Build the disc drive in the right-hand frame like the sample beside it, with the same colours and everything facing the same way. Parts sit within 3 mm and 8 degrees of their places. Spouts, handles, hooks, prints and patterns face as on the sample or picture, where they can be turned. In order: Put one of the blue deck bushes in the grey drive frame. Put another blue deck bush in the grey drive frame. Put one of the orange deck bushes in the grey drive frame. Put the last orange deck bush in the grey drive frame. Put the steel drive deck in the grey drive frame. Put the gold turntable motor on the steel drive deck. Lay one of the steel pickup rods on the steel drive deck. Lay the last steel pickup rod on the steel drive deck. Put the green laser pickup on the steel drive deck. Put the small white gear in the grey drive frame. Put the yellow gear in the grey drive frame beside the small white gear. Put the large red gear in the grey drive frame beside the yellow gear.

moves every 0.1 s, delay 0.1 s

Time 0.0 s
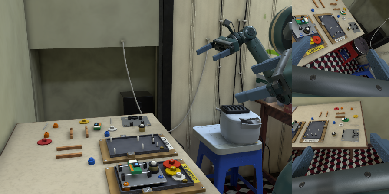C515 R562534558413537467460490591110e651573555 L558534416435542563551463578110e641560350

hold
R500498500 L500498500
R500491500e500491500 L500491500e500491500
R500483500e500482499 L500483500e500482500
R500476500e500477501 L500476500e499476500
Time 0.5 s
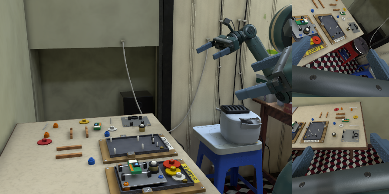C515 R562530558413537467460490591110e651570556 L558530416435542563551463578110e641556350

R500472500e498475505 L500472500e496475499
R500474500e499476504 L500473500e497476499
R500478500e500478501 L500477500e499478500
R500480500e501480498 L500481500e501480500
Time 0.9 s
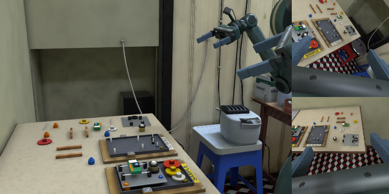C515 R562518558413537467460490591110e650560557 L558518416435542563551463578110e640546350

R500480500e500480499 L500481500e501480500
R500482500e501481497 L500483500e503481501
R500489500e502485493 L500489500e505485501
hold
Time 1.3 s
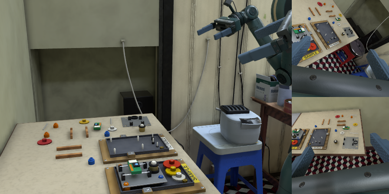C515 R562512558413537467460490591110e651552556 L558512416435542563551463578110e641538350

R500500500
hold
hold
hold
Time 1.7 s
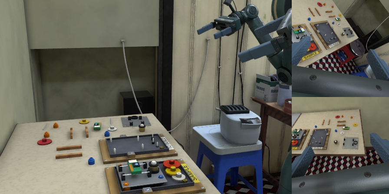C515 R562512558413537467460490591110e651552555 L558512416435542563551463578110e641538350

B500499501
B501497503
B503493507
B504489511
B505485516
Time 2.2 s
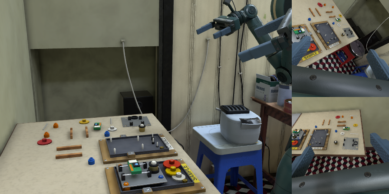C515 R559512559414537465459490591110e648552557 L557512416434542562550463578110e642538352

B507482519
B509478523
B510475526
B510472529
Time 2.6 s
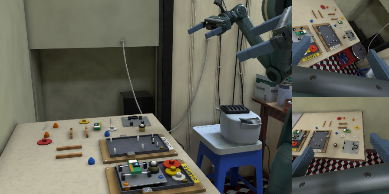C515 R549512560416537461454490588110e637552564 L555512417430542558546463581110e644538359

B511470531
B513467534
B514465536
B514463538
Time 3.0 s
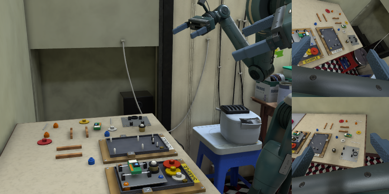C515 R533512561420537453446490583110e618552574 L552512419425542551538463585110e646538370

B515463539
B516462541
B516461541
B515460542
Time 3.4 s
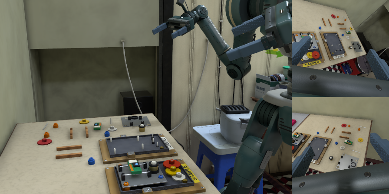C515 R512512559426537444437490577110e596552583 L548512421420542542528463589110e647538384

B515460541
B515461541
B515462540
B515463539
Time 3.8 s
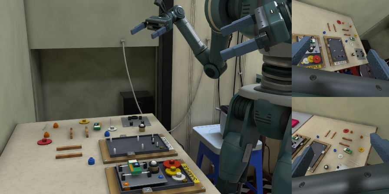C515 R491512556433537435428490568110e572552589 L543512423415542532517463592110e646538398

B514465537
B513467535
B512469533
B511471530
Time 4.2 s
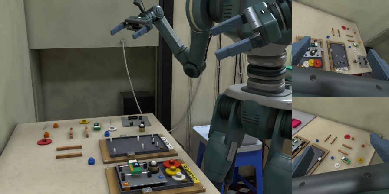C515 R472512550442537428420490559110e550552592 L539512424412542522506463593110e644538409

B510473527
B509476524
B508480521
B506484517
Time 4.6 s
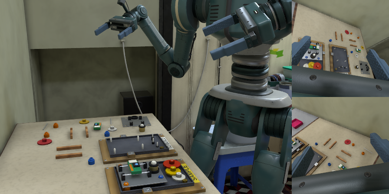C515 R461512546446537424416490554110e535552593 L536512425411542516500463593110e642538417

B505488513
B503491509
B502495506
hold
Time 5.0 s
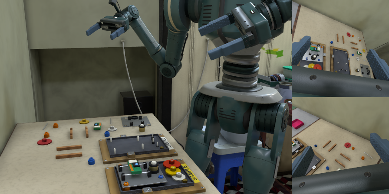C515 R455512543449537422415490551110e529552593 L535512425410542513497463593110e641538421

hold
hold
hold
hold
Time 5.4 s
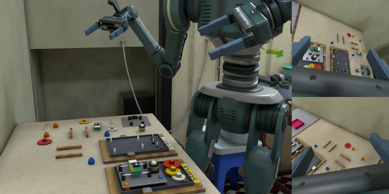C515 R455512543449537422415490551110e529552593 L535512425410542513496463593110e641538421

R501505497501499499460
R502512494502497498460
R503524488504494497460
R504535484506492496460
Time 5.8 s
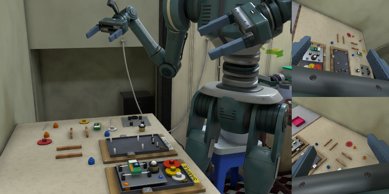C515 R456518540454541421412490547091e530552592 L535512425410542513496463593110e641538421

R506544479507490495460
R507548477508489494460
R508550476509488494465
R507549476509488495500
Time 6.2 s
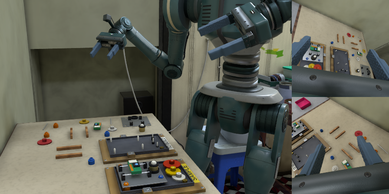C515 R458537531470553421405493532055e534553591 L535512425410542513496463593110e641538421

R507550476509488495500
R507549476510487496500
R508549476510487496500
R508549476510488497500
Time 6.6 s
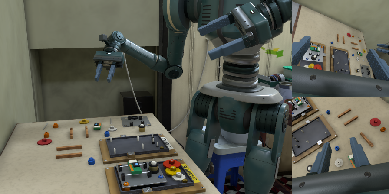C515 R461558520487565425401496513038e531553591 L535512425410542513496463593110e641538421

R507549477510488497500
R507548477510488498500
R506546479509489498500
R506542482508490499500
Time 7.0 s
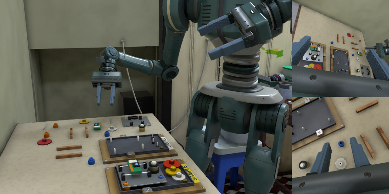C515 R464580510503576435400499494038e525554588 L535512425410542513496463593110e641538421

R505534486506493499500
R504527490504495500500
R502519494502497500500
R501512497502498500500
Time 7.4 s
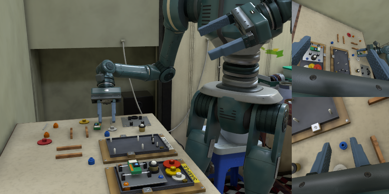C515 R465591506508580440401500487038e522556584 L535512425410542513496463593110e641538421

R500505499
R500501500500500500500
hold
hold
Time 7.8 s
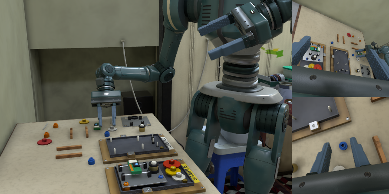C515 R465592506508580440401500487038e521556584 L535512425410542513496463593110e641538421

R499503497
R498507494
R498511495
R499513497
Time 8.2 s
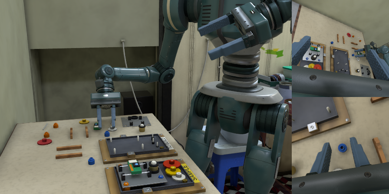C515 R465594505508580440401500487038e521556582 L535512425410542513496463593110e641538421

R500512499
R500509500500500500463
R500505500
hold
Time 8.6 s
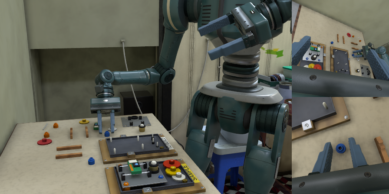C515 R464598504508580440401500487023e521557582 L535512425410542513496463593110e641538421

R500501500
hold
hold
R501495500
R504489498
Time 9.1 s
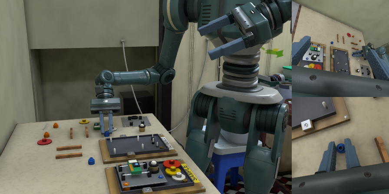C515 R464598504508580440401500487018e522557582 L535512425410542513496463593110e641538421

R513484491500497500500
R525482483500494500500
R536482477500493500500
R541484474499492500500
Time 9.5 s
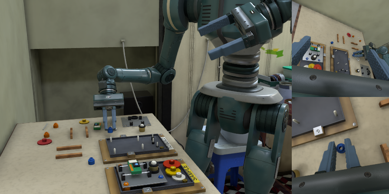C515 R472592500511580441402500482018e523557581 L535512425410542513496463593110e641538421

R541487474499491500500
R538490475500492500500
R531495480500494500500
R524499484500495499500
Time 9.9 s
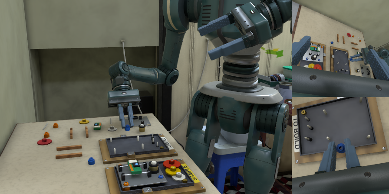C515 R488587489517580443404500471018e526559578 L535512425410542513496463593110e641538421

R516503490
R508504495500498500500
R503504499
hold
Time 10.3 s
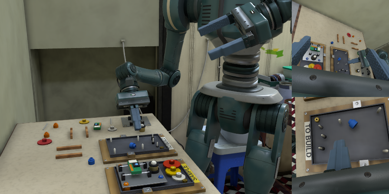C515 R494588486520580443406500467000e527560576 L535512425410542513496463593110e641538421

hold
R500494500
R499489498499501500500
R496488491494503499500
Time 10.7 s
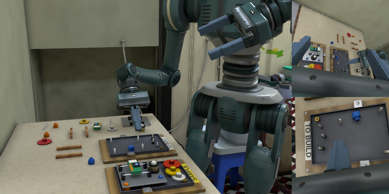C515 R494587486520580443406500467000e527560576 L535512425410542513496463593110e641538421

R494491485490505497535
R493495480486507496500
R492498478485507496500
R492501478485507496500
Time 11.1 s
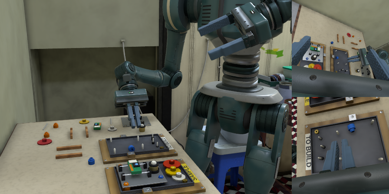C515 R492584479519569430403500474017e531561573 L535512425410542513496463593110e641538421

R492503480486507497500
R494505484488506497500
R495507488490505498500
R497508492494503499500
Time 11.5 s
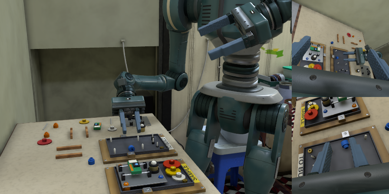C515 R489585471515554417402500482035e536562569 L535512425410542513496463593110e641538421

R499508496497502500500
hold
hold
R500500500
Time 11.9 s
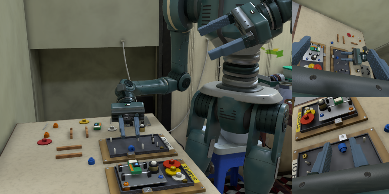C515 R488588470513550414401500485035e537563568 L535512425410542513496463593110e641538421

hold
R500500500500499500500
R500501499501498500500
R500502498502496500500
R500504497503492500500
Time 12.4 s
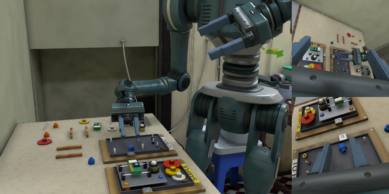C515 R488588469515551415401500483035e535563567 L535512425410542513496463593110e641538421

R500505497503490501500
R500506496503489501500
R501508496503490501500
R501510497503492501500
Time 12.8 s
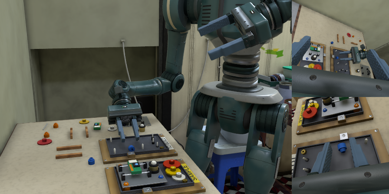C515 R488590468526555420405500469035e527563565 L535512425410542513496463593110e641538421

R501512498502494500500
R500512499501497500500
R500510500
hold
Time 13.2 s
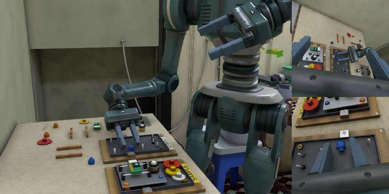C515 R488595467531557424407500463035e524563564 L535512425410542513496463593110e641538421

R500502500
hold
R500500500500500500465
R500500500
R500501500
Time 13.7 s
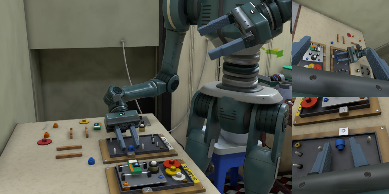C515 R488596467531557424407500463030e524563564 L535512425410542513496463593110e641538421

hold
R500500500
hold
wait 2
R500494500501500500500
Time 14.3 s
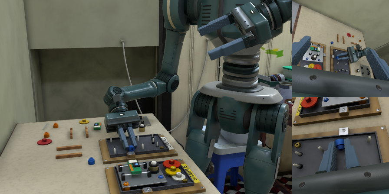C515 R488596467531557424407500463017e524563564 L535512425410542513496463593110e641538421

R500488501502498501500
R500486502505494503500
R500489503508490504500
R500491503510487506500
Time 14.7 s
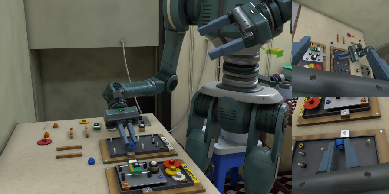C515 R489592468533562428409500458017e519562563 L535512425410542513496463593110e641538421

R498493504510486508500
R497494504509485509500
R496496503509485510500
R496497503508485510500
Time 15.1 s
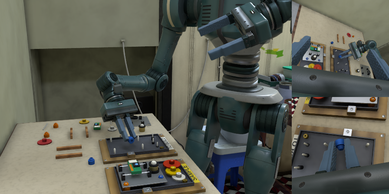C515 R488589469538575445420497440017e508560560 L535512425410542513496463593110e641538421

R495497503507485511500
R495497503506485511500
R495498503506485512500
R496498503505486512500
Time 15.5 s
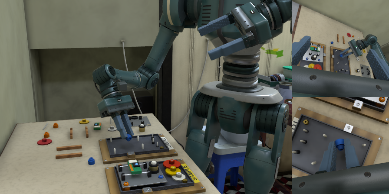C515 R485588471534587464438492422017e499556557 L535512425410542513496463593110e641538421

R496498504505486513500
R497498505505486513500
R499498505505486513500
R500499506505487514500
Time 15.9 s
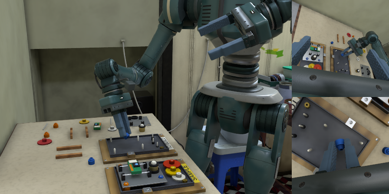C515 R484587473524594475454488412017e494554555 L535512425410542513496463593110e641538421

R501498506505487514500
R503499507506487514500
R504499508506488514500
R506499509506489514500
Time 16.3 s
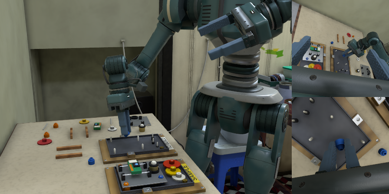C515 R485586476506599487476489404017e491552555 L535512425410542513496463593110e641538421

R507499509505489514500
R507499509505489514500
R507500509505489514500
R507500509504489514500
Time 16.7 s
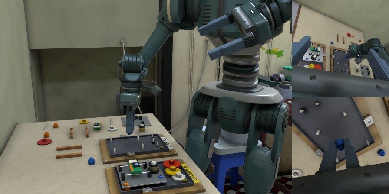C515 R488586480487599494494493400017e490551555 L535512425410542513496463593110e641538421

R507500508503490514500
R506500509502490514500
R506500509502489514500
R505501508501489513500
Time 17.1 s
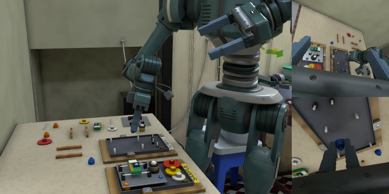C515 R490586483470595494508497400017e489550557 L535512425410542513496463593110e641538421

R505501506500490512500
R504502506499490512500
R502502506499490511500
R501503505498491510500
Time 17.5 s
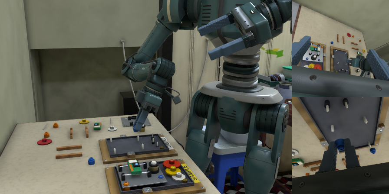C515 R492587486454588489524499403017e488549560 L535512425410542513496463593110e641538421

R501503504498492508500
R501504503498494505500
R500504502499497503500
R500503501
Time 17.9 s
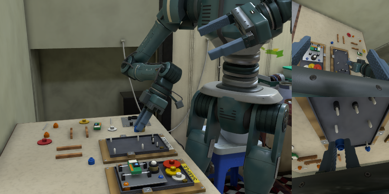C515 R492588487447583481533500406017e488548564 L535512425410542513496463593110e641538421

hold
hold
hold
R501503500
R502507501
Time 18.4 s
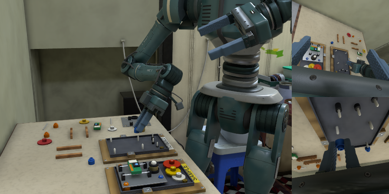C515 R492589487447583481533500406017e488548564 L535512425410542513496463593110e641538421

R503508502
R502508502
R501508501
R500508500e498499500
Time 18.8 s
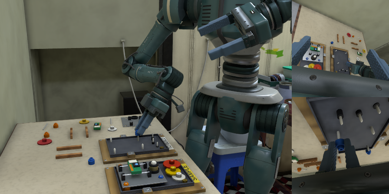C515 R493592488447583481533500406017e489549565 L535512425410542513496463593110e641538421

R500508500
R500510500
R500513500
R500514500
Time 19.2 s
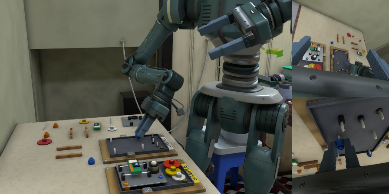C515 R493595488446582481533500406017e489549565 L535512425410542513496463593110e641538421

R500513500
R500511500
R500511500
hold
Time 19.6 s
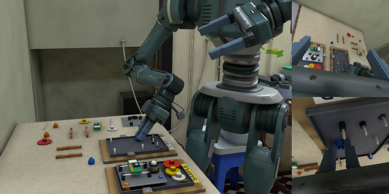C515 R493597488445581481533500406017e490549565 L535512425410542513496464593110e641538421

R501509500501499498500
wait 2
R500505500
R500502500501499498510
R500501500
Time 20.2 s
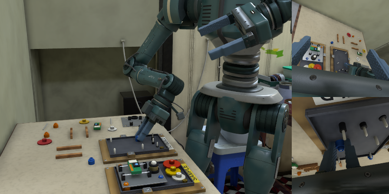C515 R493597488446582481534500406021e490549565 L535512425410542513496463593110e641538421

hold
hold
hold
hold
R499495500
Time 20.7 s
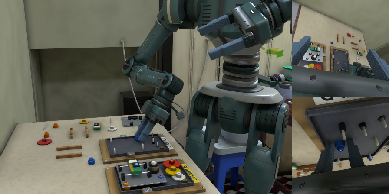C515 R493597488447583481534500406027e489549565 L535512425410542513496463593110e641538420

R498488499500502499500
R495484495501505495500
R492485492502509491511
R488487490502512488500
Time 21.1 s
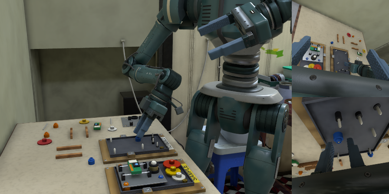C515 R491591486453587487525499403033e489549562 L535512425410542513496463593110e641538420

R486490490501513486500e495498487
R486493490500513485500
R484495490499512485500
R484497490497512485500
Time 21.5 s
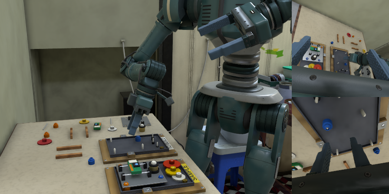C515 R485588482468595493509496400038e487548558 L535512425410542513496463593110e641538421

R484497490496512485500
R484498490496512485500
R484498489495512485500
R484499489495512486500
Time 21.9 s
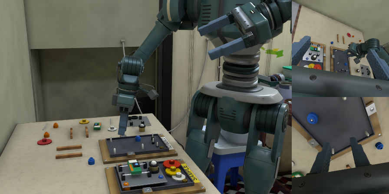C515 R479587478489599491490490401038e486548556 L535512425410542513496463593110e641538421

R485499488496513486500
R486500487497513486500
R488500487497513486500
R488500486496514486500
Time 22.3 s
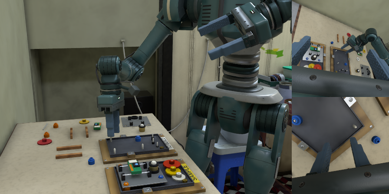C515 R473587472507599486469489406038e487549551 L535512425410542513496463593110e641538421

R489500485496514487500
R490500485497514487500
R491500485497513487500
R492500486496513488500
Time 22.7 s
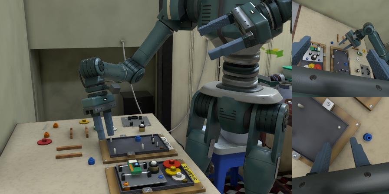C515 R468587465524594477446493416038e487549545 L535512425410542513496463593110e641538421

R491500486496514489500
R492501486496514489500
R492502487495513489500
R491502487494513490500
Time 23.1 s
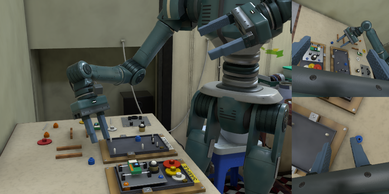C515 R465587460533588466432497427038e488549541 L535512425410542513496463593110e641538421

R491502488493512491500e501501497
R491502488493512492500
R491503490493512493500
R492504491493510494500
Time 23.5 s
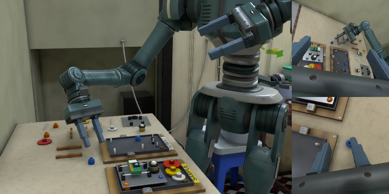C515 R461588456536580452420500440038e490550540 L535512425410542513496463593110e641538421

R493505493494508495500
R495505495496506497500
R498505497498504498500
R499504499
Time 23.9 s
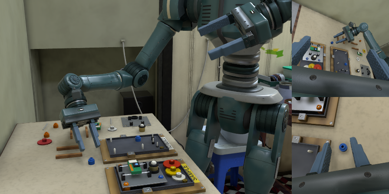C515 R459590453535574443415501448038e491551539 L535512425410542513496463593110e641538421

R500502500499500500500
R500500500
hold
R500500500
R501504498
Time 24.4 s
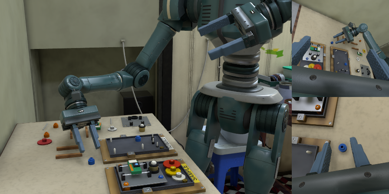C515 R459590453535574443415500447038e492551539 L535512425410542513496463593110e641538421

R502509497
R502514496
R502516497
R501514499
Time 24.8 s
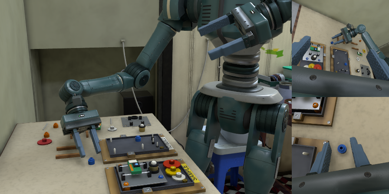C515 R460595452535574443415500447038e492552538 L535512425410542513496463593110e641538421

R501510500500500500462
R500506500
hold
hold
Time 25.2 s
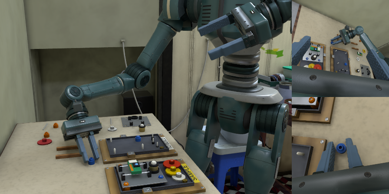C515 R460598452535574443415500447019e493552537 L535512425410542513496463593110e641538421

hold
hold
R500495500
R502489501
R509481505
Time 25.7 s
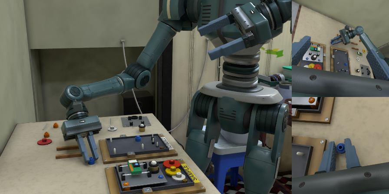C515 R460596452535574443415500447018e493552538 L535512425410542513496463593110e641538421

R520476510
R532478516
R541485520
R546491521
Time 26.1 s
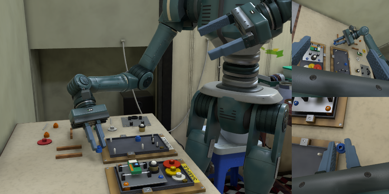C515 R470588457535574443415500447018e499557548 L535512425410542513496463593110e641538421

R547494521
R544496520
R539498519
R532501515
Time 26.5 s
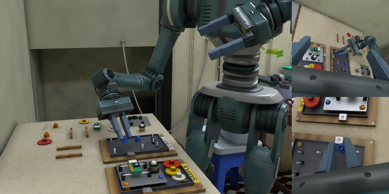C515 R489586465535574443415500447018e510560560 L535512425410542513496463593110e641538421

R525504511
R516506507
R508507504
R503504501500501500500
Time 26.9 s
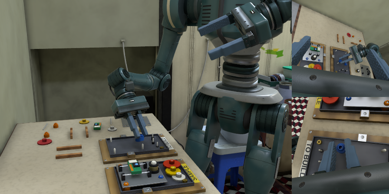C515 R498588469536574443415500447018e516561565 L535512425410542513496463593110e641538421

hold
hold
R499500500
hold
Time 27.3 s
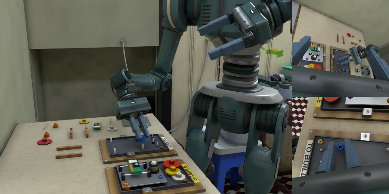C515 R498589470535574443415500448018e516561565 L535512425410542513496463593110e641538421

hold
R500503500
R500507500
R500508500
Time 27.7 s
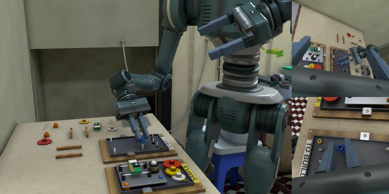C515 R498590470535574443415500448018e517561565 L535512425410542513496463593110e641538421

R500507500
R500508500
R500510500
R500512501
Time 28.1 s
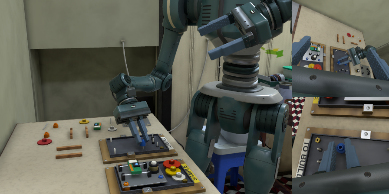C515 R498593470535574443415500448018e517561566 L535512425410542513496463593110e641538421

R500514501
R500514500
R500512500
R500511501
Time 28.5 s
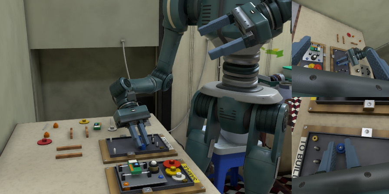C515 R498595470536573442415499447018e518561566 L535512425410542513496464593110e641538421

hold
hold
hold
R500506501
R500503501502500501510
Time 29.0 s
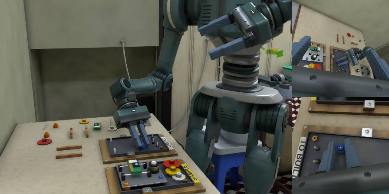C515 R498596470536573442415499447018e518561566 L535512425410542513496463593110e641538421

R500502501502500501508
hold
R500499500
hold
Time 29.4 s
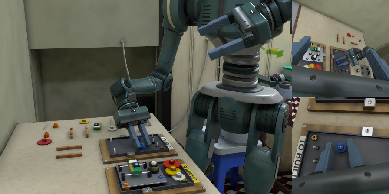C515 R498596470535574443415500447026e518562566 L535512425410542513496463593110e641538420

hold
hold
R499495500
R497489501500501500500
R487484508500504500500
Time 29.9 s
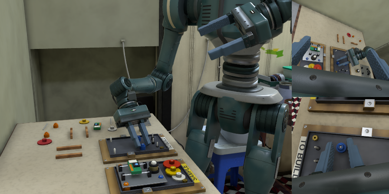C515 R498594470535574443415499448026e517561566 L535512425410542513496463593110e641538420

R475483517500507499511
R464488525500510499500
R457493529500512500500
R455497530500512500500
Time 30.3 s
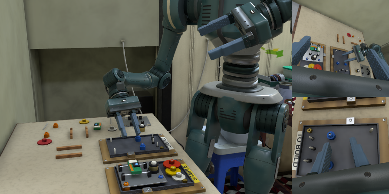C515 R484588479527574439409500460037e515559572 L535512425410542513496463593110e641538421

R454498531501512500500
R454499531501513500500
R454499531500513500500
R455500531500513500500
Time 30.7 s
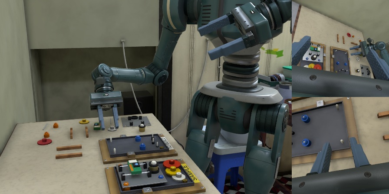C515 R465587492516574435403500477037e513556578 L535512425410542513496463593110e641538421

R455500532500513501500
R455500531501512501500
R454499531501512500500
R454499531500513500500
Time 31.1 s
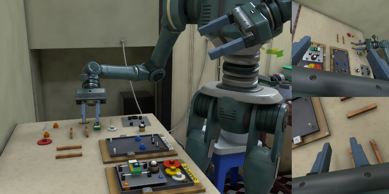C515 R444587507502574433400500497037e509554581 L535512425410542513496463593110e641538421

R454499531500513500500
R454499531500513500500
R455499530501512500500
R458501529501512501500
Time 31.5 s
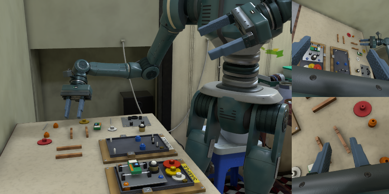C515 R427586518492574433401501513037e502551581 L535512425410542513496463593110e641538421

R461502527501511501500
R468504522500509500500
R476506516500507500500
R485507510
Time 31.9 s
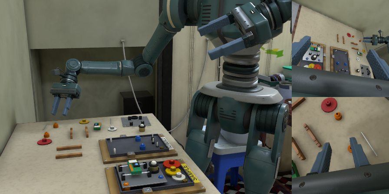C515 R413587528483574435403500526037e497548580 L535512425410542513496463593110e641538421

R493507505501502501500
R498504502
R500503500500501500500
R500501500
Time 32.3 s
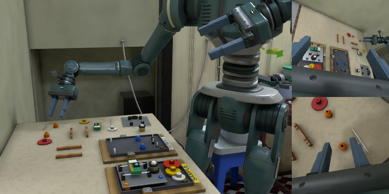C515 R411589529481574436404500528037e496548579 L535512425410542513496463593110e641538421

hold
R500500499
R499503497
R498508494
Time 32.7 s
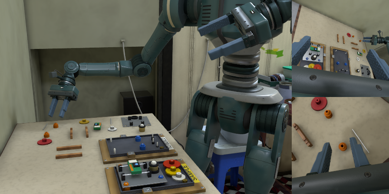C515 R411590529481574436404500528037e496548579 L535512425410542513496463593110e641538421

R498513494
R498515495
R499513497
R500510499500500500463
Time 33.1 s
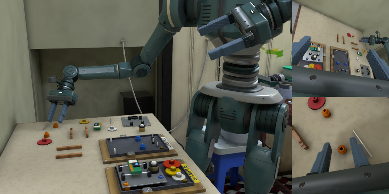C515 R410596526481574436404500528037e495549576 L535512425410542513496463593110e641538421

R500506500
R500503500
hold
hold
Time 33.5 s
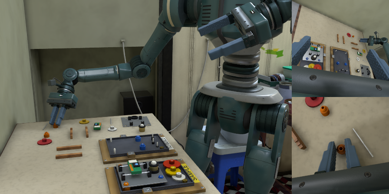C515 R410597527481574436404500528017e495549575 L535512425410542513496463593110e641538421

hold
R501495500
R504489498500499500500
R515485489500495500500e506500509
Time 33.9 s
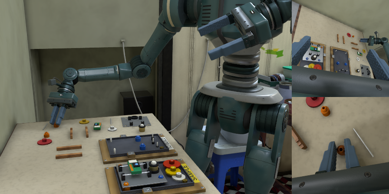C515 R411595526481574436404500528017e495549576 L535512425410542513496463593110e641538421

R528486480500491500500
R539489472500488500500
R545491468500487500500
R546493467499487499500
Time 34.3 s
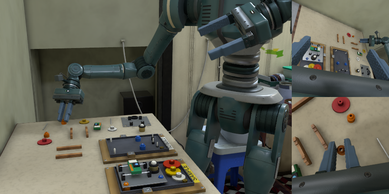C515 R425590516491575434401499513017e501551579 L535512425410542513496463593110e641538420

R547493467499486499500
R547494467499486500500
R546494467500486500500
R546493466500486500500
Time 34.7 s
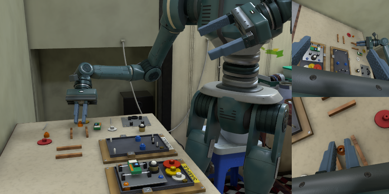C515 R447587500506575434400500491017e507554579 L535512425410542513496463593110e641538420

R546493467499486499500
R544495469499487499500
R540497471500488500500
R533500476500490500500
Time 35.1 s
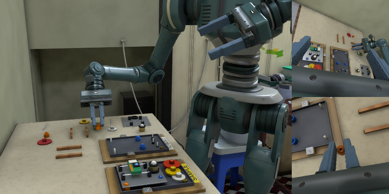C515 R465586487518575436404500473017e509556575 L535512425410542513496463593110e641538420

R526503482499492500500
R517505489499495500500
R509505494500497500500
R503504498
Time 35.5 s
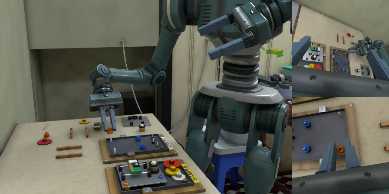C515 R471588483522574437406500467017e510558573 L535512425410542513496463593110e641538420

hold
hold
hold
R499503499
R499506498
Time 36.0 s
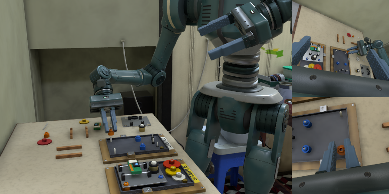C515 R471589483522574437406500466017e510558573 L535512425410542513496463593110e641538420

R500507498
R500507500
R500509500
R500511500
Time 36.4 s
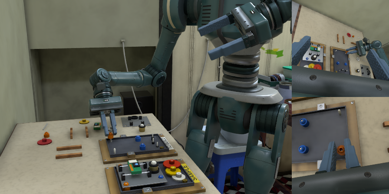C515 R471591483523574437406500466017e511558572 L535512425410542513496463593110e641538420

R500513500
R500515500
R500515500
R500513500
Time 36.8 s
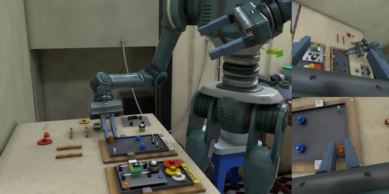C515 R471595483523574436406500466017e512558572 L535512425410542513496463593110e641538421

R500511500
hold
R500511500
hold
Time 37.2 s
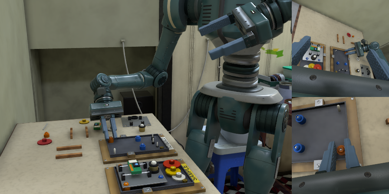C515 R471595483522573436406499466017e512558572 L535512425410542513496463593110e641538421

R500510500
R500506500
R500502500502500500510
R500501500
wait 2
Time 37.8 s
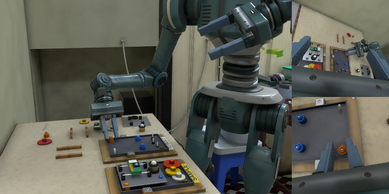C515 R472595483523574437406500466026e512558572 L535512425410542513496463593110e641538420

hold
hold
R496495500
R492489501500501500500
R478484506500504501500
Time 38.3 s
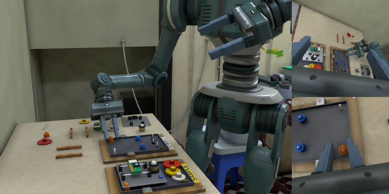C515 R471594483523574437406500466027e511558572 L535512425410542513496463593110e641538420

R465485512500507500511
R453489517500509500500
R447493518500510500500
R444496520500511500500
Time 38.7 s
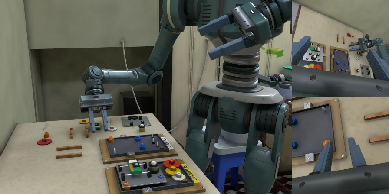C515 R453588489515574435403500478038e504555572 L535512425410542513496463593110e641538420

R445497520500511500500
R445498519500511500500
R444498519501511501500
R447499519501511501500
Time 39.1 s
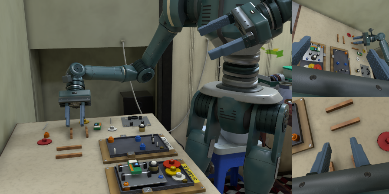C515 R432586496506574433400500491038e494551569 L535512425410542513496463593110e641538420

R451500518500510500500
R459502514500508500500
R468505511501507500500
R480507507
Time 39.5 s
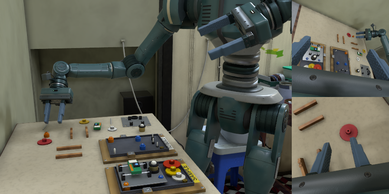C515 R413586503497574433400501504038e485546565 L535512425410542513496463593110e641538420

R489507504500502501500
R496505501500501501500
hold
hold
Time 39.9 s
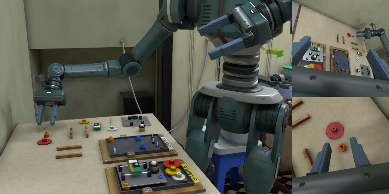C515 R409589505495574433400500508038e484545564 L535512425410542513496463593110e641538420

hold
R501505497
R500510494
R500514494
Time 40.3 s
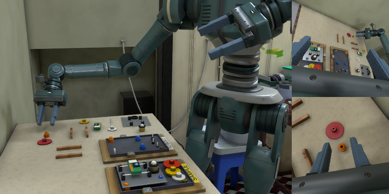C515 R409590504495574433400500508038e484546563 L535512425410542513496463593110e641538420

R500515496
R500514499
R500510500500500500463
R500506500
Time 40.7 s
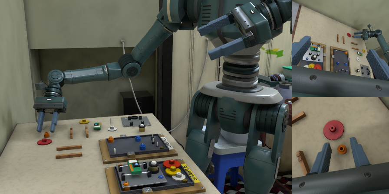C515 R409596503495574433400500508036e484546561 L535512425410542513496463593110e641538420

hold
hold
hold
hold
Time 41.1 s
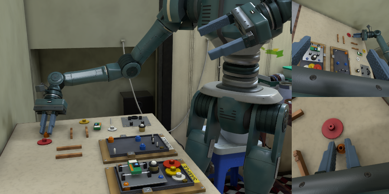C515 R409597503495574433400500508018e484546560 L535512425410542513496463593110e641538420

R501494499
R505488497500499500500
R518486490500497500500
R532487480500494500500
R544489473500492500500
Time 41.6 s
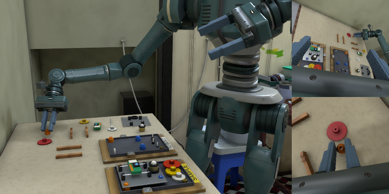C515 R414592500497575434400500505018e488549563 L535512425410542513496463593110e641538420

R548491470499492500500e520512507
R551493469499491499500
R550493469499491499500
R550494469500491500500
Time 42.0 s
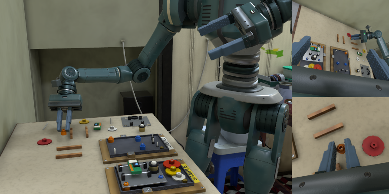C515 R434589487505574433400500493018e496553565 L535512425410542513496463593110e641538421

R550494469500491500500
R550493469500491500500
R550494470500491499500
R548495471499491499500
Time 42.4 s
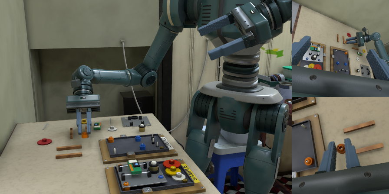C515 R455587474513575435402500480018e502557562 L535512425410542513496463593110e641538421

R544497472499491500500
R538500476500493500500
R530502481500495500500
R518505489500497500500
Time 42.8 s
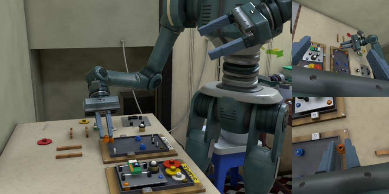C515 R473586463520575437405500469018e507560557 L535512425410542513496463593110e641538421

R510506494500498500500
hold
hold
hold
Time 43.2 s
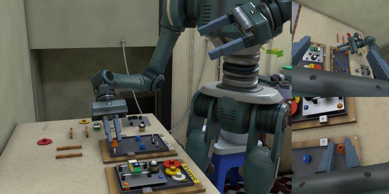C515 R477588461522575437406500467018e508560556 L535512425410542513496463593110e641538421

R500504500
R500508499
R501509499
R500508500
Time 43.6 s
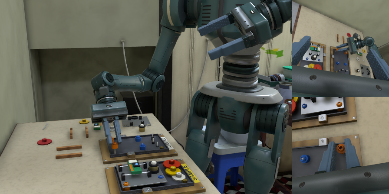C515 R477591461522575437406500467018e508560556 L535512425410542513496463593110e641538421

R500508500
R501510500
R501513500
R501515500
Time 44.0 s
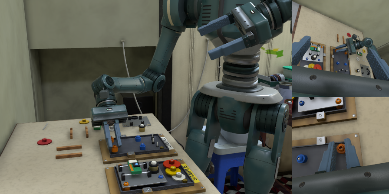C515 R476593461522574437406499467018e509560556 L535512425410542513496463593110e641538421

R501514500
R501512500
R501513500
hold
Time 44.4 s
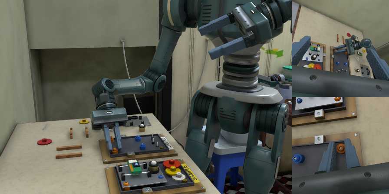C515 R476595461522573436406499467018e509560556 L535512425410542513496464593110e641538421

hold
hold
R501506500
R501503500502500500510
R501502500502500500506
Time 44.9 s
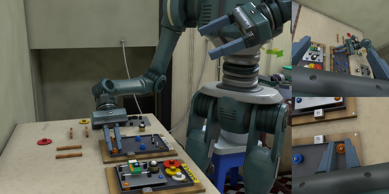C515 R476595461522574436406499467018e510561556 L535512425410542513496463593110e641538421

hold
hold
R499501500
R499498500
R499495500
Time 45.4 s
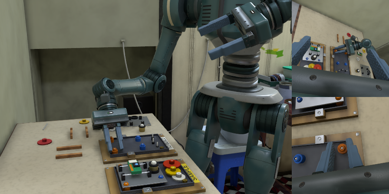C515 R477595461522575437406500467024e510561556 L535512425410542513496463593110e641538421

R499494500
R499497500
hold
R500500500500500500476
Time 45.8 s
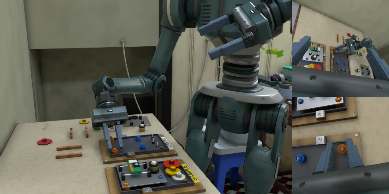C515 R477593461522575437406500467024e509560556 L535512425410542513496463593110e641538420

R500500500
hold
hold
hold
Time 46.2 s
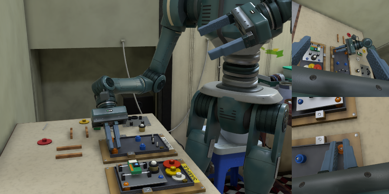C515 R477593461521575437406499467011e509560556 L535512425410542513496463593110e641538421

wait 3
R501503500
R501506500
R501510500
R501513500
R501516500
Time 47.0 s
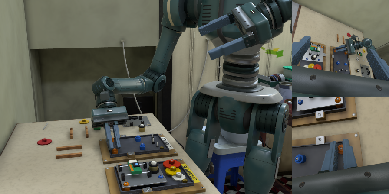C515 R476593461521574436406499467011e509560556 L535512425410542513496464593110e641538421

R501517500
R501517501
hold
hold
R501510501
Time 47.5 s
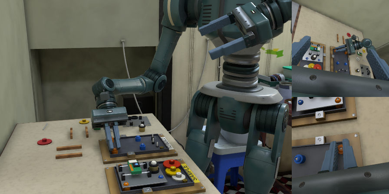C515 R476594461522573435406498467011e510561556 L535512425410542513496464593110e641538421

R501503501503500500515
R501502500
hold
hold
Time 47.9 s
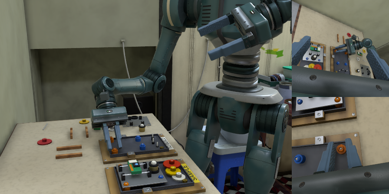C515 R477594461522574437406499467026e510561556 L535512425410542513496463593110e641538420

hold
hold
R500494501500499500500
R501489504501498500500
R503488513501494500500
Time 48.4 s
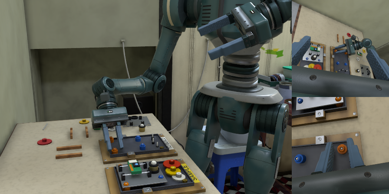C515 R477593461522575437406499466026e509560557 L535512425410542513496463593110e641538420

R506491524501488501540
R510493532501484502540
R513495536502482503540
R516497536502482504540
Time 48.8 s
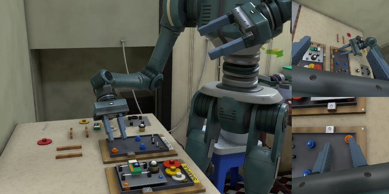C515 R480589472531576443413498450041e506558565 L535512425410542513496463593110e641538421

R516499536501482505540
R517499536501482505540
R516499537501482505500
R514499537501482504500
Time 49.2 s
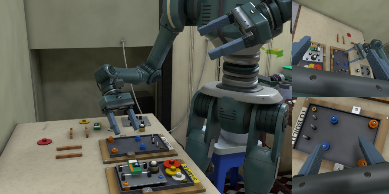C515 R487588487538580454429494429077e505554577 L535512425410542513496463593110e641538421

R511499537501482503500
R509499538501481502500
R507499538501481501500
R505499538502481500500
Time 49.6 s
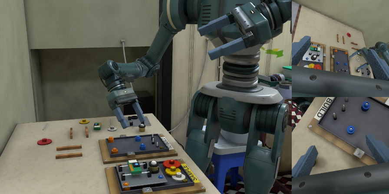C515 R492588503546583467451492413095e503548588 L535512425410542513496463593110e641538421

R502499538503482500500
R501499538503482500500
R501500538503481499500
R501500538503481499500
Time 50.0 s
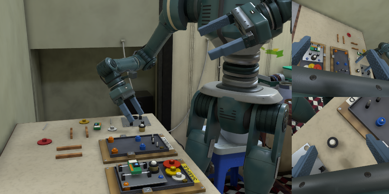C515 R493587518552584483476495403095e499540595 L535512425410542513496463593110e641538421

R500500537503482500500
R501501535502483501500e490475517
R503502532502485501500e487471517
R503504527502487501500e491477513
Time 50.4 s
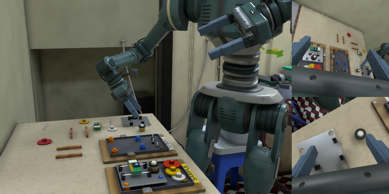C515 R493587533554584500502499400095e495530602 L535512425410542513496463593110e641538421

R503505521501490501500
R502506513500493501500
R502507508
R501505503500499500500
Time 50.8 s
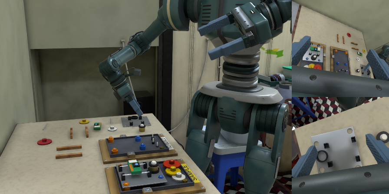C515 R494589541552585508515500401095e495527604 L535512425410542513496463593110e641538421

hold
hold
hold
R504504501
R507509501
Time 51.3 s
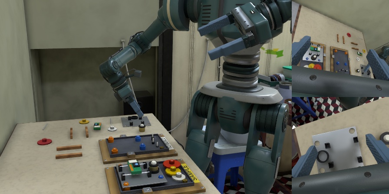C515 R495591542553585508515500401095e495527605 L535512425410542513496463593110e641538421

R508514501500499500500
R506517501
R503515501
R501511501500500500468
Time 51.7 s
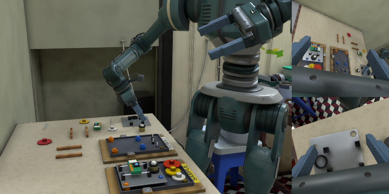C515 R497597542553585508516500401095e497529604 L535512425410542513496463593110e641538421

R500506500
R500503499
R500501499
hold
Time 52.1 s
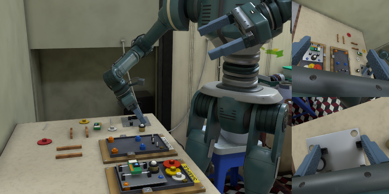C515 R497599542553585508516500401076e498530603 L535512425410542513496463593110e641538421

hold
R500494500
R500487498500502500500
R498478490500506500500
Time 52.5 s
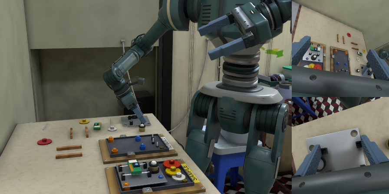C515 R497596542553585508515500401076e497529604 L535512425410542513496463593110e641538421

R496473480500511500500
R494477472501516500500
R494485467501519500500
R493492465500520500500
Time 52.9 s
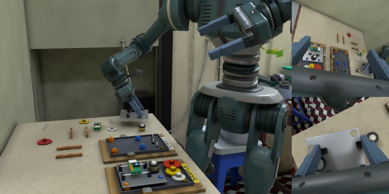C515 R495587531553585497494501400076e496531602 L535512425410542513496463593110e641538421

R493495465499520500500
R493498465500520500500
R493499465500520500500
R493499465500520500500
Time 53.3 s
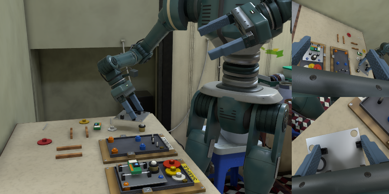C515 R492586517550585482465501406076e497538595 L535512425410542513496463593110e641538421

R493499466500520500500
R493499466500519500500
R493499465500520500500
R493499465500520500500
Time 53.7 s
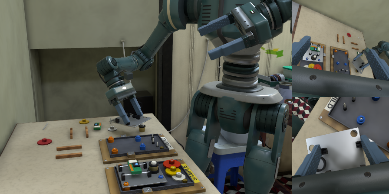C515 R489586502543585469440501420076e498545588 L535512425410542513496463593110e641538421

R493499466500520500500
R492499466500520500500
R493499466500520500500
R493500466500519500500
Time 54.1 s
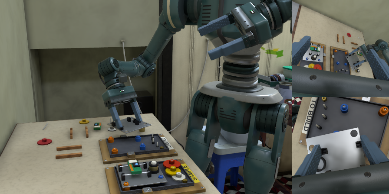C515 R486585488532585457420501440076e500551579 L535512425410542513496463593110e641538421

R493500467500519501500
R493501469500518501500
R494502471500517500500
R495504475500515500500
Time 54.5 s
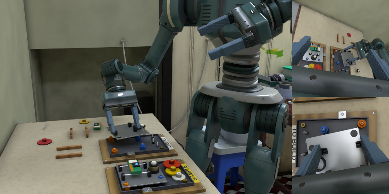C515 R483586475520585451407500463076e503556569 L535512425410542513496463593110e641538421

R496505480500512500500
R497506487500508500500
R498506493500504500500
hold
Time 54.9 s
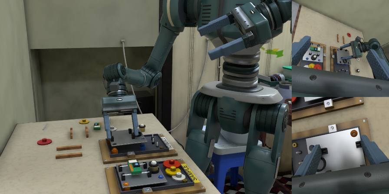C515 R482588469513585448403500476076e506558564 L535512425410542513496463593110e641538421

hold
hold
R501502500499501501500
R501505500
R501506501
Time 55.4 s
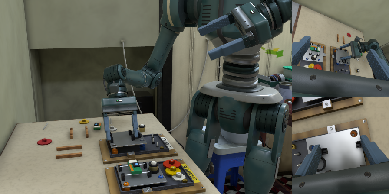C515 R482589468512584447403499477076e507558564 L535512425410542513496463593110e641538421

R501505500499500500500
R501505500
R500506500
R500506500
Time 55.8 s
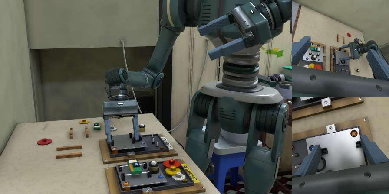C515 R482592468512584447403499477076e508559565 L535512425410542513496463593110e641538421

R500505500
hold
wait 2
R501502500
R501501500501500500510
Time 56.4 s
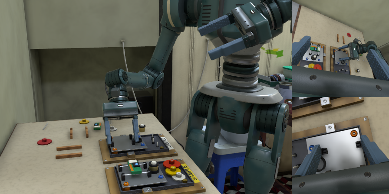C515 R482592468512584446403498477076e508559565 L535512425410542513496463593110e641538421

R501501500501500500508
R500500500
hold
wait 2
R500494501
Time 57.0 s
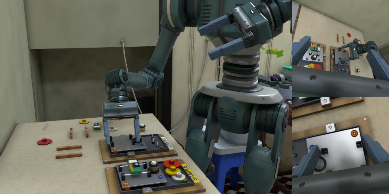C515 R482592468512584447403499477084e508559565 L535512425410542513496463593110e641538421

R501488505
R504485520499499499500
R508486537500497497463
R511489549500496495500
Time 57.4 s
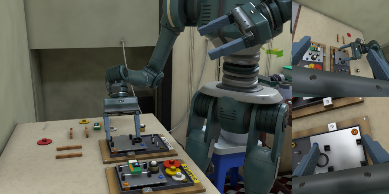C515 R484588474513584447403499476084e508557572 L535512424410542513496463593110e641538421

R512493554500495494500
R514496556499496496500
R515497556498497499500
R516499553497498502500
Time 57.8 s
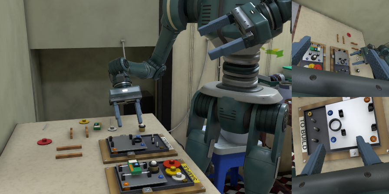C515 R489585496521582447405505470052e516549593 L535512425410542513496463593110e641538421

R515501548496499503500
R512504540497499502500
R509506532498499501500
R506508520
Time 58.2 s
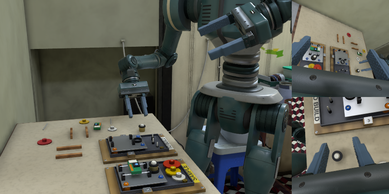C515 R495585515520580443405500467047e530538608 L535512425410542513496463593110e641538421

R504508511500499500500
R501505504
hold
hold
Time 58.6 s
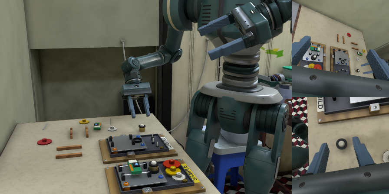C515 R496588519520580443406500466047e532537609 L535512425410542513496463593110e641538421

hold
R502505496
R503510492
R503514491
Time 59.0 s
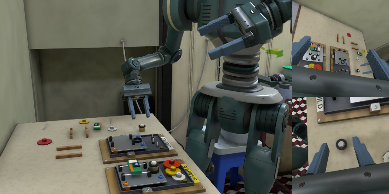C515 R497590517520580443406500466047e532538608 L535512425410542513496463593110e641538421

R502516494
R502515497
R501511499500500500460
R500506500500500500460
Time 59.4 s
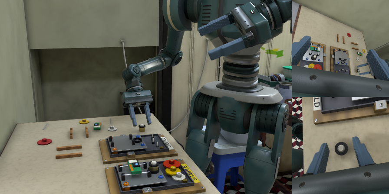C515 R497596516520580443406500466043e532541606 L535512425410542513496463593110e641538421

R500503500500500500460
R500501500500500500467
hold
hold
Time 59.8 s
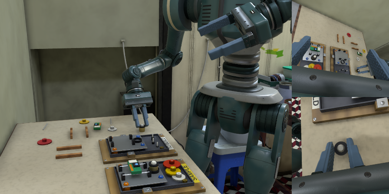C515 R497596516521580443406500466025e532541606 L535512425410542513496463593110e641538421

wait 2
R500495500
R500488499
R499477494500499500500
R498470486500498500500
R497471471500496500500
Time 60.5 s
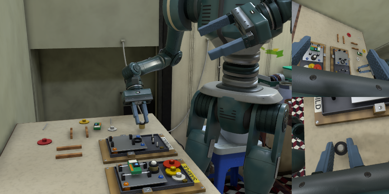C515 R497590514521580443406500466025e529541606 L535512425410542513496463593110e641538421

R497477458500493500500
R496486450499492500500
R495495449499492500500
R496500452500492499500
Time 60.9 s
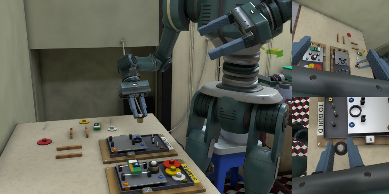C515 R496582497526580446410500457025e513549591 L535512425410542513496463593110e641538421

R497502456500493499500
R498505465499495500500
R498507473499496500500
R499508484
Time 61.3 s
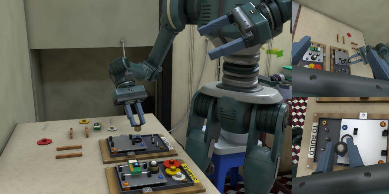C515 R494583480531580448414500449025e506555576 L535512425410542513496463593110e641538421

R499507493500499500500
R500504498
hold
hold
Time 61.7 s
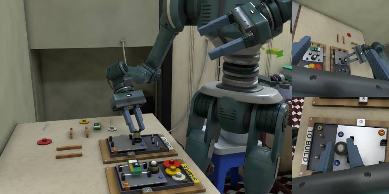C515 R494586477532580449415501448025e505555574 L535512425410542513496463593110e641538421

hold
R500504500
R501507500
R501508500
R500506500
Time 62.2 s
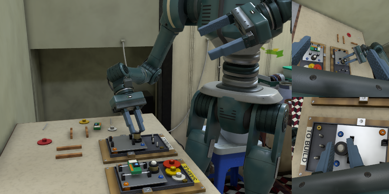C515 R494588477532580449415501448025e506556574 L535512425410542513496463593110e641538421

R500506500
R500506500
R500504500
R500503500
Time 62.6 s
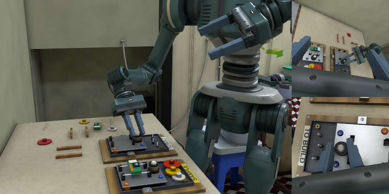C515 R494589477532580449415500448025e507556574 L535512425410542513496463593110e641538421

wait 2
R500502500
R500501500501500500510
R500501500500500500509
R500500500500500500500
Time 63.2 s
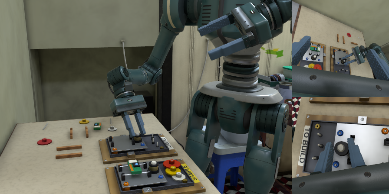C515 R494590477532580449415500448034e507556574 L535512425410542513496463593110e641538421

hold
hold
hold
R499493500
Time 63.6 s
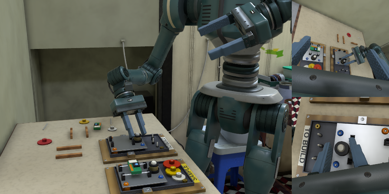C515 R494590477532580449415501448034e507556574 L535512425410542513496463593110e641538421

R496487502
R484483509503502502500
R471483517505504503488
R458487524507506504500
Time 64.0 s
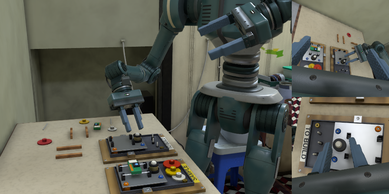C515 R488583481528582451413500450031e502553575 L535512425410542513496463593110e641538421

R452494528508507504500
R449499530509507504500
R449501530510507504500
R448502530510507504500
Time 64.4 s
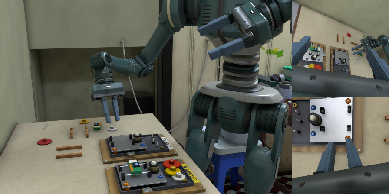C515 R467582493519589459409501460022e495547579 L535512425410542513496463593110e641538421

R448502530510507504500
R449501530509507504500
R449501530510507504500
R450501530510507504500
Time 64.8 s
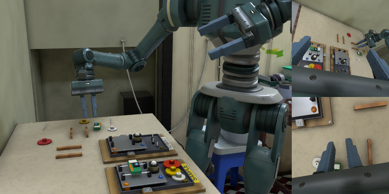C515 R446582505510595470405501469022e487541580 L535512425410542513496463593110e641538421

R449501530510507503500
R449502530510507503500
R450502529510507503500
R450502528510507503500
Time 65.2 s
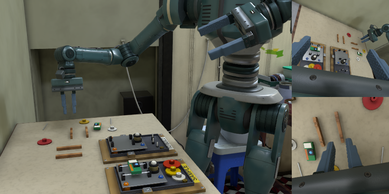C515 R424582518504598483402500480022e479535576 L535512425410542513496463593110e641538421

R450502528510507502500
R453506527509506502500
R458512524509506502500
R469518517507504502500
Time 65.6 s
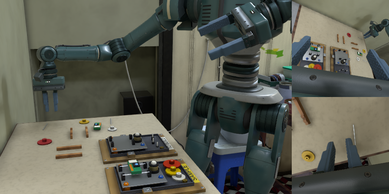C515 R405585530501600496401501490022e471529567 L535512425410542513496463593110e641538421

R480521511504502501500
R490519505502501501500
R496513501
R499506500
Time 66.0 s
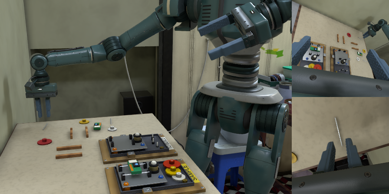C515 R399592533500600500400500492022e469528560 L535512425410542513496463593110e641538421

hold
hold
hold
R500505497
R501509495
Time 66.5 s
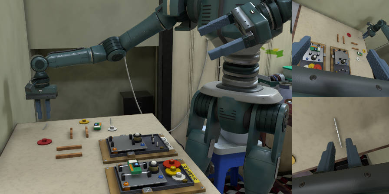C515 R399593532500600500400500492022e469529559 L535512425410542513496463593110e641538421

R502515494
R501517496
R501515497
R500510499
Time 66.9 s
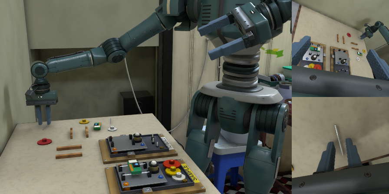C515 R399599531500600500400500492022e469530556 L535512425410542513496463593110e641538421

hold
hold
hold
R500501500
hold
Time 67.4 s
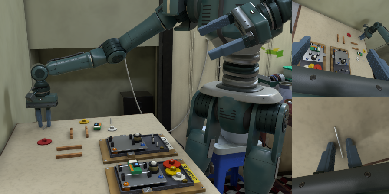C515 R399600531500600500400500492022e469530555 L535512425410542513496463593110e641538421

R500502500
R500502500
R500503500
R500500500
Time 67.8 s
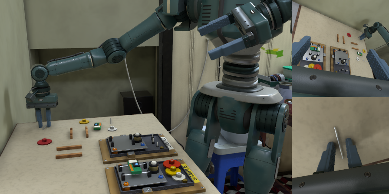C515 R399600531500600500400500492022e469530554 L535512425410542513496463593110e641538421

hold
hold
hold
hold
hold
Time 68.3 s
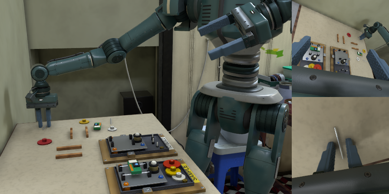C515 R399600531500600500400500492022e469530555 L535512425410542513496463593110e641538421

R500500500500501500478
hold
hold
hold
hold
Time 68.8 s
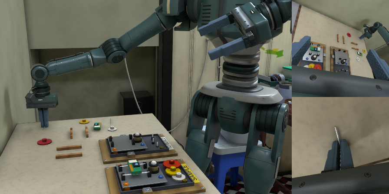C515 R399600531500600500400500493003e469530555 L535512425410542513496463593110e641538421

hold
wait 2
R501495499500499500500
R503489498500498500500
R511486493500493500500
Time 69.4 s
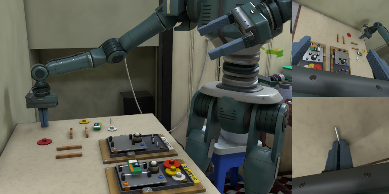C515 R399599531500600500400500492003e469530556 L535512425410542513496463593110e641538421

R521487488500487500500
R528489483500484500500
R532491481500482500500
R533493480500481501500
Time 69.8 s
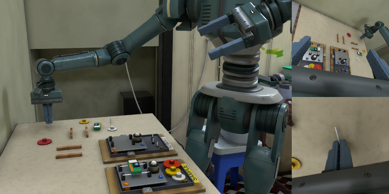C515 R409594525499600500403499474003e474534565 L535512425410542513496463593110e641538421

R534494479500481501500
R534495478500481501500
R533495478500481501500
R533495478499481501500
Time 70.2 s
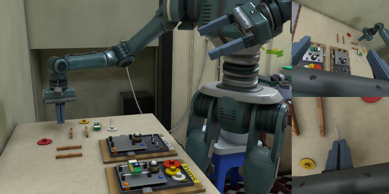C515 R423592516497600501415497448003e478537570 L535512425410542513496463593110e641538421

R533496479499481501500e503501506
R532496480499480500500
R531496481500480500500
R531496481500481500500
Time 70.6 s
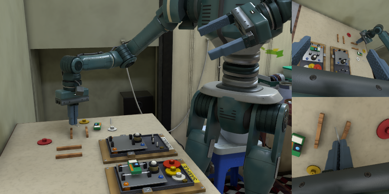C515 R436590507496600499433496426003e479537572 L535512425410542513496463593110e641538421

R530496481500481500500
R530496482500481499500
R529496482500481499500
R528496483500481499500
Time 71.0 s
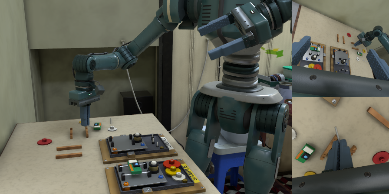C515 R449588499496600498456497410003e479539570 L535512425410542513496463593110e641538421

R528496483500481498500
R528497483501481498500
R528497483501481499500
R528497484501481499500
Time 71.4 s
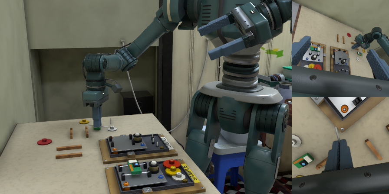C515 R461587492499600499482499402003e480541565 L535512425410542513496463593110e641538421

R528497484501481499500
R526499485501482499500
R524500485500484499500
R521502487500486499500
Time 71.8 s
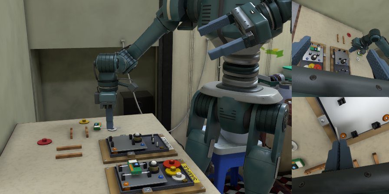C515 R472587486500600500509500400003e480542559 L535512425410542513496463593110e641538421

R517503489500489500500
R511505493500493500500
R506506496499496500500
R502504499
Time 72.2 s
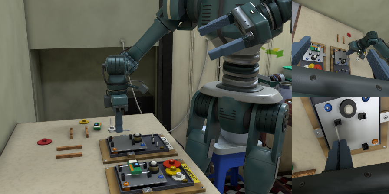C515 R478588482500600500523500403003e481544556 L535512425410542513496463593110e641538421

hold
R500500500
hold
R500501500
R500503499
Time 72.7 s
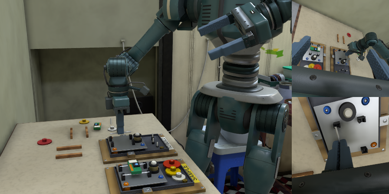C515 R479589482500600499523499403003e481544556 L535512425410542513496463593110e641538421

R499506499500501500500
R499507499
R500506500
R501506500
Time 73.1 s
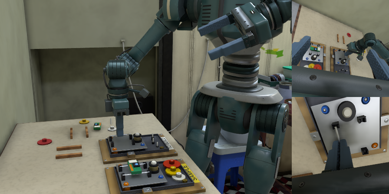C515 R478591481500600499522499403003e482545556 L535512425410542513496463593110e641538421

R500505500
R500503500
hold
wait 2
R500501500500500500511
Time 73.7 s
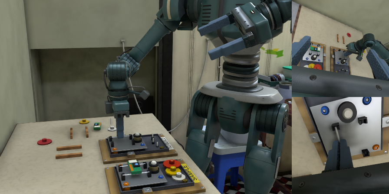C515 R479592481500600499523499403003e482545556 L535512425410542513496463593110e641538421

hold
hold
R500499500
hold
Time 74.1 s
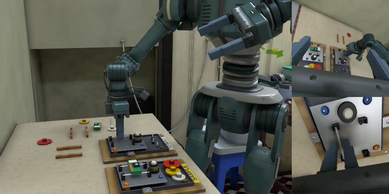C515 R479592481500600499523499403014e482545556 L535512425410542513496463593110e641538421

hold
hold
R500494501500501500500
R499489503500503500500
R497489511500508500500
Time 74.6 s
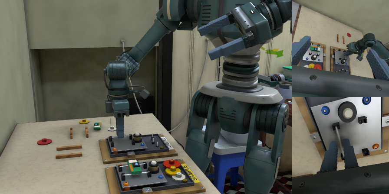C515 R479590482500600499521499402014e482544556 L535512425410542513496463593110e641538421

R495493520500514500508
R494496525500518500500
R494498527500519500500e501494526
R494499528500520500500
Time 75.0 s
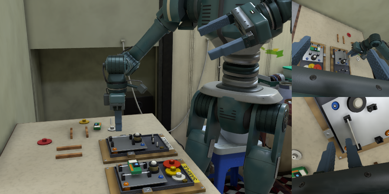C515 R476588491500600499498499400022e482543566 L535512425410542513496463593110e641538421

R494500528500520500500
R494501528500521500500
R493501528500521500500
R493501528500520500500
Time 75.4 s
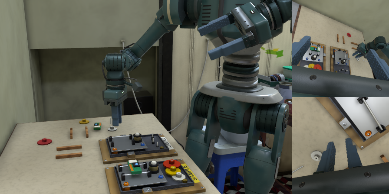C515 R474588503499600498468498405022e484540578 L535512425410542513496463593110e641538421

R494501528500520500500
R494501528500520500500
R493502529501520500500
R493502529501520500500
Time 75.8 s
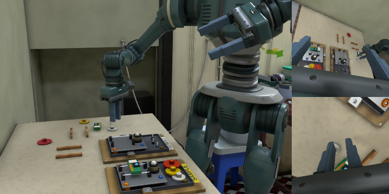C515 R471588515499600498442498418022e488536589 L535512425410542513496463593110e641538421

R493501529501520500500
R493501528501520499500
R493501528501520499500e509487521
R493501529501521500500
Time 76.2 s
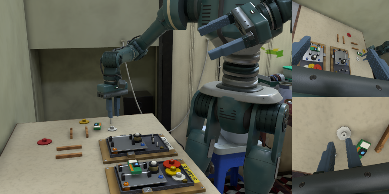C515 R468589526499600499421499438022e492531598 L535512425410542513496463593110e641538421

R494501529501520500500
R494502528501520500500
R493503528501519500500
R493503526501518500500
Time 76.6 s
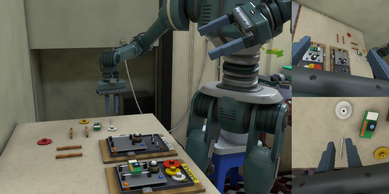C515 R466589538499600500407499463022e499528606 L535512425410542513496463593110e641538421

R494504525500517499500
R495505521500515500500
R496506517501512500500
R498506511501508500500
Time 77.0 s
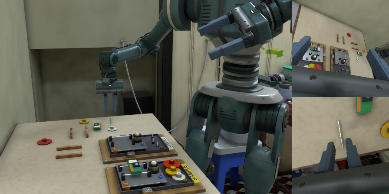C515 R463591547500600500401500484022e506529609 L535512425410542513496463593110e641538421

R499506507500504500500
R499504503500502500500
hold
hold
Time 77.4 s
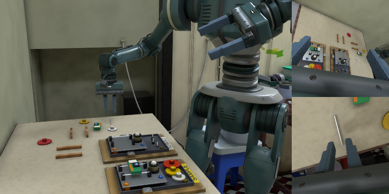C515 R463593549500600500401500489022e507530609 L535512425410542513496463593110e641538421

hold
R501504496
R501508492500499500500
R500513491
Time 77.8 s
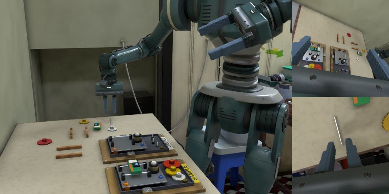C515 R463595547500600500401500488022e507531608 L535512425410542513496463593110e641538421

R500516492
R501515495
R501510498
R500505500
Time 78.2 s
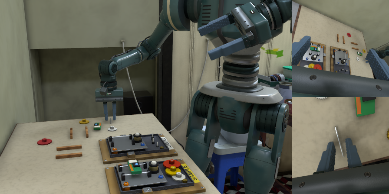C515 R463600545500600500401500488022e506533606 L535512425410542513496463593110e641538421

hold
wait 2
R500501500
hold
R500502500
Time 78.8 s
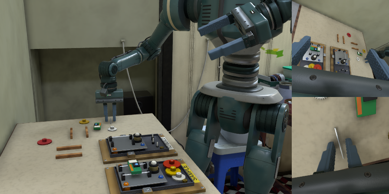C515 R463601545500600500401500488022e506534606 L535512425410542513496463593110e641538421

R500502500
R500502500
R500500500
hold
hold
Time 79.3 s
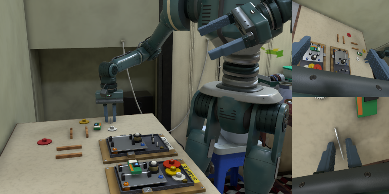C515 R463601545500600500401500488022e506534606 L535512425410542513496463593110e641538421

hold
hold
hold
R500500500500500500479
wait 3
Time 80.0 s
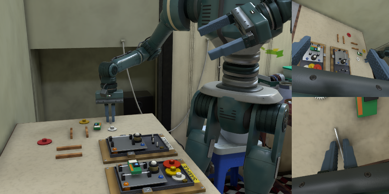C515 R463601545500600500401500488004e506534606 L535512425410542513496463593110e641538421

hold
hold
R500494500
R500487499500499500500
R501477492500495500500
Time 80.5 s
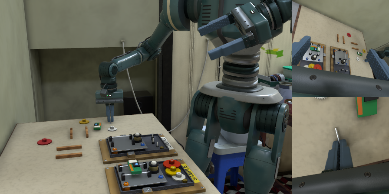C515 R463600545500600500401500488003e506533606 L535512425410542513496463593110e641538421

R503471484500490500500
R503473476500485501500
R504481471500482501500
R504488468499481501500
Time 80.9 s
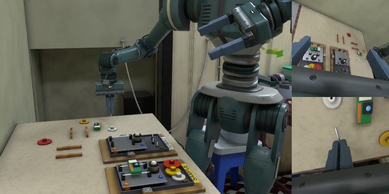C515 R464589537499600500404499472003e499531603 L535512425410542513496463593110e641538421

R504493467499481501500
R505496466499481501500
R504497467499481501500
R504498467498481501500
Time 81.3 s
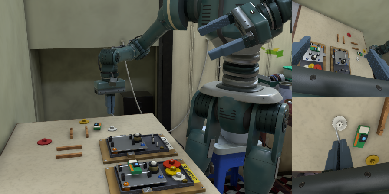C515 R466586524497600500415498447003e490533595 L535512425410542513496463593110e641538421

R505498468499480501500
R506498469499480500500
R507499469499481500500
R508499470499481500500
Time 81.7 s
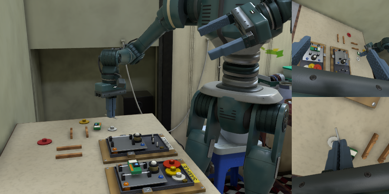C515 R469586510497600498436496423003e486538584 L535512425410542513496463593110e641538421

R508499470500481500500
R509499471500481500500
R510499472500481499500
R511500472500481499500
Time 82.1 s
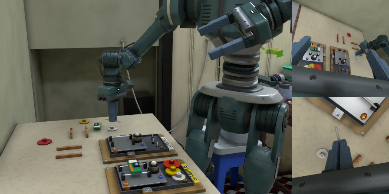C515 R472585499498600497456497410003e483541573 L535512425410542513496463593110e641538421

R511500473501481499500
R511500473501481500500
R511499473501481500500
R511500474500481500500
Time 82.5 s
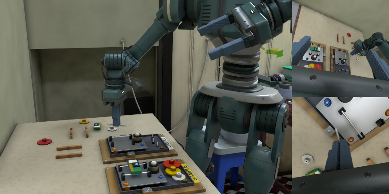C515 R476585488499600499483499402003e481543560 L535512425410542513496463593110e641538421

R510501475500482500500
R509502476501483500500
R508503476501484500500
R506504479500486500500
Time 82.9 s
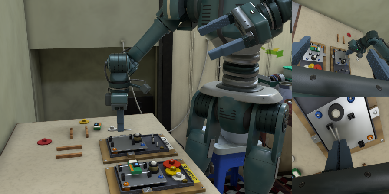C515 R480586477500600500509500400003e481544549 L535512425410542513496463593110e641538421

R504505484500489500500
R503505490500493500500
R502506494500496500500
hold
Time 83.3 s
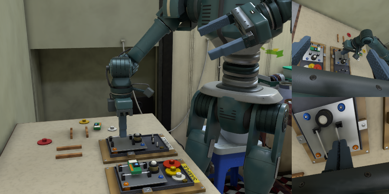C515 R482588471499600501523501403003e481544545 L535512425410542513496463593110e641538421

hold
hold
R499503500
R499506499500501500500
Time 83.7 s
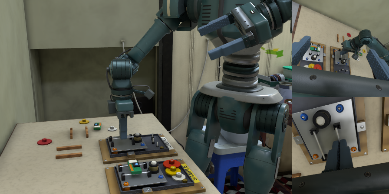C515 R482589471500600500523500403003e482544544 L535512425410542513496463593110e641538421

R500507499
R500507500
R500506500
R500505500
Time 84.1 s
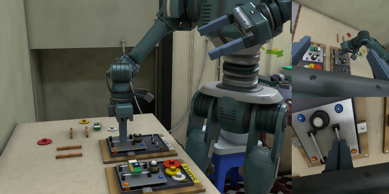C515 R482592470500600500522500403003e482545545 L535512425410542513496463593110e641538421

R500503500
hold
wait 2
R500500500500500500511
hold
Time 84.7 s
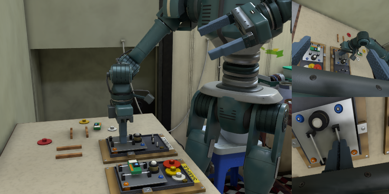C515 R482592470499600500522500403004e482545545 L535512425410542513496463593110e641538421

hold
hold
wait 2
R499494501
R498488502500499499500
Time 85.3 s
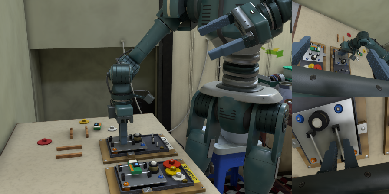C515 R482592470499600500522500403014e482545545 L535512425410542513496463593110e641538421

R495485508501494498500
R492486515501488497533
R489489520501484497500
R487493523501482497500
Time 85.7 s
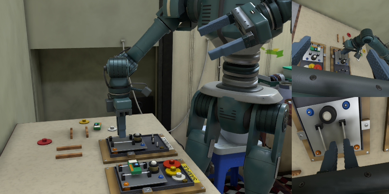C515 R479586475502600501533501406018e478542549 L535512425410542513496463593110e641538421

R486497524501482497500
R486498524501482498500
R486499524501481498500
R485500524501481498500
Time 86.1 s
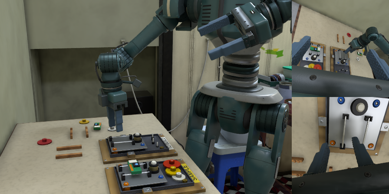C515 R474585485505600504557500418047e474537558 L535512425410542513496463593110e641538421

R485500524501481498500
R486500524502481498500
R487500524504482497500
R487500524505483497500
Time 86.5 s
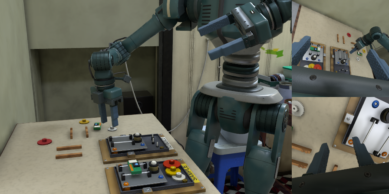C515 R468585495507599508577500437047e472531565 L535512425410542513496463593110e641538421

R487500523505483497500
R488500522506482497500
R489500522507483496500
R489500521508483497500
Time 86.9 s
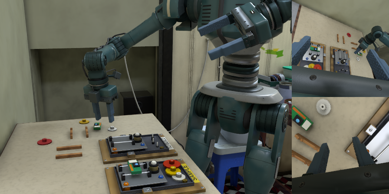C515 R463585504508598518591500458047e470527568 L535512425410542513496463593110e641538421

R489500521508483497500
R489501520508484498500
R489502520508485499500
R489503520508485499500
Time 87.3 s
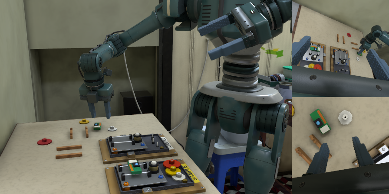C515 R458585513506595531598500481047e468525569 L535512425410542513496463593110e641538421

R490504519507485499500
R491506517506486500500
R492508515505488500500
R493510512504490500500
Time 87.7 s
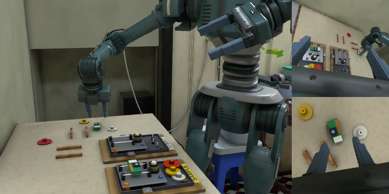C515 R454587521499591542600500503047e468523570 L535512425410542513496463593110e641538421

R496510508502494500500
R498509504501497501500
hold
hold
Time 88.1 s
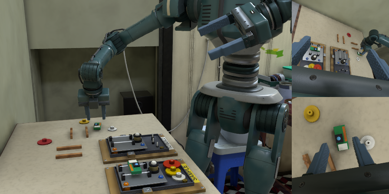C515 R452591524496590544600500509047e468524571 L535512425410542513496463593110e641538421

R500500499
hold
R500501500
R500502503
R499505506
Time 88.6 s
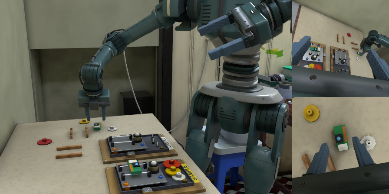C515 R452591524496590544600500509047e469524571 L535512425410542513496463593110e641538421

R499510510500501500500
R499514511
R500515508500501500500
R500513504
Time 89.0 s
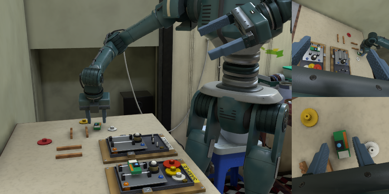C515 R452596528496590544600500508047e469524573 L535512425410542513496463593110e641538421

R501510501
R500507500500500500472
R500505500
hold
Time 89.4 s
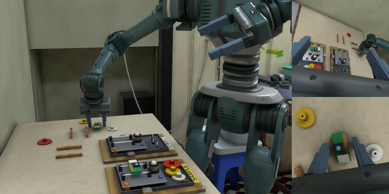C515 R452599528496590544600500508036e470525573 L535512425410542513496463593110e641538421

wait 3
R500500500
hold
hold
R500493500
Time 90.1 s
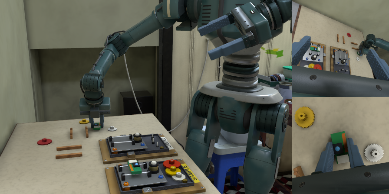C515 R452600528496590544600500508026e470525573 L535512425410542513496463593110e641538421

R500486499500502500500
R502480495500507500500
R505479492500513499500e495494496
R506482488499517500500
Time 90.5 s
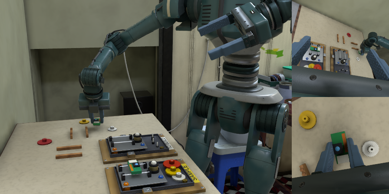C515 R453593526501590544600500499026e469523572 L535512425410542513496463593110e641538421

R507486486498519500500
R508490484498520501500
R508493483498520501500
R508495482497520501500
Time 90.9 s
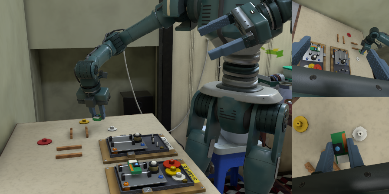C515 R456588520511591539596501471026e468524570 L535512425410542513496463593110e641538421

R507496482497519502500
R508497481497519503500
R508497481496519503500
R508497480496520503500
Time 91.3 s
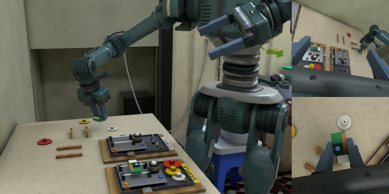C515 R460586512518594530583502445026e469527567 L535512425410542513496463593110e641538421

R508498480497519503500
R508499480498519503500
R508499481498519503500
R507499482498520504500
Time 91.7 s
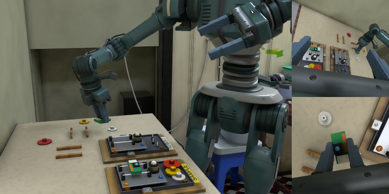C515 R463586504520596521565503424026e470530564 L535512425410542513496463593110e641538421

R507499482498520503500
R507499482499520503500
R508499483500520502500
R508499484500519502500
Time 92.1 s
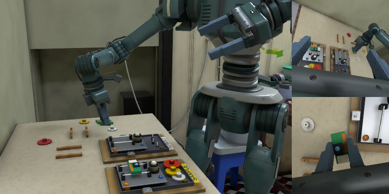C515 R466585496521597513537504407026e472533562 L535512425410542513496463593110e641538421

R507499486500519501500
R506499487500520501500
R506499487500520500500
R507499488500520499500
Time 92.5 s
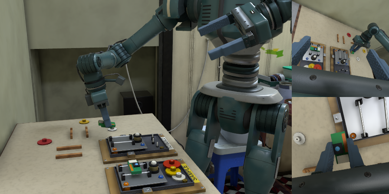C515 R469585491523597507513504401026e474536559 L535512425410542513496463593110e641538421

R506499490500520498500
R506499491499520498500
R506499492499519498500
R506499493499519497500
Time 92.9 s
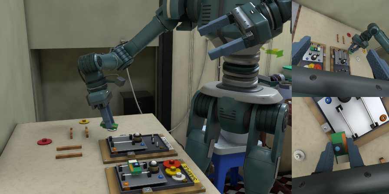C515 R471585487526596499484503401026e476538559 L535512425410542513496463593110e641538421

R506500493499520496500
R505500494499519496500
R505499495498519496500
R505499495498519497500e505503510
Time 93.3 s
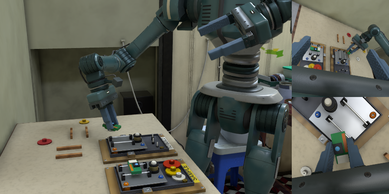C515 R473584484530595489457503410026e479541562 L535512425410542513496463593110e641538421

R505500495497519497500
R505500495497519497500
R505500496497518497500
R505500495497518497500
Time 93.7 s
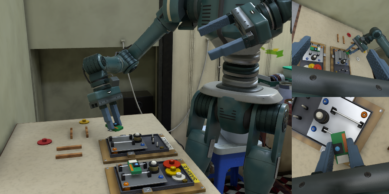C515 R476584482529593477434502425026e482543566 L535512425410542513496463593110e641538421

R504500494497518498500
R504500494498518498500
R504500494498517499500
R504501494498517499500
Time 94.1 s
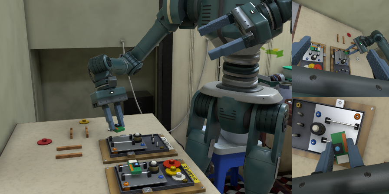C515 R477584479524591466417501444026e486545569 L535512425410542513496463593110e641538421

R504501493498516500500
R504502493499516500500
R504503492499515500500
R504503492499514500500
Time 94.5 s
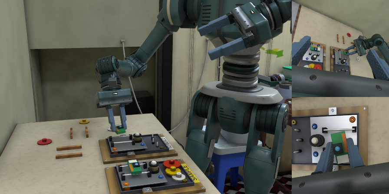C515 R479585476515590459406500467026e491549570 L535512425410542513496463593110e641538421

R504504494500511500500
R503504496500508500500
R502504497500505500500
R501503499
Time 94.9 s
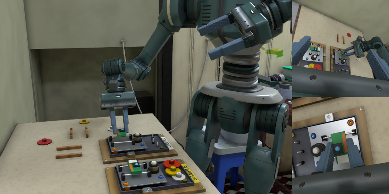C515 R480587474510590457403500477026e494551569 L535512425410542513496463593110e641538421

hold
hold
hold
R500503500
R501506500
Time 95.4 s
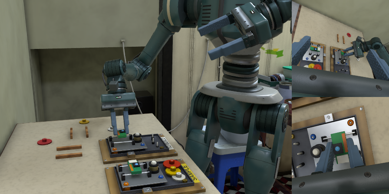C515 R480588474510590457403500477026e494551569 L535512425410542513496463593110e641538421

R502508500
R501507500
R500506500
R500506500
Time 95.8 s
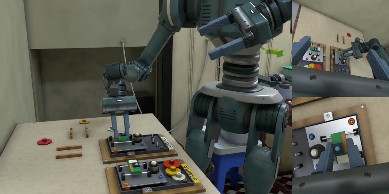C515 R481591474510590457403500477026e495552569 L535512425410542513496463593110e641538421

hold
hold
hold
R500502500
R500501500500500499510
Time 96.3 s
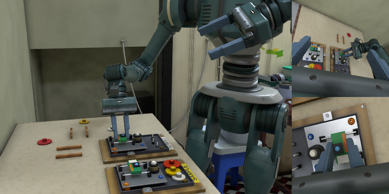C515 R481591474510590457403500477026e496552569 L535512425410542513496463593110e641538421

R500500500500500499508
hold
hold
hold
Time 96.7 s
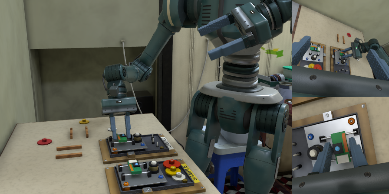C515 R481591474511590457403501477034e496552569 L535512425410542513496463593110e641538421

R500500500
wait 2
R500495500
R499489502
R496481511499501500500
R494479523498501499508
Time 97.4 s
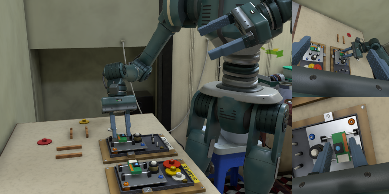C515 R480588475511590457403500477034e495551571 L535512425410542513496463593110e641538421

R491483537496501498500e499481541
R488490545495502497500e504476551
R486496549495502497500
R486499550495502498500
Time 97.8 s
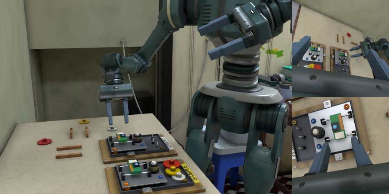C515 R477582491512587452402502479042e496542590 L535512425410542513496463593110e641538421

R486501549494503499500
R486503549495504500500
R486507546496505501500
R488511540496505501500
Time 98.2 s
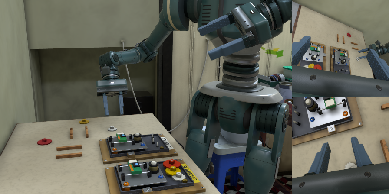C515 R470582513510582443401501484042e507533606 L535512425410542513496463593110e641538421

R492515529497503501500
R495517520
R497515510499501500500
R499511504
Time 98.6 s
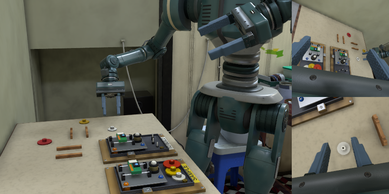C515 R468588522508580441401500486042e514533609 L535512425410542513496463593110e641538421

R500506500
hold
hold
hold
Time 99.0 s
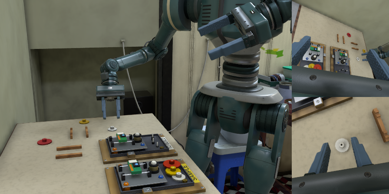C515 R467590522508580440401500487042e515534609 L535512425410542513496463593110e641538421

R501504497
R501509493
R501515492
R501517494
R501515497
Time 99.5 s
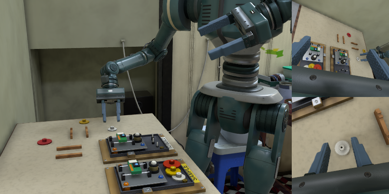C515 R468596519508580440401501487042e514536607 L535512425410542513496463593110e641538421

R501510499500500501466
R500506500
R500503500
R500501500
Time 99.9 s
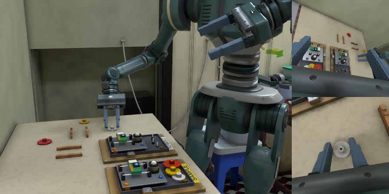C515 R468598519507580440401500487024e515538606 L535512425410542513496463593110e641538421

hold
hold
R500494500
R501487499
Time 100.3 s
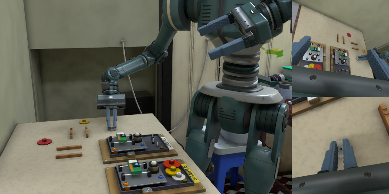C515 R468598519507580440401500487011e515537606 L535512425410542513496463593110e641538421

R504475496500498500500
R508466490500497500500
R518466479500494499500
R528473469500491499500
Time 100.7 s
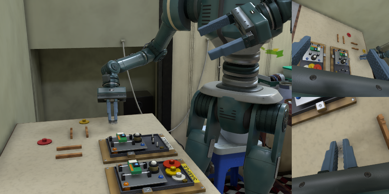C515 R471587516509580441401500484011e512534607 L535512425410542513496463593110e641538421

R534484462500489500500
R537492460500489500500
R538497459499489500500
R538499459499488500500
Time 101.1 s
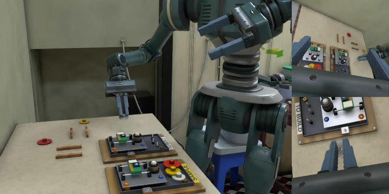C515 R485581501518580443405500470011e505539600 L535512425410542513496463593110e641538421

R538500458499488500500
R538500459499488499500
R536503462500489499500
R532507467500490500500
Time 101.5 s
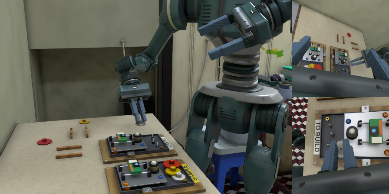C515 R501582484528580446411500454011e502549584 L535512425410542513496463593110e641538421

R525512474500493500500
R517515482499495500500
R510514490
R504510496500499500500
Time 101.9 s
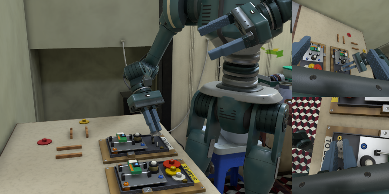C515 R510588474533580449416500446011e504554575 L535512425410542513496463593110e641538421

R501505500
hold
hold
hold
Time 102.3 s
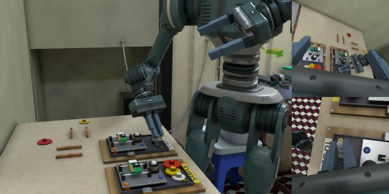C515 R511589474533580450416500445011e504554575 L535512425410542513496463593110e641538421

R500501500
R500502500500499500500
R500504500500498500500
R500505500500497500500
R500506500
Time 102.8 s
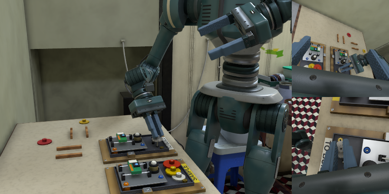C515 R510590474534580450417500444011e504554575 L535512425410542513496463593110e641538421

R500506500500499500500
R500506500
R500506500
R500505500
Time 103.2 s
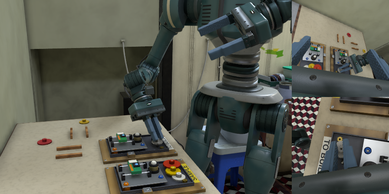C515 R511593474535580451418500442011e504554575 L535512425410542513496463593110e641538421

R500505500
R500505500
R500505500
R500505500
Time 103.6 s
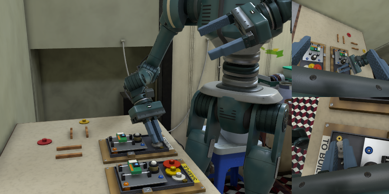C515 R511595474535580451418500443011e505555575 L535512425410542513496463593110e641538421

hold
hold
hold
R500501500500500500510
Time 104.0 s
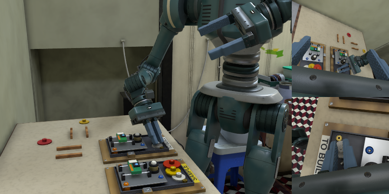C515 R511595474535580451418500443011e505555575 L535512425410542513496463593110e641538421

R500500500500500500508
hold
R500499500
hold
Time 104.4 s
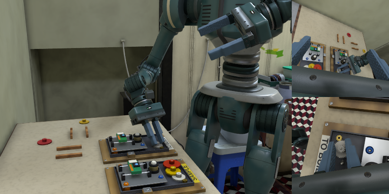C515 R511595474535580451418500442019e505555575 L535512425410542513496463593110e641538421

hold
R500494500
R498486501
R492476506501502500500
R485470513501505500522
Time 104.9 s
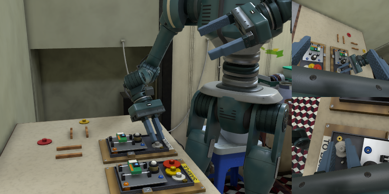C515 R509590475534580451418500443019e503554576 L535512425410542513496463593110e641538421

R474473524501509499500
R465482532502512499500
R459491536503514499500
R457497537503514498500
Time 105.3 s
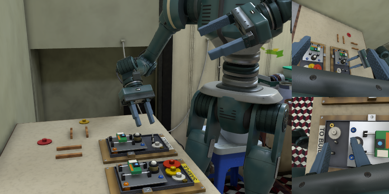C515 R496581487527581448410502457041e501546588 L535512425410542513496463593110e641538421

R457500538503514498500
R457500538503514499500
R458500538502514499500
R458501539501515500500
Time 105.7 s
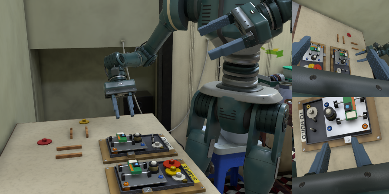C515 R478581502518582446403506476041e502538600 L535512425410542513496463593110e641538421

R458502540500515500500
R459502540500514501500
R460501540499515502500
R460502540499515503500
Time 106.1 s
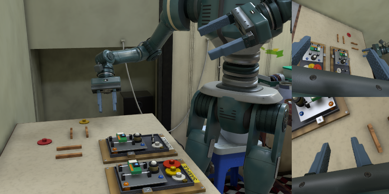C515 R461581519505582442400505497041e509534607 L535512425410542513496463593110e641538421

R460502541499515503500
R460503540499514503500
R463506538499514502500
R467510534500512502500
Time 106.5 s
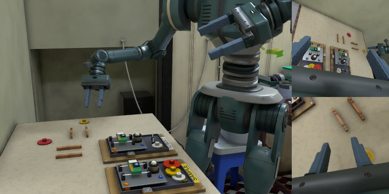C515 R443583537489580441402501520041e514534608 L535512425410542513496463593110e641538421

R475514525500509501500
R482517517500507501500
R490516509e498502498
R496511504
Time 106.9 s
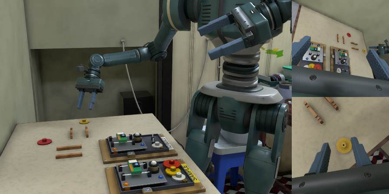C515 R436589543483580442404500528041e514536607 L535512425410542513496463593110e641538421

R499506501
hold
hold
hold
R500504495
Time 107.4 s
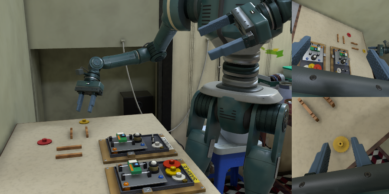C515 R436590544483580442404500528041e514536607 L535512425410542513496463593110e641538421

R499509491
R499514490
R499516493
R500515496
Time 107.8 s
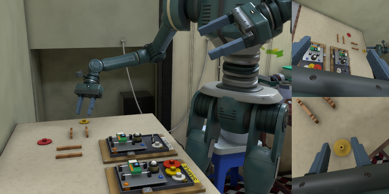C515 R436594540483580442404500528041e512538604 L535512425410542513496463593110e641538421

R500511498500500500467
R501507500
R500503500
hold
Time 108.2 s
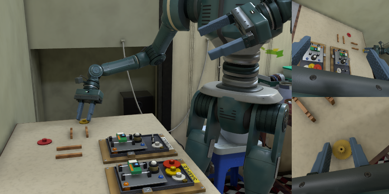C515 R436598540483580442404500528027e512539603 L535512425410542513496463593110e641538421

hold
hold
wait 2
R500500501500500500496
hold
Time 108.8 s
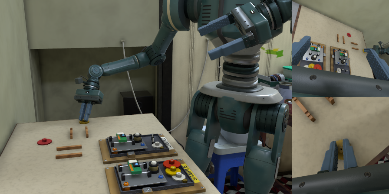C515 R435598540483580442404500528012e512539603 L535512425410542513496463593110e641538421

R500500500
hold
R500499500
R500493500
R501485499
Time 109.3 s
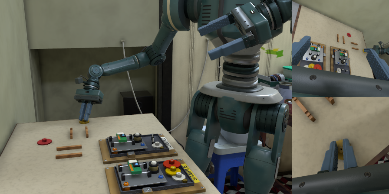C515 R435597540483580442404500528012e512539603 L535512425410542513496463593110e641538421

R505473495500498500500
R512465489500496500500
R524467479500492500500
R535476470500488500500
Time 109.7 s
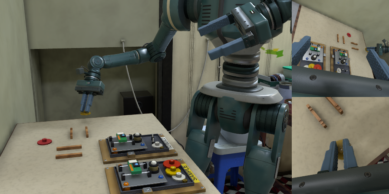C515 R441585535486580442403500522012e513535607 L535512425410542513496463593110e641538421

R543486463500485500500
R545494461499484499500e497499500
R545498460499484499500e494500497
R545499460499485500500e492503494
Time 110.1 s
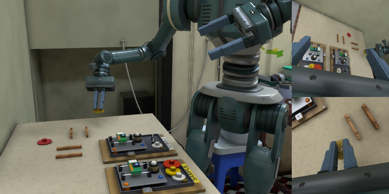C515 R459581520500580440400500501012e512535607 L535512425410542513496463593110e641538421

R545499461500485500500
R545500462500484500500
R544499462499484500500
R545499461499484499500
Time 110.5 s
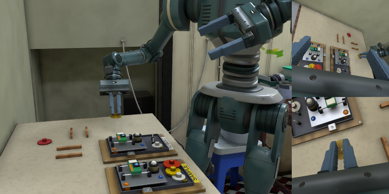C515 R481581502514580442403500476012e507538602 L535512425410542513496463593110e641538421

R546499461499485499500
R545500462500485500500
R543502464500485500500
R539505467500486500500
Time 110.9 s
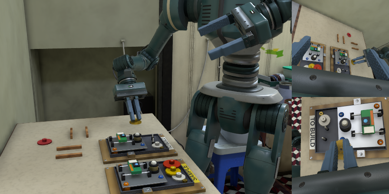C515 R499582486526580447410500456012e503546590 L535512425410542513496463593110e641538421

R532509474499489499500
R523512480499492499500
R513513489
R506511496500499500500
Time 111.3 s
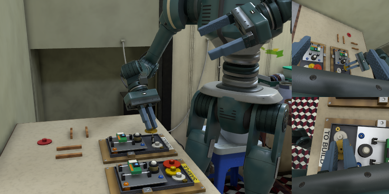C515 R507587479532580449415500447012e503551581 L535512425410542513496463593110e641538421

R502506500
R500502500
hold
hold
hold
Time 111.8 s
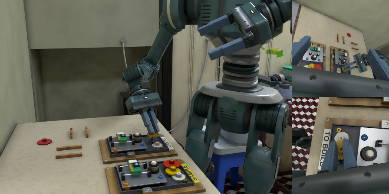C515 R507588479532580449415500447012e504552581 L535512425410542513496463593110e641538421

hold
R500501500500499500500
R500503500
R500505500
R500506499
R500507500
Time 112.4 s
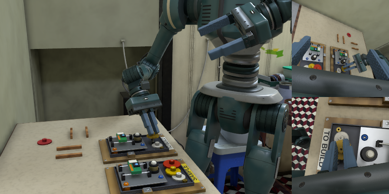C515 R507590479532580449415500447012e504552581 L535512425410542513496463593110e641538421

R500506500
R501506500
R500506500
R500506500
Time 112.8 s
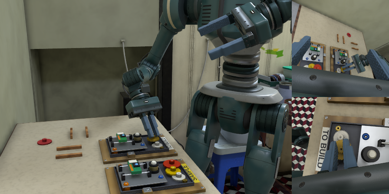C515 R507592479532580449415500447012e505552581 L535512425410542513496463593110e641538421

R500505500
R500505500
R500504500
hold
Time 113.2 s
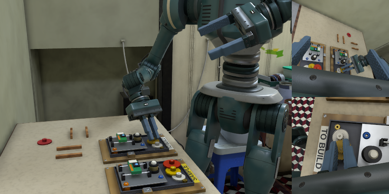C515 R507594479532580449415500447012e506553581 L535512425410542513496463593110e641538421

hold
R500500500
R500500500501500500510
R500500500500500500508
R500500500500500500500
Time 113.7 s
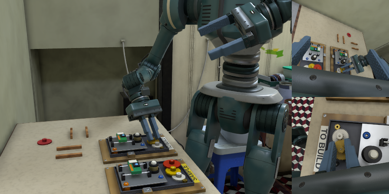C515 R507594479532580449415500447020e506553581 L535512425410542513496463593110e641538421

hold
hold
hold
R500493500
R497485500
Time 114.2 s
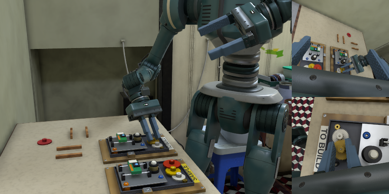C515 R507593479532580450415500447020e505553581 L535512425410542513496463593110e641538421

R487476502500502500500
R475471504499505500522
R460476505499508499500
R449485507499510499500
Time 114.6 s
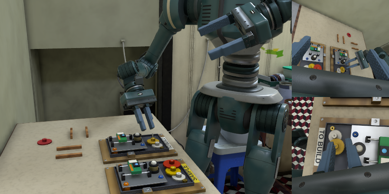C515 R498583481529579447412500452030e501549582 L535512425410542513496463593110e641538421

R442494508499511499500
R442499508498511500500
R441501508498511500500
R442501508499511500500
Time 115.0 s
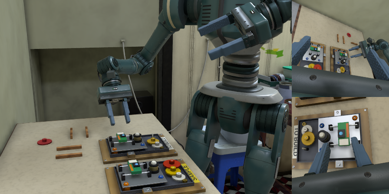C515 R474581484521578441406500467042e496546583 L535512425410542513496463593110e641538421

R441501508499512500500
R441501508499512500500
R442501508499511500500
R442501508499511500500
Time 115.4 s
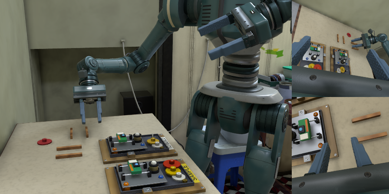C515 R446581488510576436401501484042e491544580 L535512425410542513496463593110e641538421

R442501508499511500500
R442502508499511500500
R445504508499511501500
R450507507499510501500
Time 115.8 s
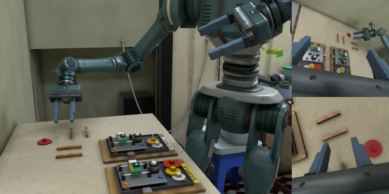C515 R425582491502575434400501498042e484542573 L535512425410542513496463593110e641538421

R460513505499508501500
R472517503499506500500
R485516501500504500500
R494511500
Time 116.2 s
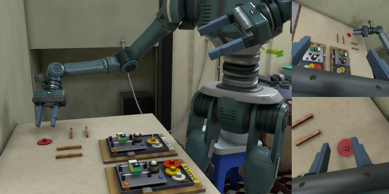C515 R412588493495574433400501508042e480541565 L535512425410542513496463593110e641538421

R499506500
R500503501
hold
hold
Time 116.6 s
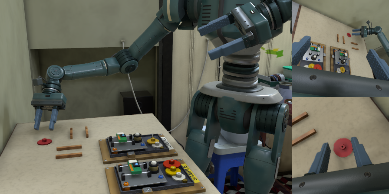C515 R411589493495574433400500508042e481542565 L535512425410542513496463593110e641538421

R500505497
R500510494
R500515494
R499517496
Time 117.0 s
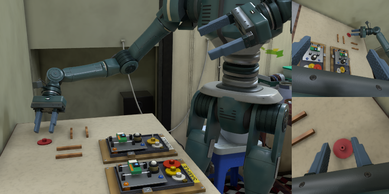C515 R411593491495574433400500508042e481542562 L535512425410542513496463593110e641538421

R499515498
R500511499500500500466
R500506499
hold
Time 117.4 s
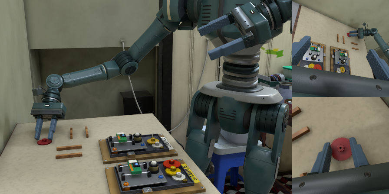C515 R411598491495574433400500508027e481543559 L535512425410542513496463593110e641538421

R500501500
hold
hold
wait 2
R500494501
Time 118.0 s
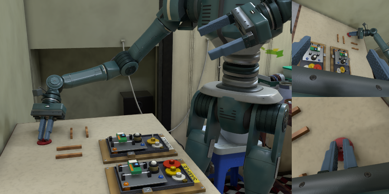C515 R411598490495574433400500508012e481543559 L535512425410542513496463593110e641538421

R501486501
R507472500500499500500
R517464499500497500500
R533467499499493500500e508498531
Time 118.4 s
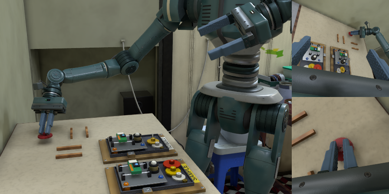C515 R416586490496575434400500505012e482543565 L535512425410542513496463593110e641538421

R547476499499491500500
R556487499499489500500
R559494498500489499500
R560499498500488499500
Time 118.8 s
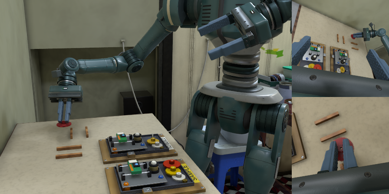C515 R436581490505575434400500492012e488543578 L535512425410542513496463593110e641538421

R559500498499488499500
R559500498499489500500
R559499498500489500500
R559499498500489500500
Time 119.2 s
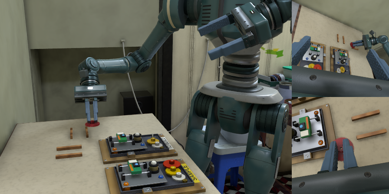C515 R461581489516575435403499476012e496545586 L535512425410542513496463593110e641538421

R560500498500488499500
R559500498500489499500
R558499498500489499500
R556501498500489500500
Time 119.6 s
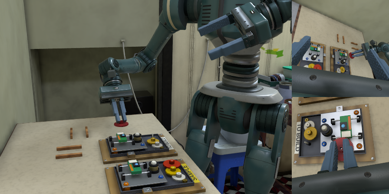C515 R489581488528575439409500459012e503546590 L535512425410542513496463593110e641538421

R552503498500490500500
R543507499499492500500
R532509499499494499500
R519510499500496499500
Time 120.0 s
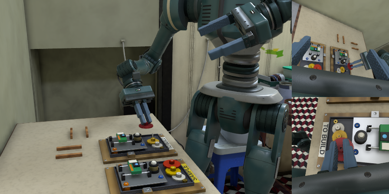C515 R504584488534574442414500450012e508547592 L535512425410542513496463593110e641538421

R509509500
R503506500
hold
hold
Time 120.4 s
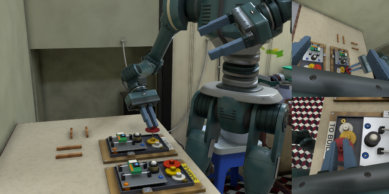C515 R507587487535574443414501448012e509548591 L535512425410542513496463593110e641538421

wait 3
R500502500
R500505499
R500506499
R500506499
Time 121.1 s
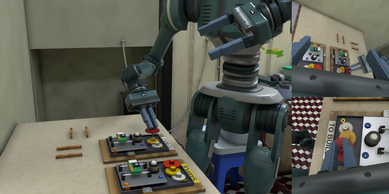C515 R507588487535574443414501448012e509548591 L535512425410542513496463593110e641538421

R501506500
R501506500
R500506500
R500506500
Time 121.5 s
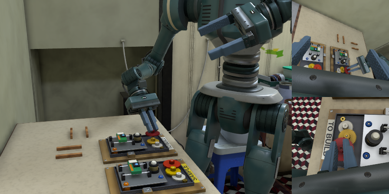C515 R507591487535574443414501448012e510549591 L535512425410542513496463593110e641538421

R500506500
R500506500
R500505500
R500503500
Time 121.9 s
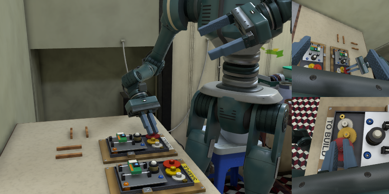C515 R507593487535574443414500448012e511549590 L535512425410542513496463593110e641538421

hold
hold
R499502500
R499501500501500500510
R499501500501500500508
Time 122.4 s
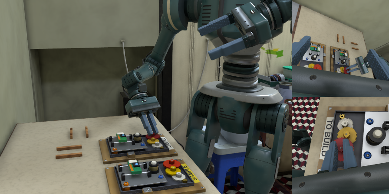C515 R507593487535574443414501448015e511549590 L535512425410542513496463593110e641538421

R500500500
hold
hold
hold
R500494500
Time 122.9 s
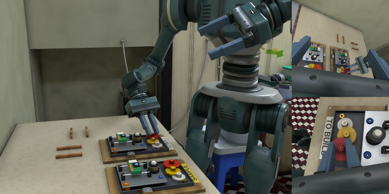C515 R507593487535574443414501448020e510549590 L535512425410542513496463593110e641538421

R498487501500501500500
R492479506500505500500
R486474512500510500540
R480473517500515500500
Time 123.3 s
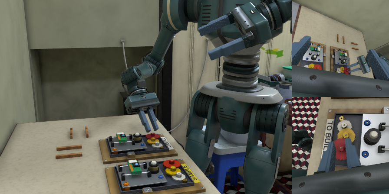C515 R505586489532574441412501453020e510546594 L535512425410542513496463593110e641538421

R476475519500518500500
R475478520500518500500
R476481519500516501500
R480485516500513501500
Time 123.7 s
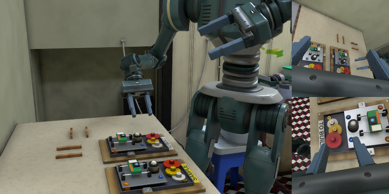C515 R495576497517574435403500475056e515541603 L535512425410542513496463593110e641538421

R485488513500510500500
R490492509500507500500
R494496505500504500500
R497499502
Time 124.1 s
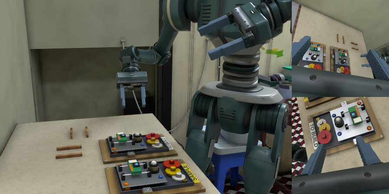C515 R490571501508574433401500488060e519539606 L535512425410542513496463593110e641538421

hold
R500500500
hold
hold
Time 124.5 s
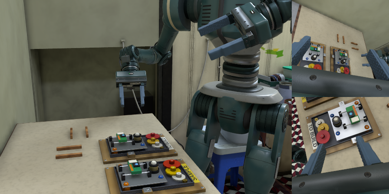C515 R489571502508574433401500489060e519539606 L535512425410542513496463593110e641538421

hold
hold
hold
hold
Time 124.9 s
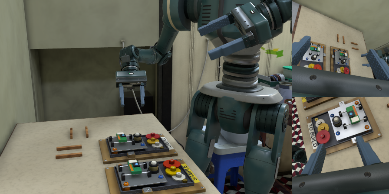C515 R489571502508574433401500489060e519539606 L535512425410542513496463593110e641538421

hold
hold
hold
hold
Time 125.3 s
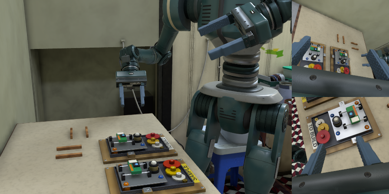C515 R489571502508574433401500489060e519539606 L535512425410542513496463593110e641538421

done
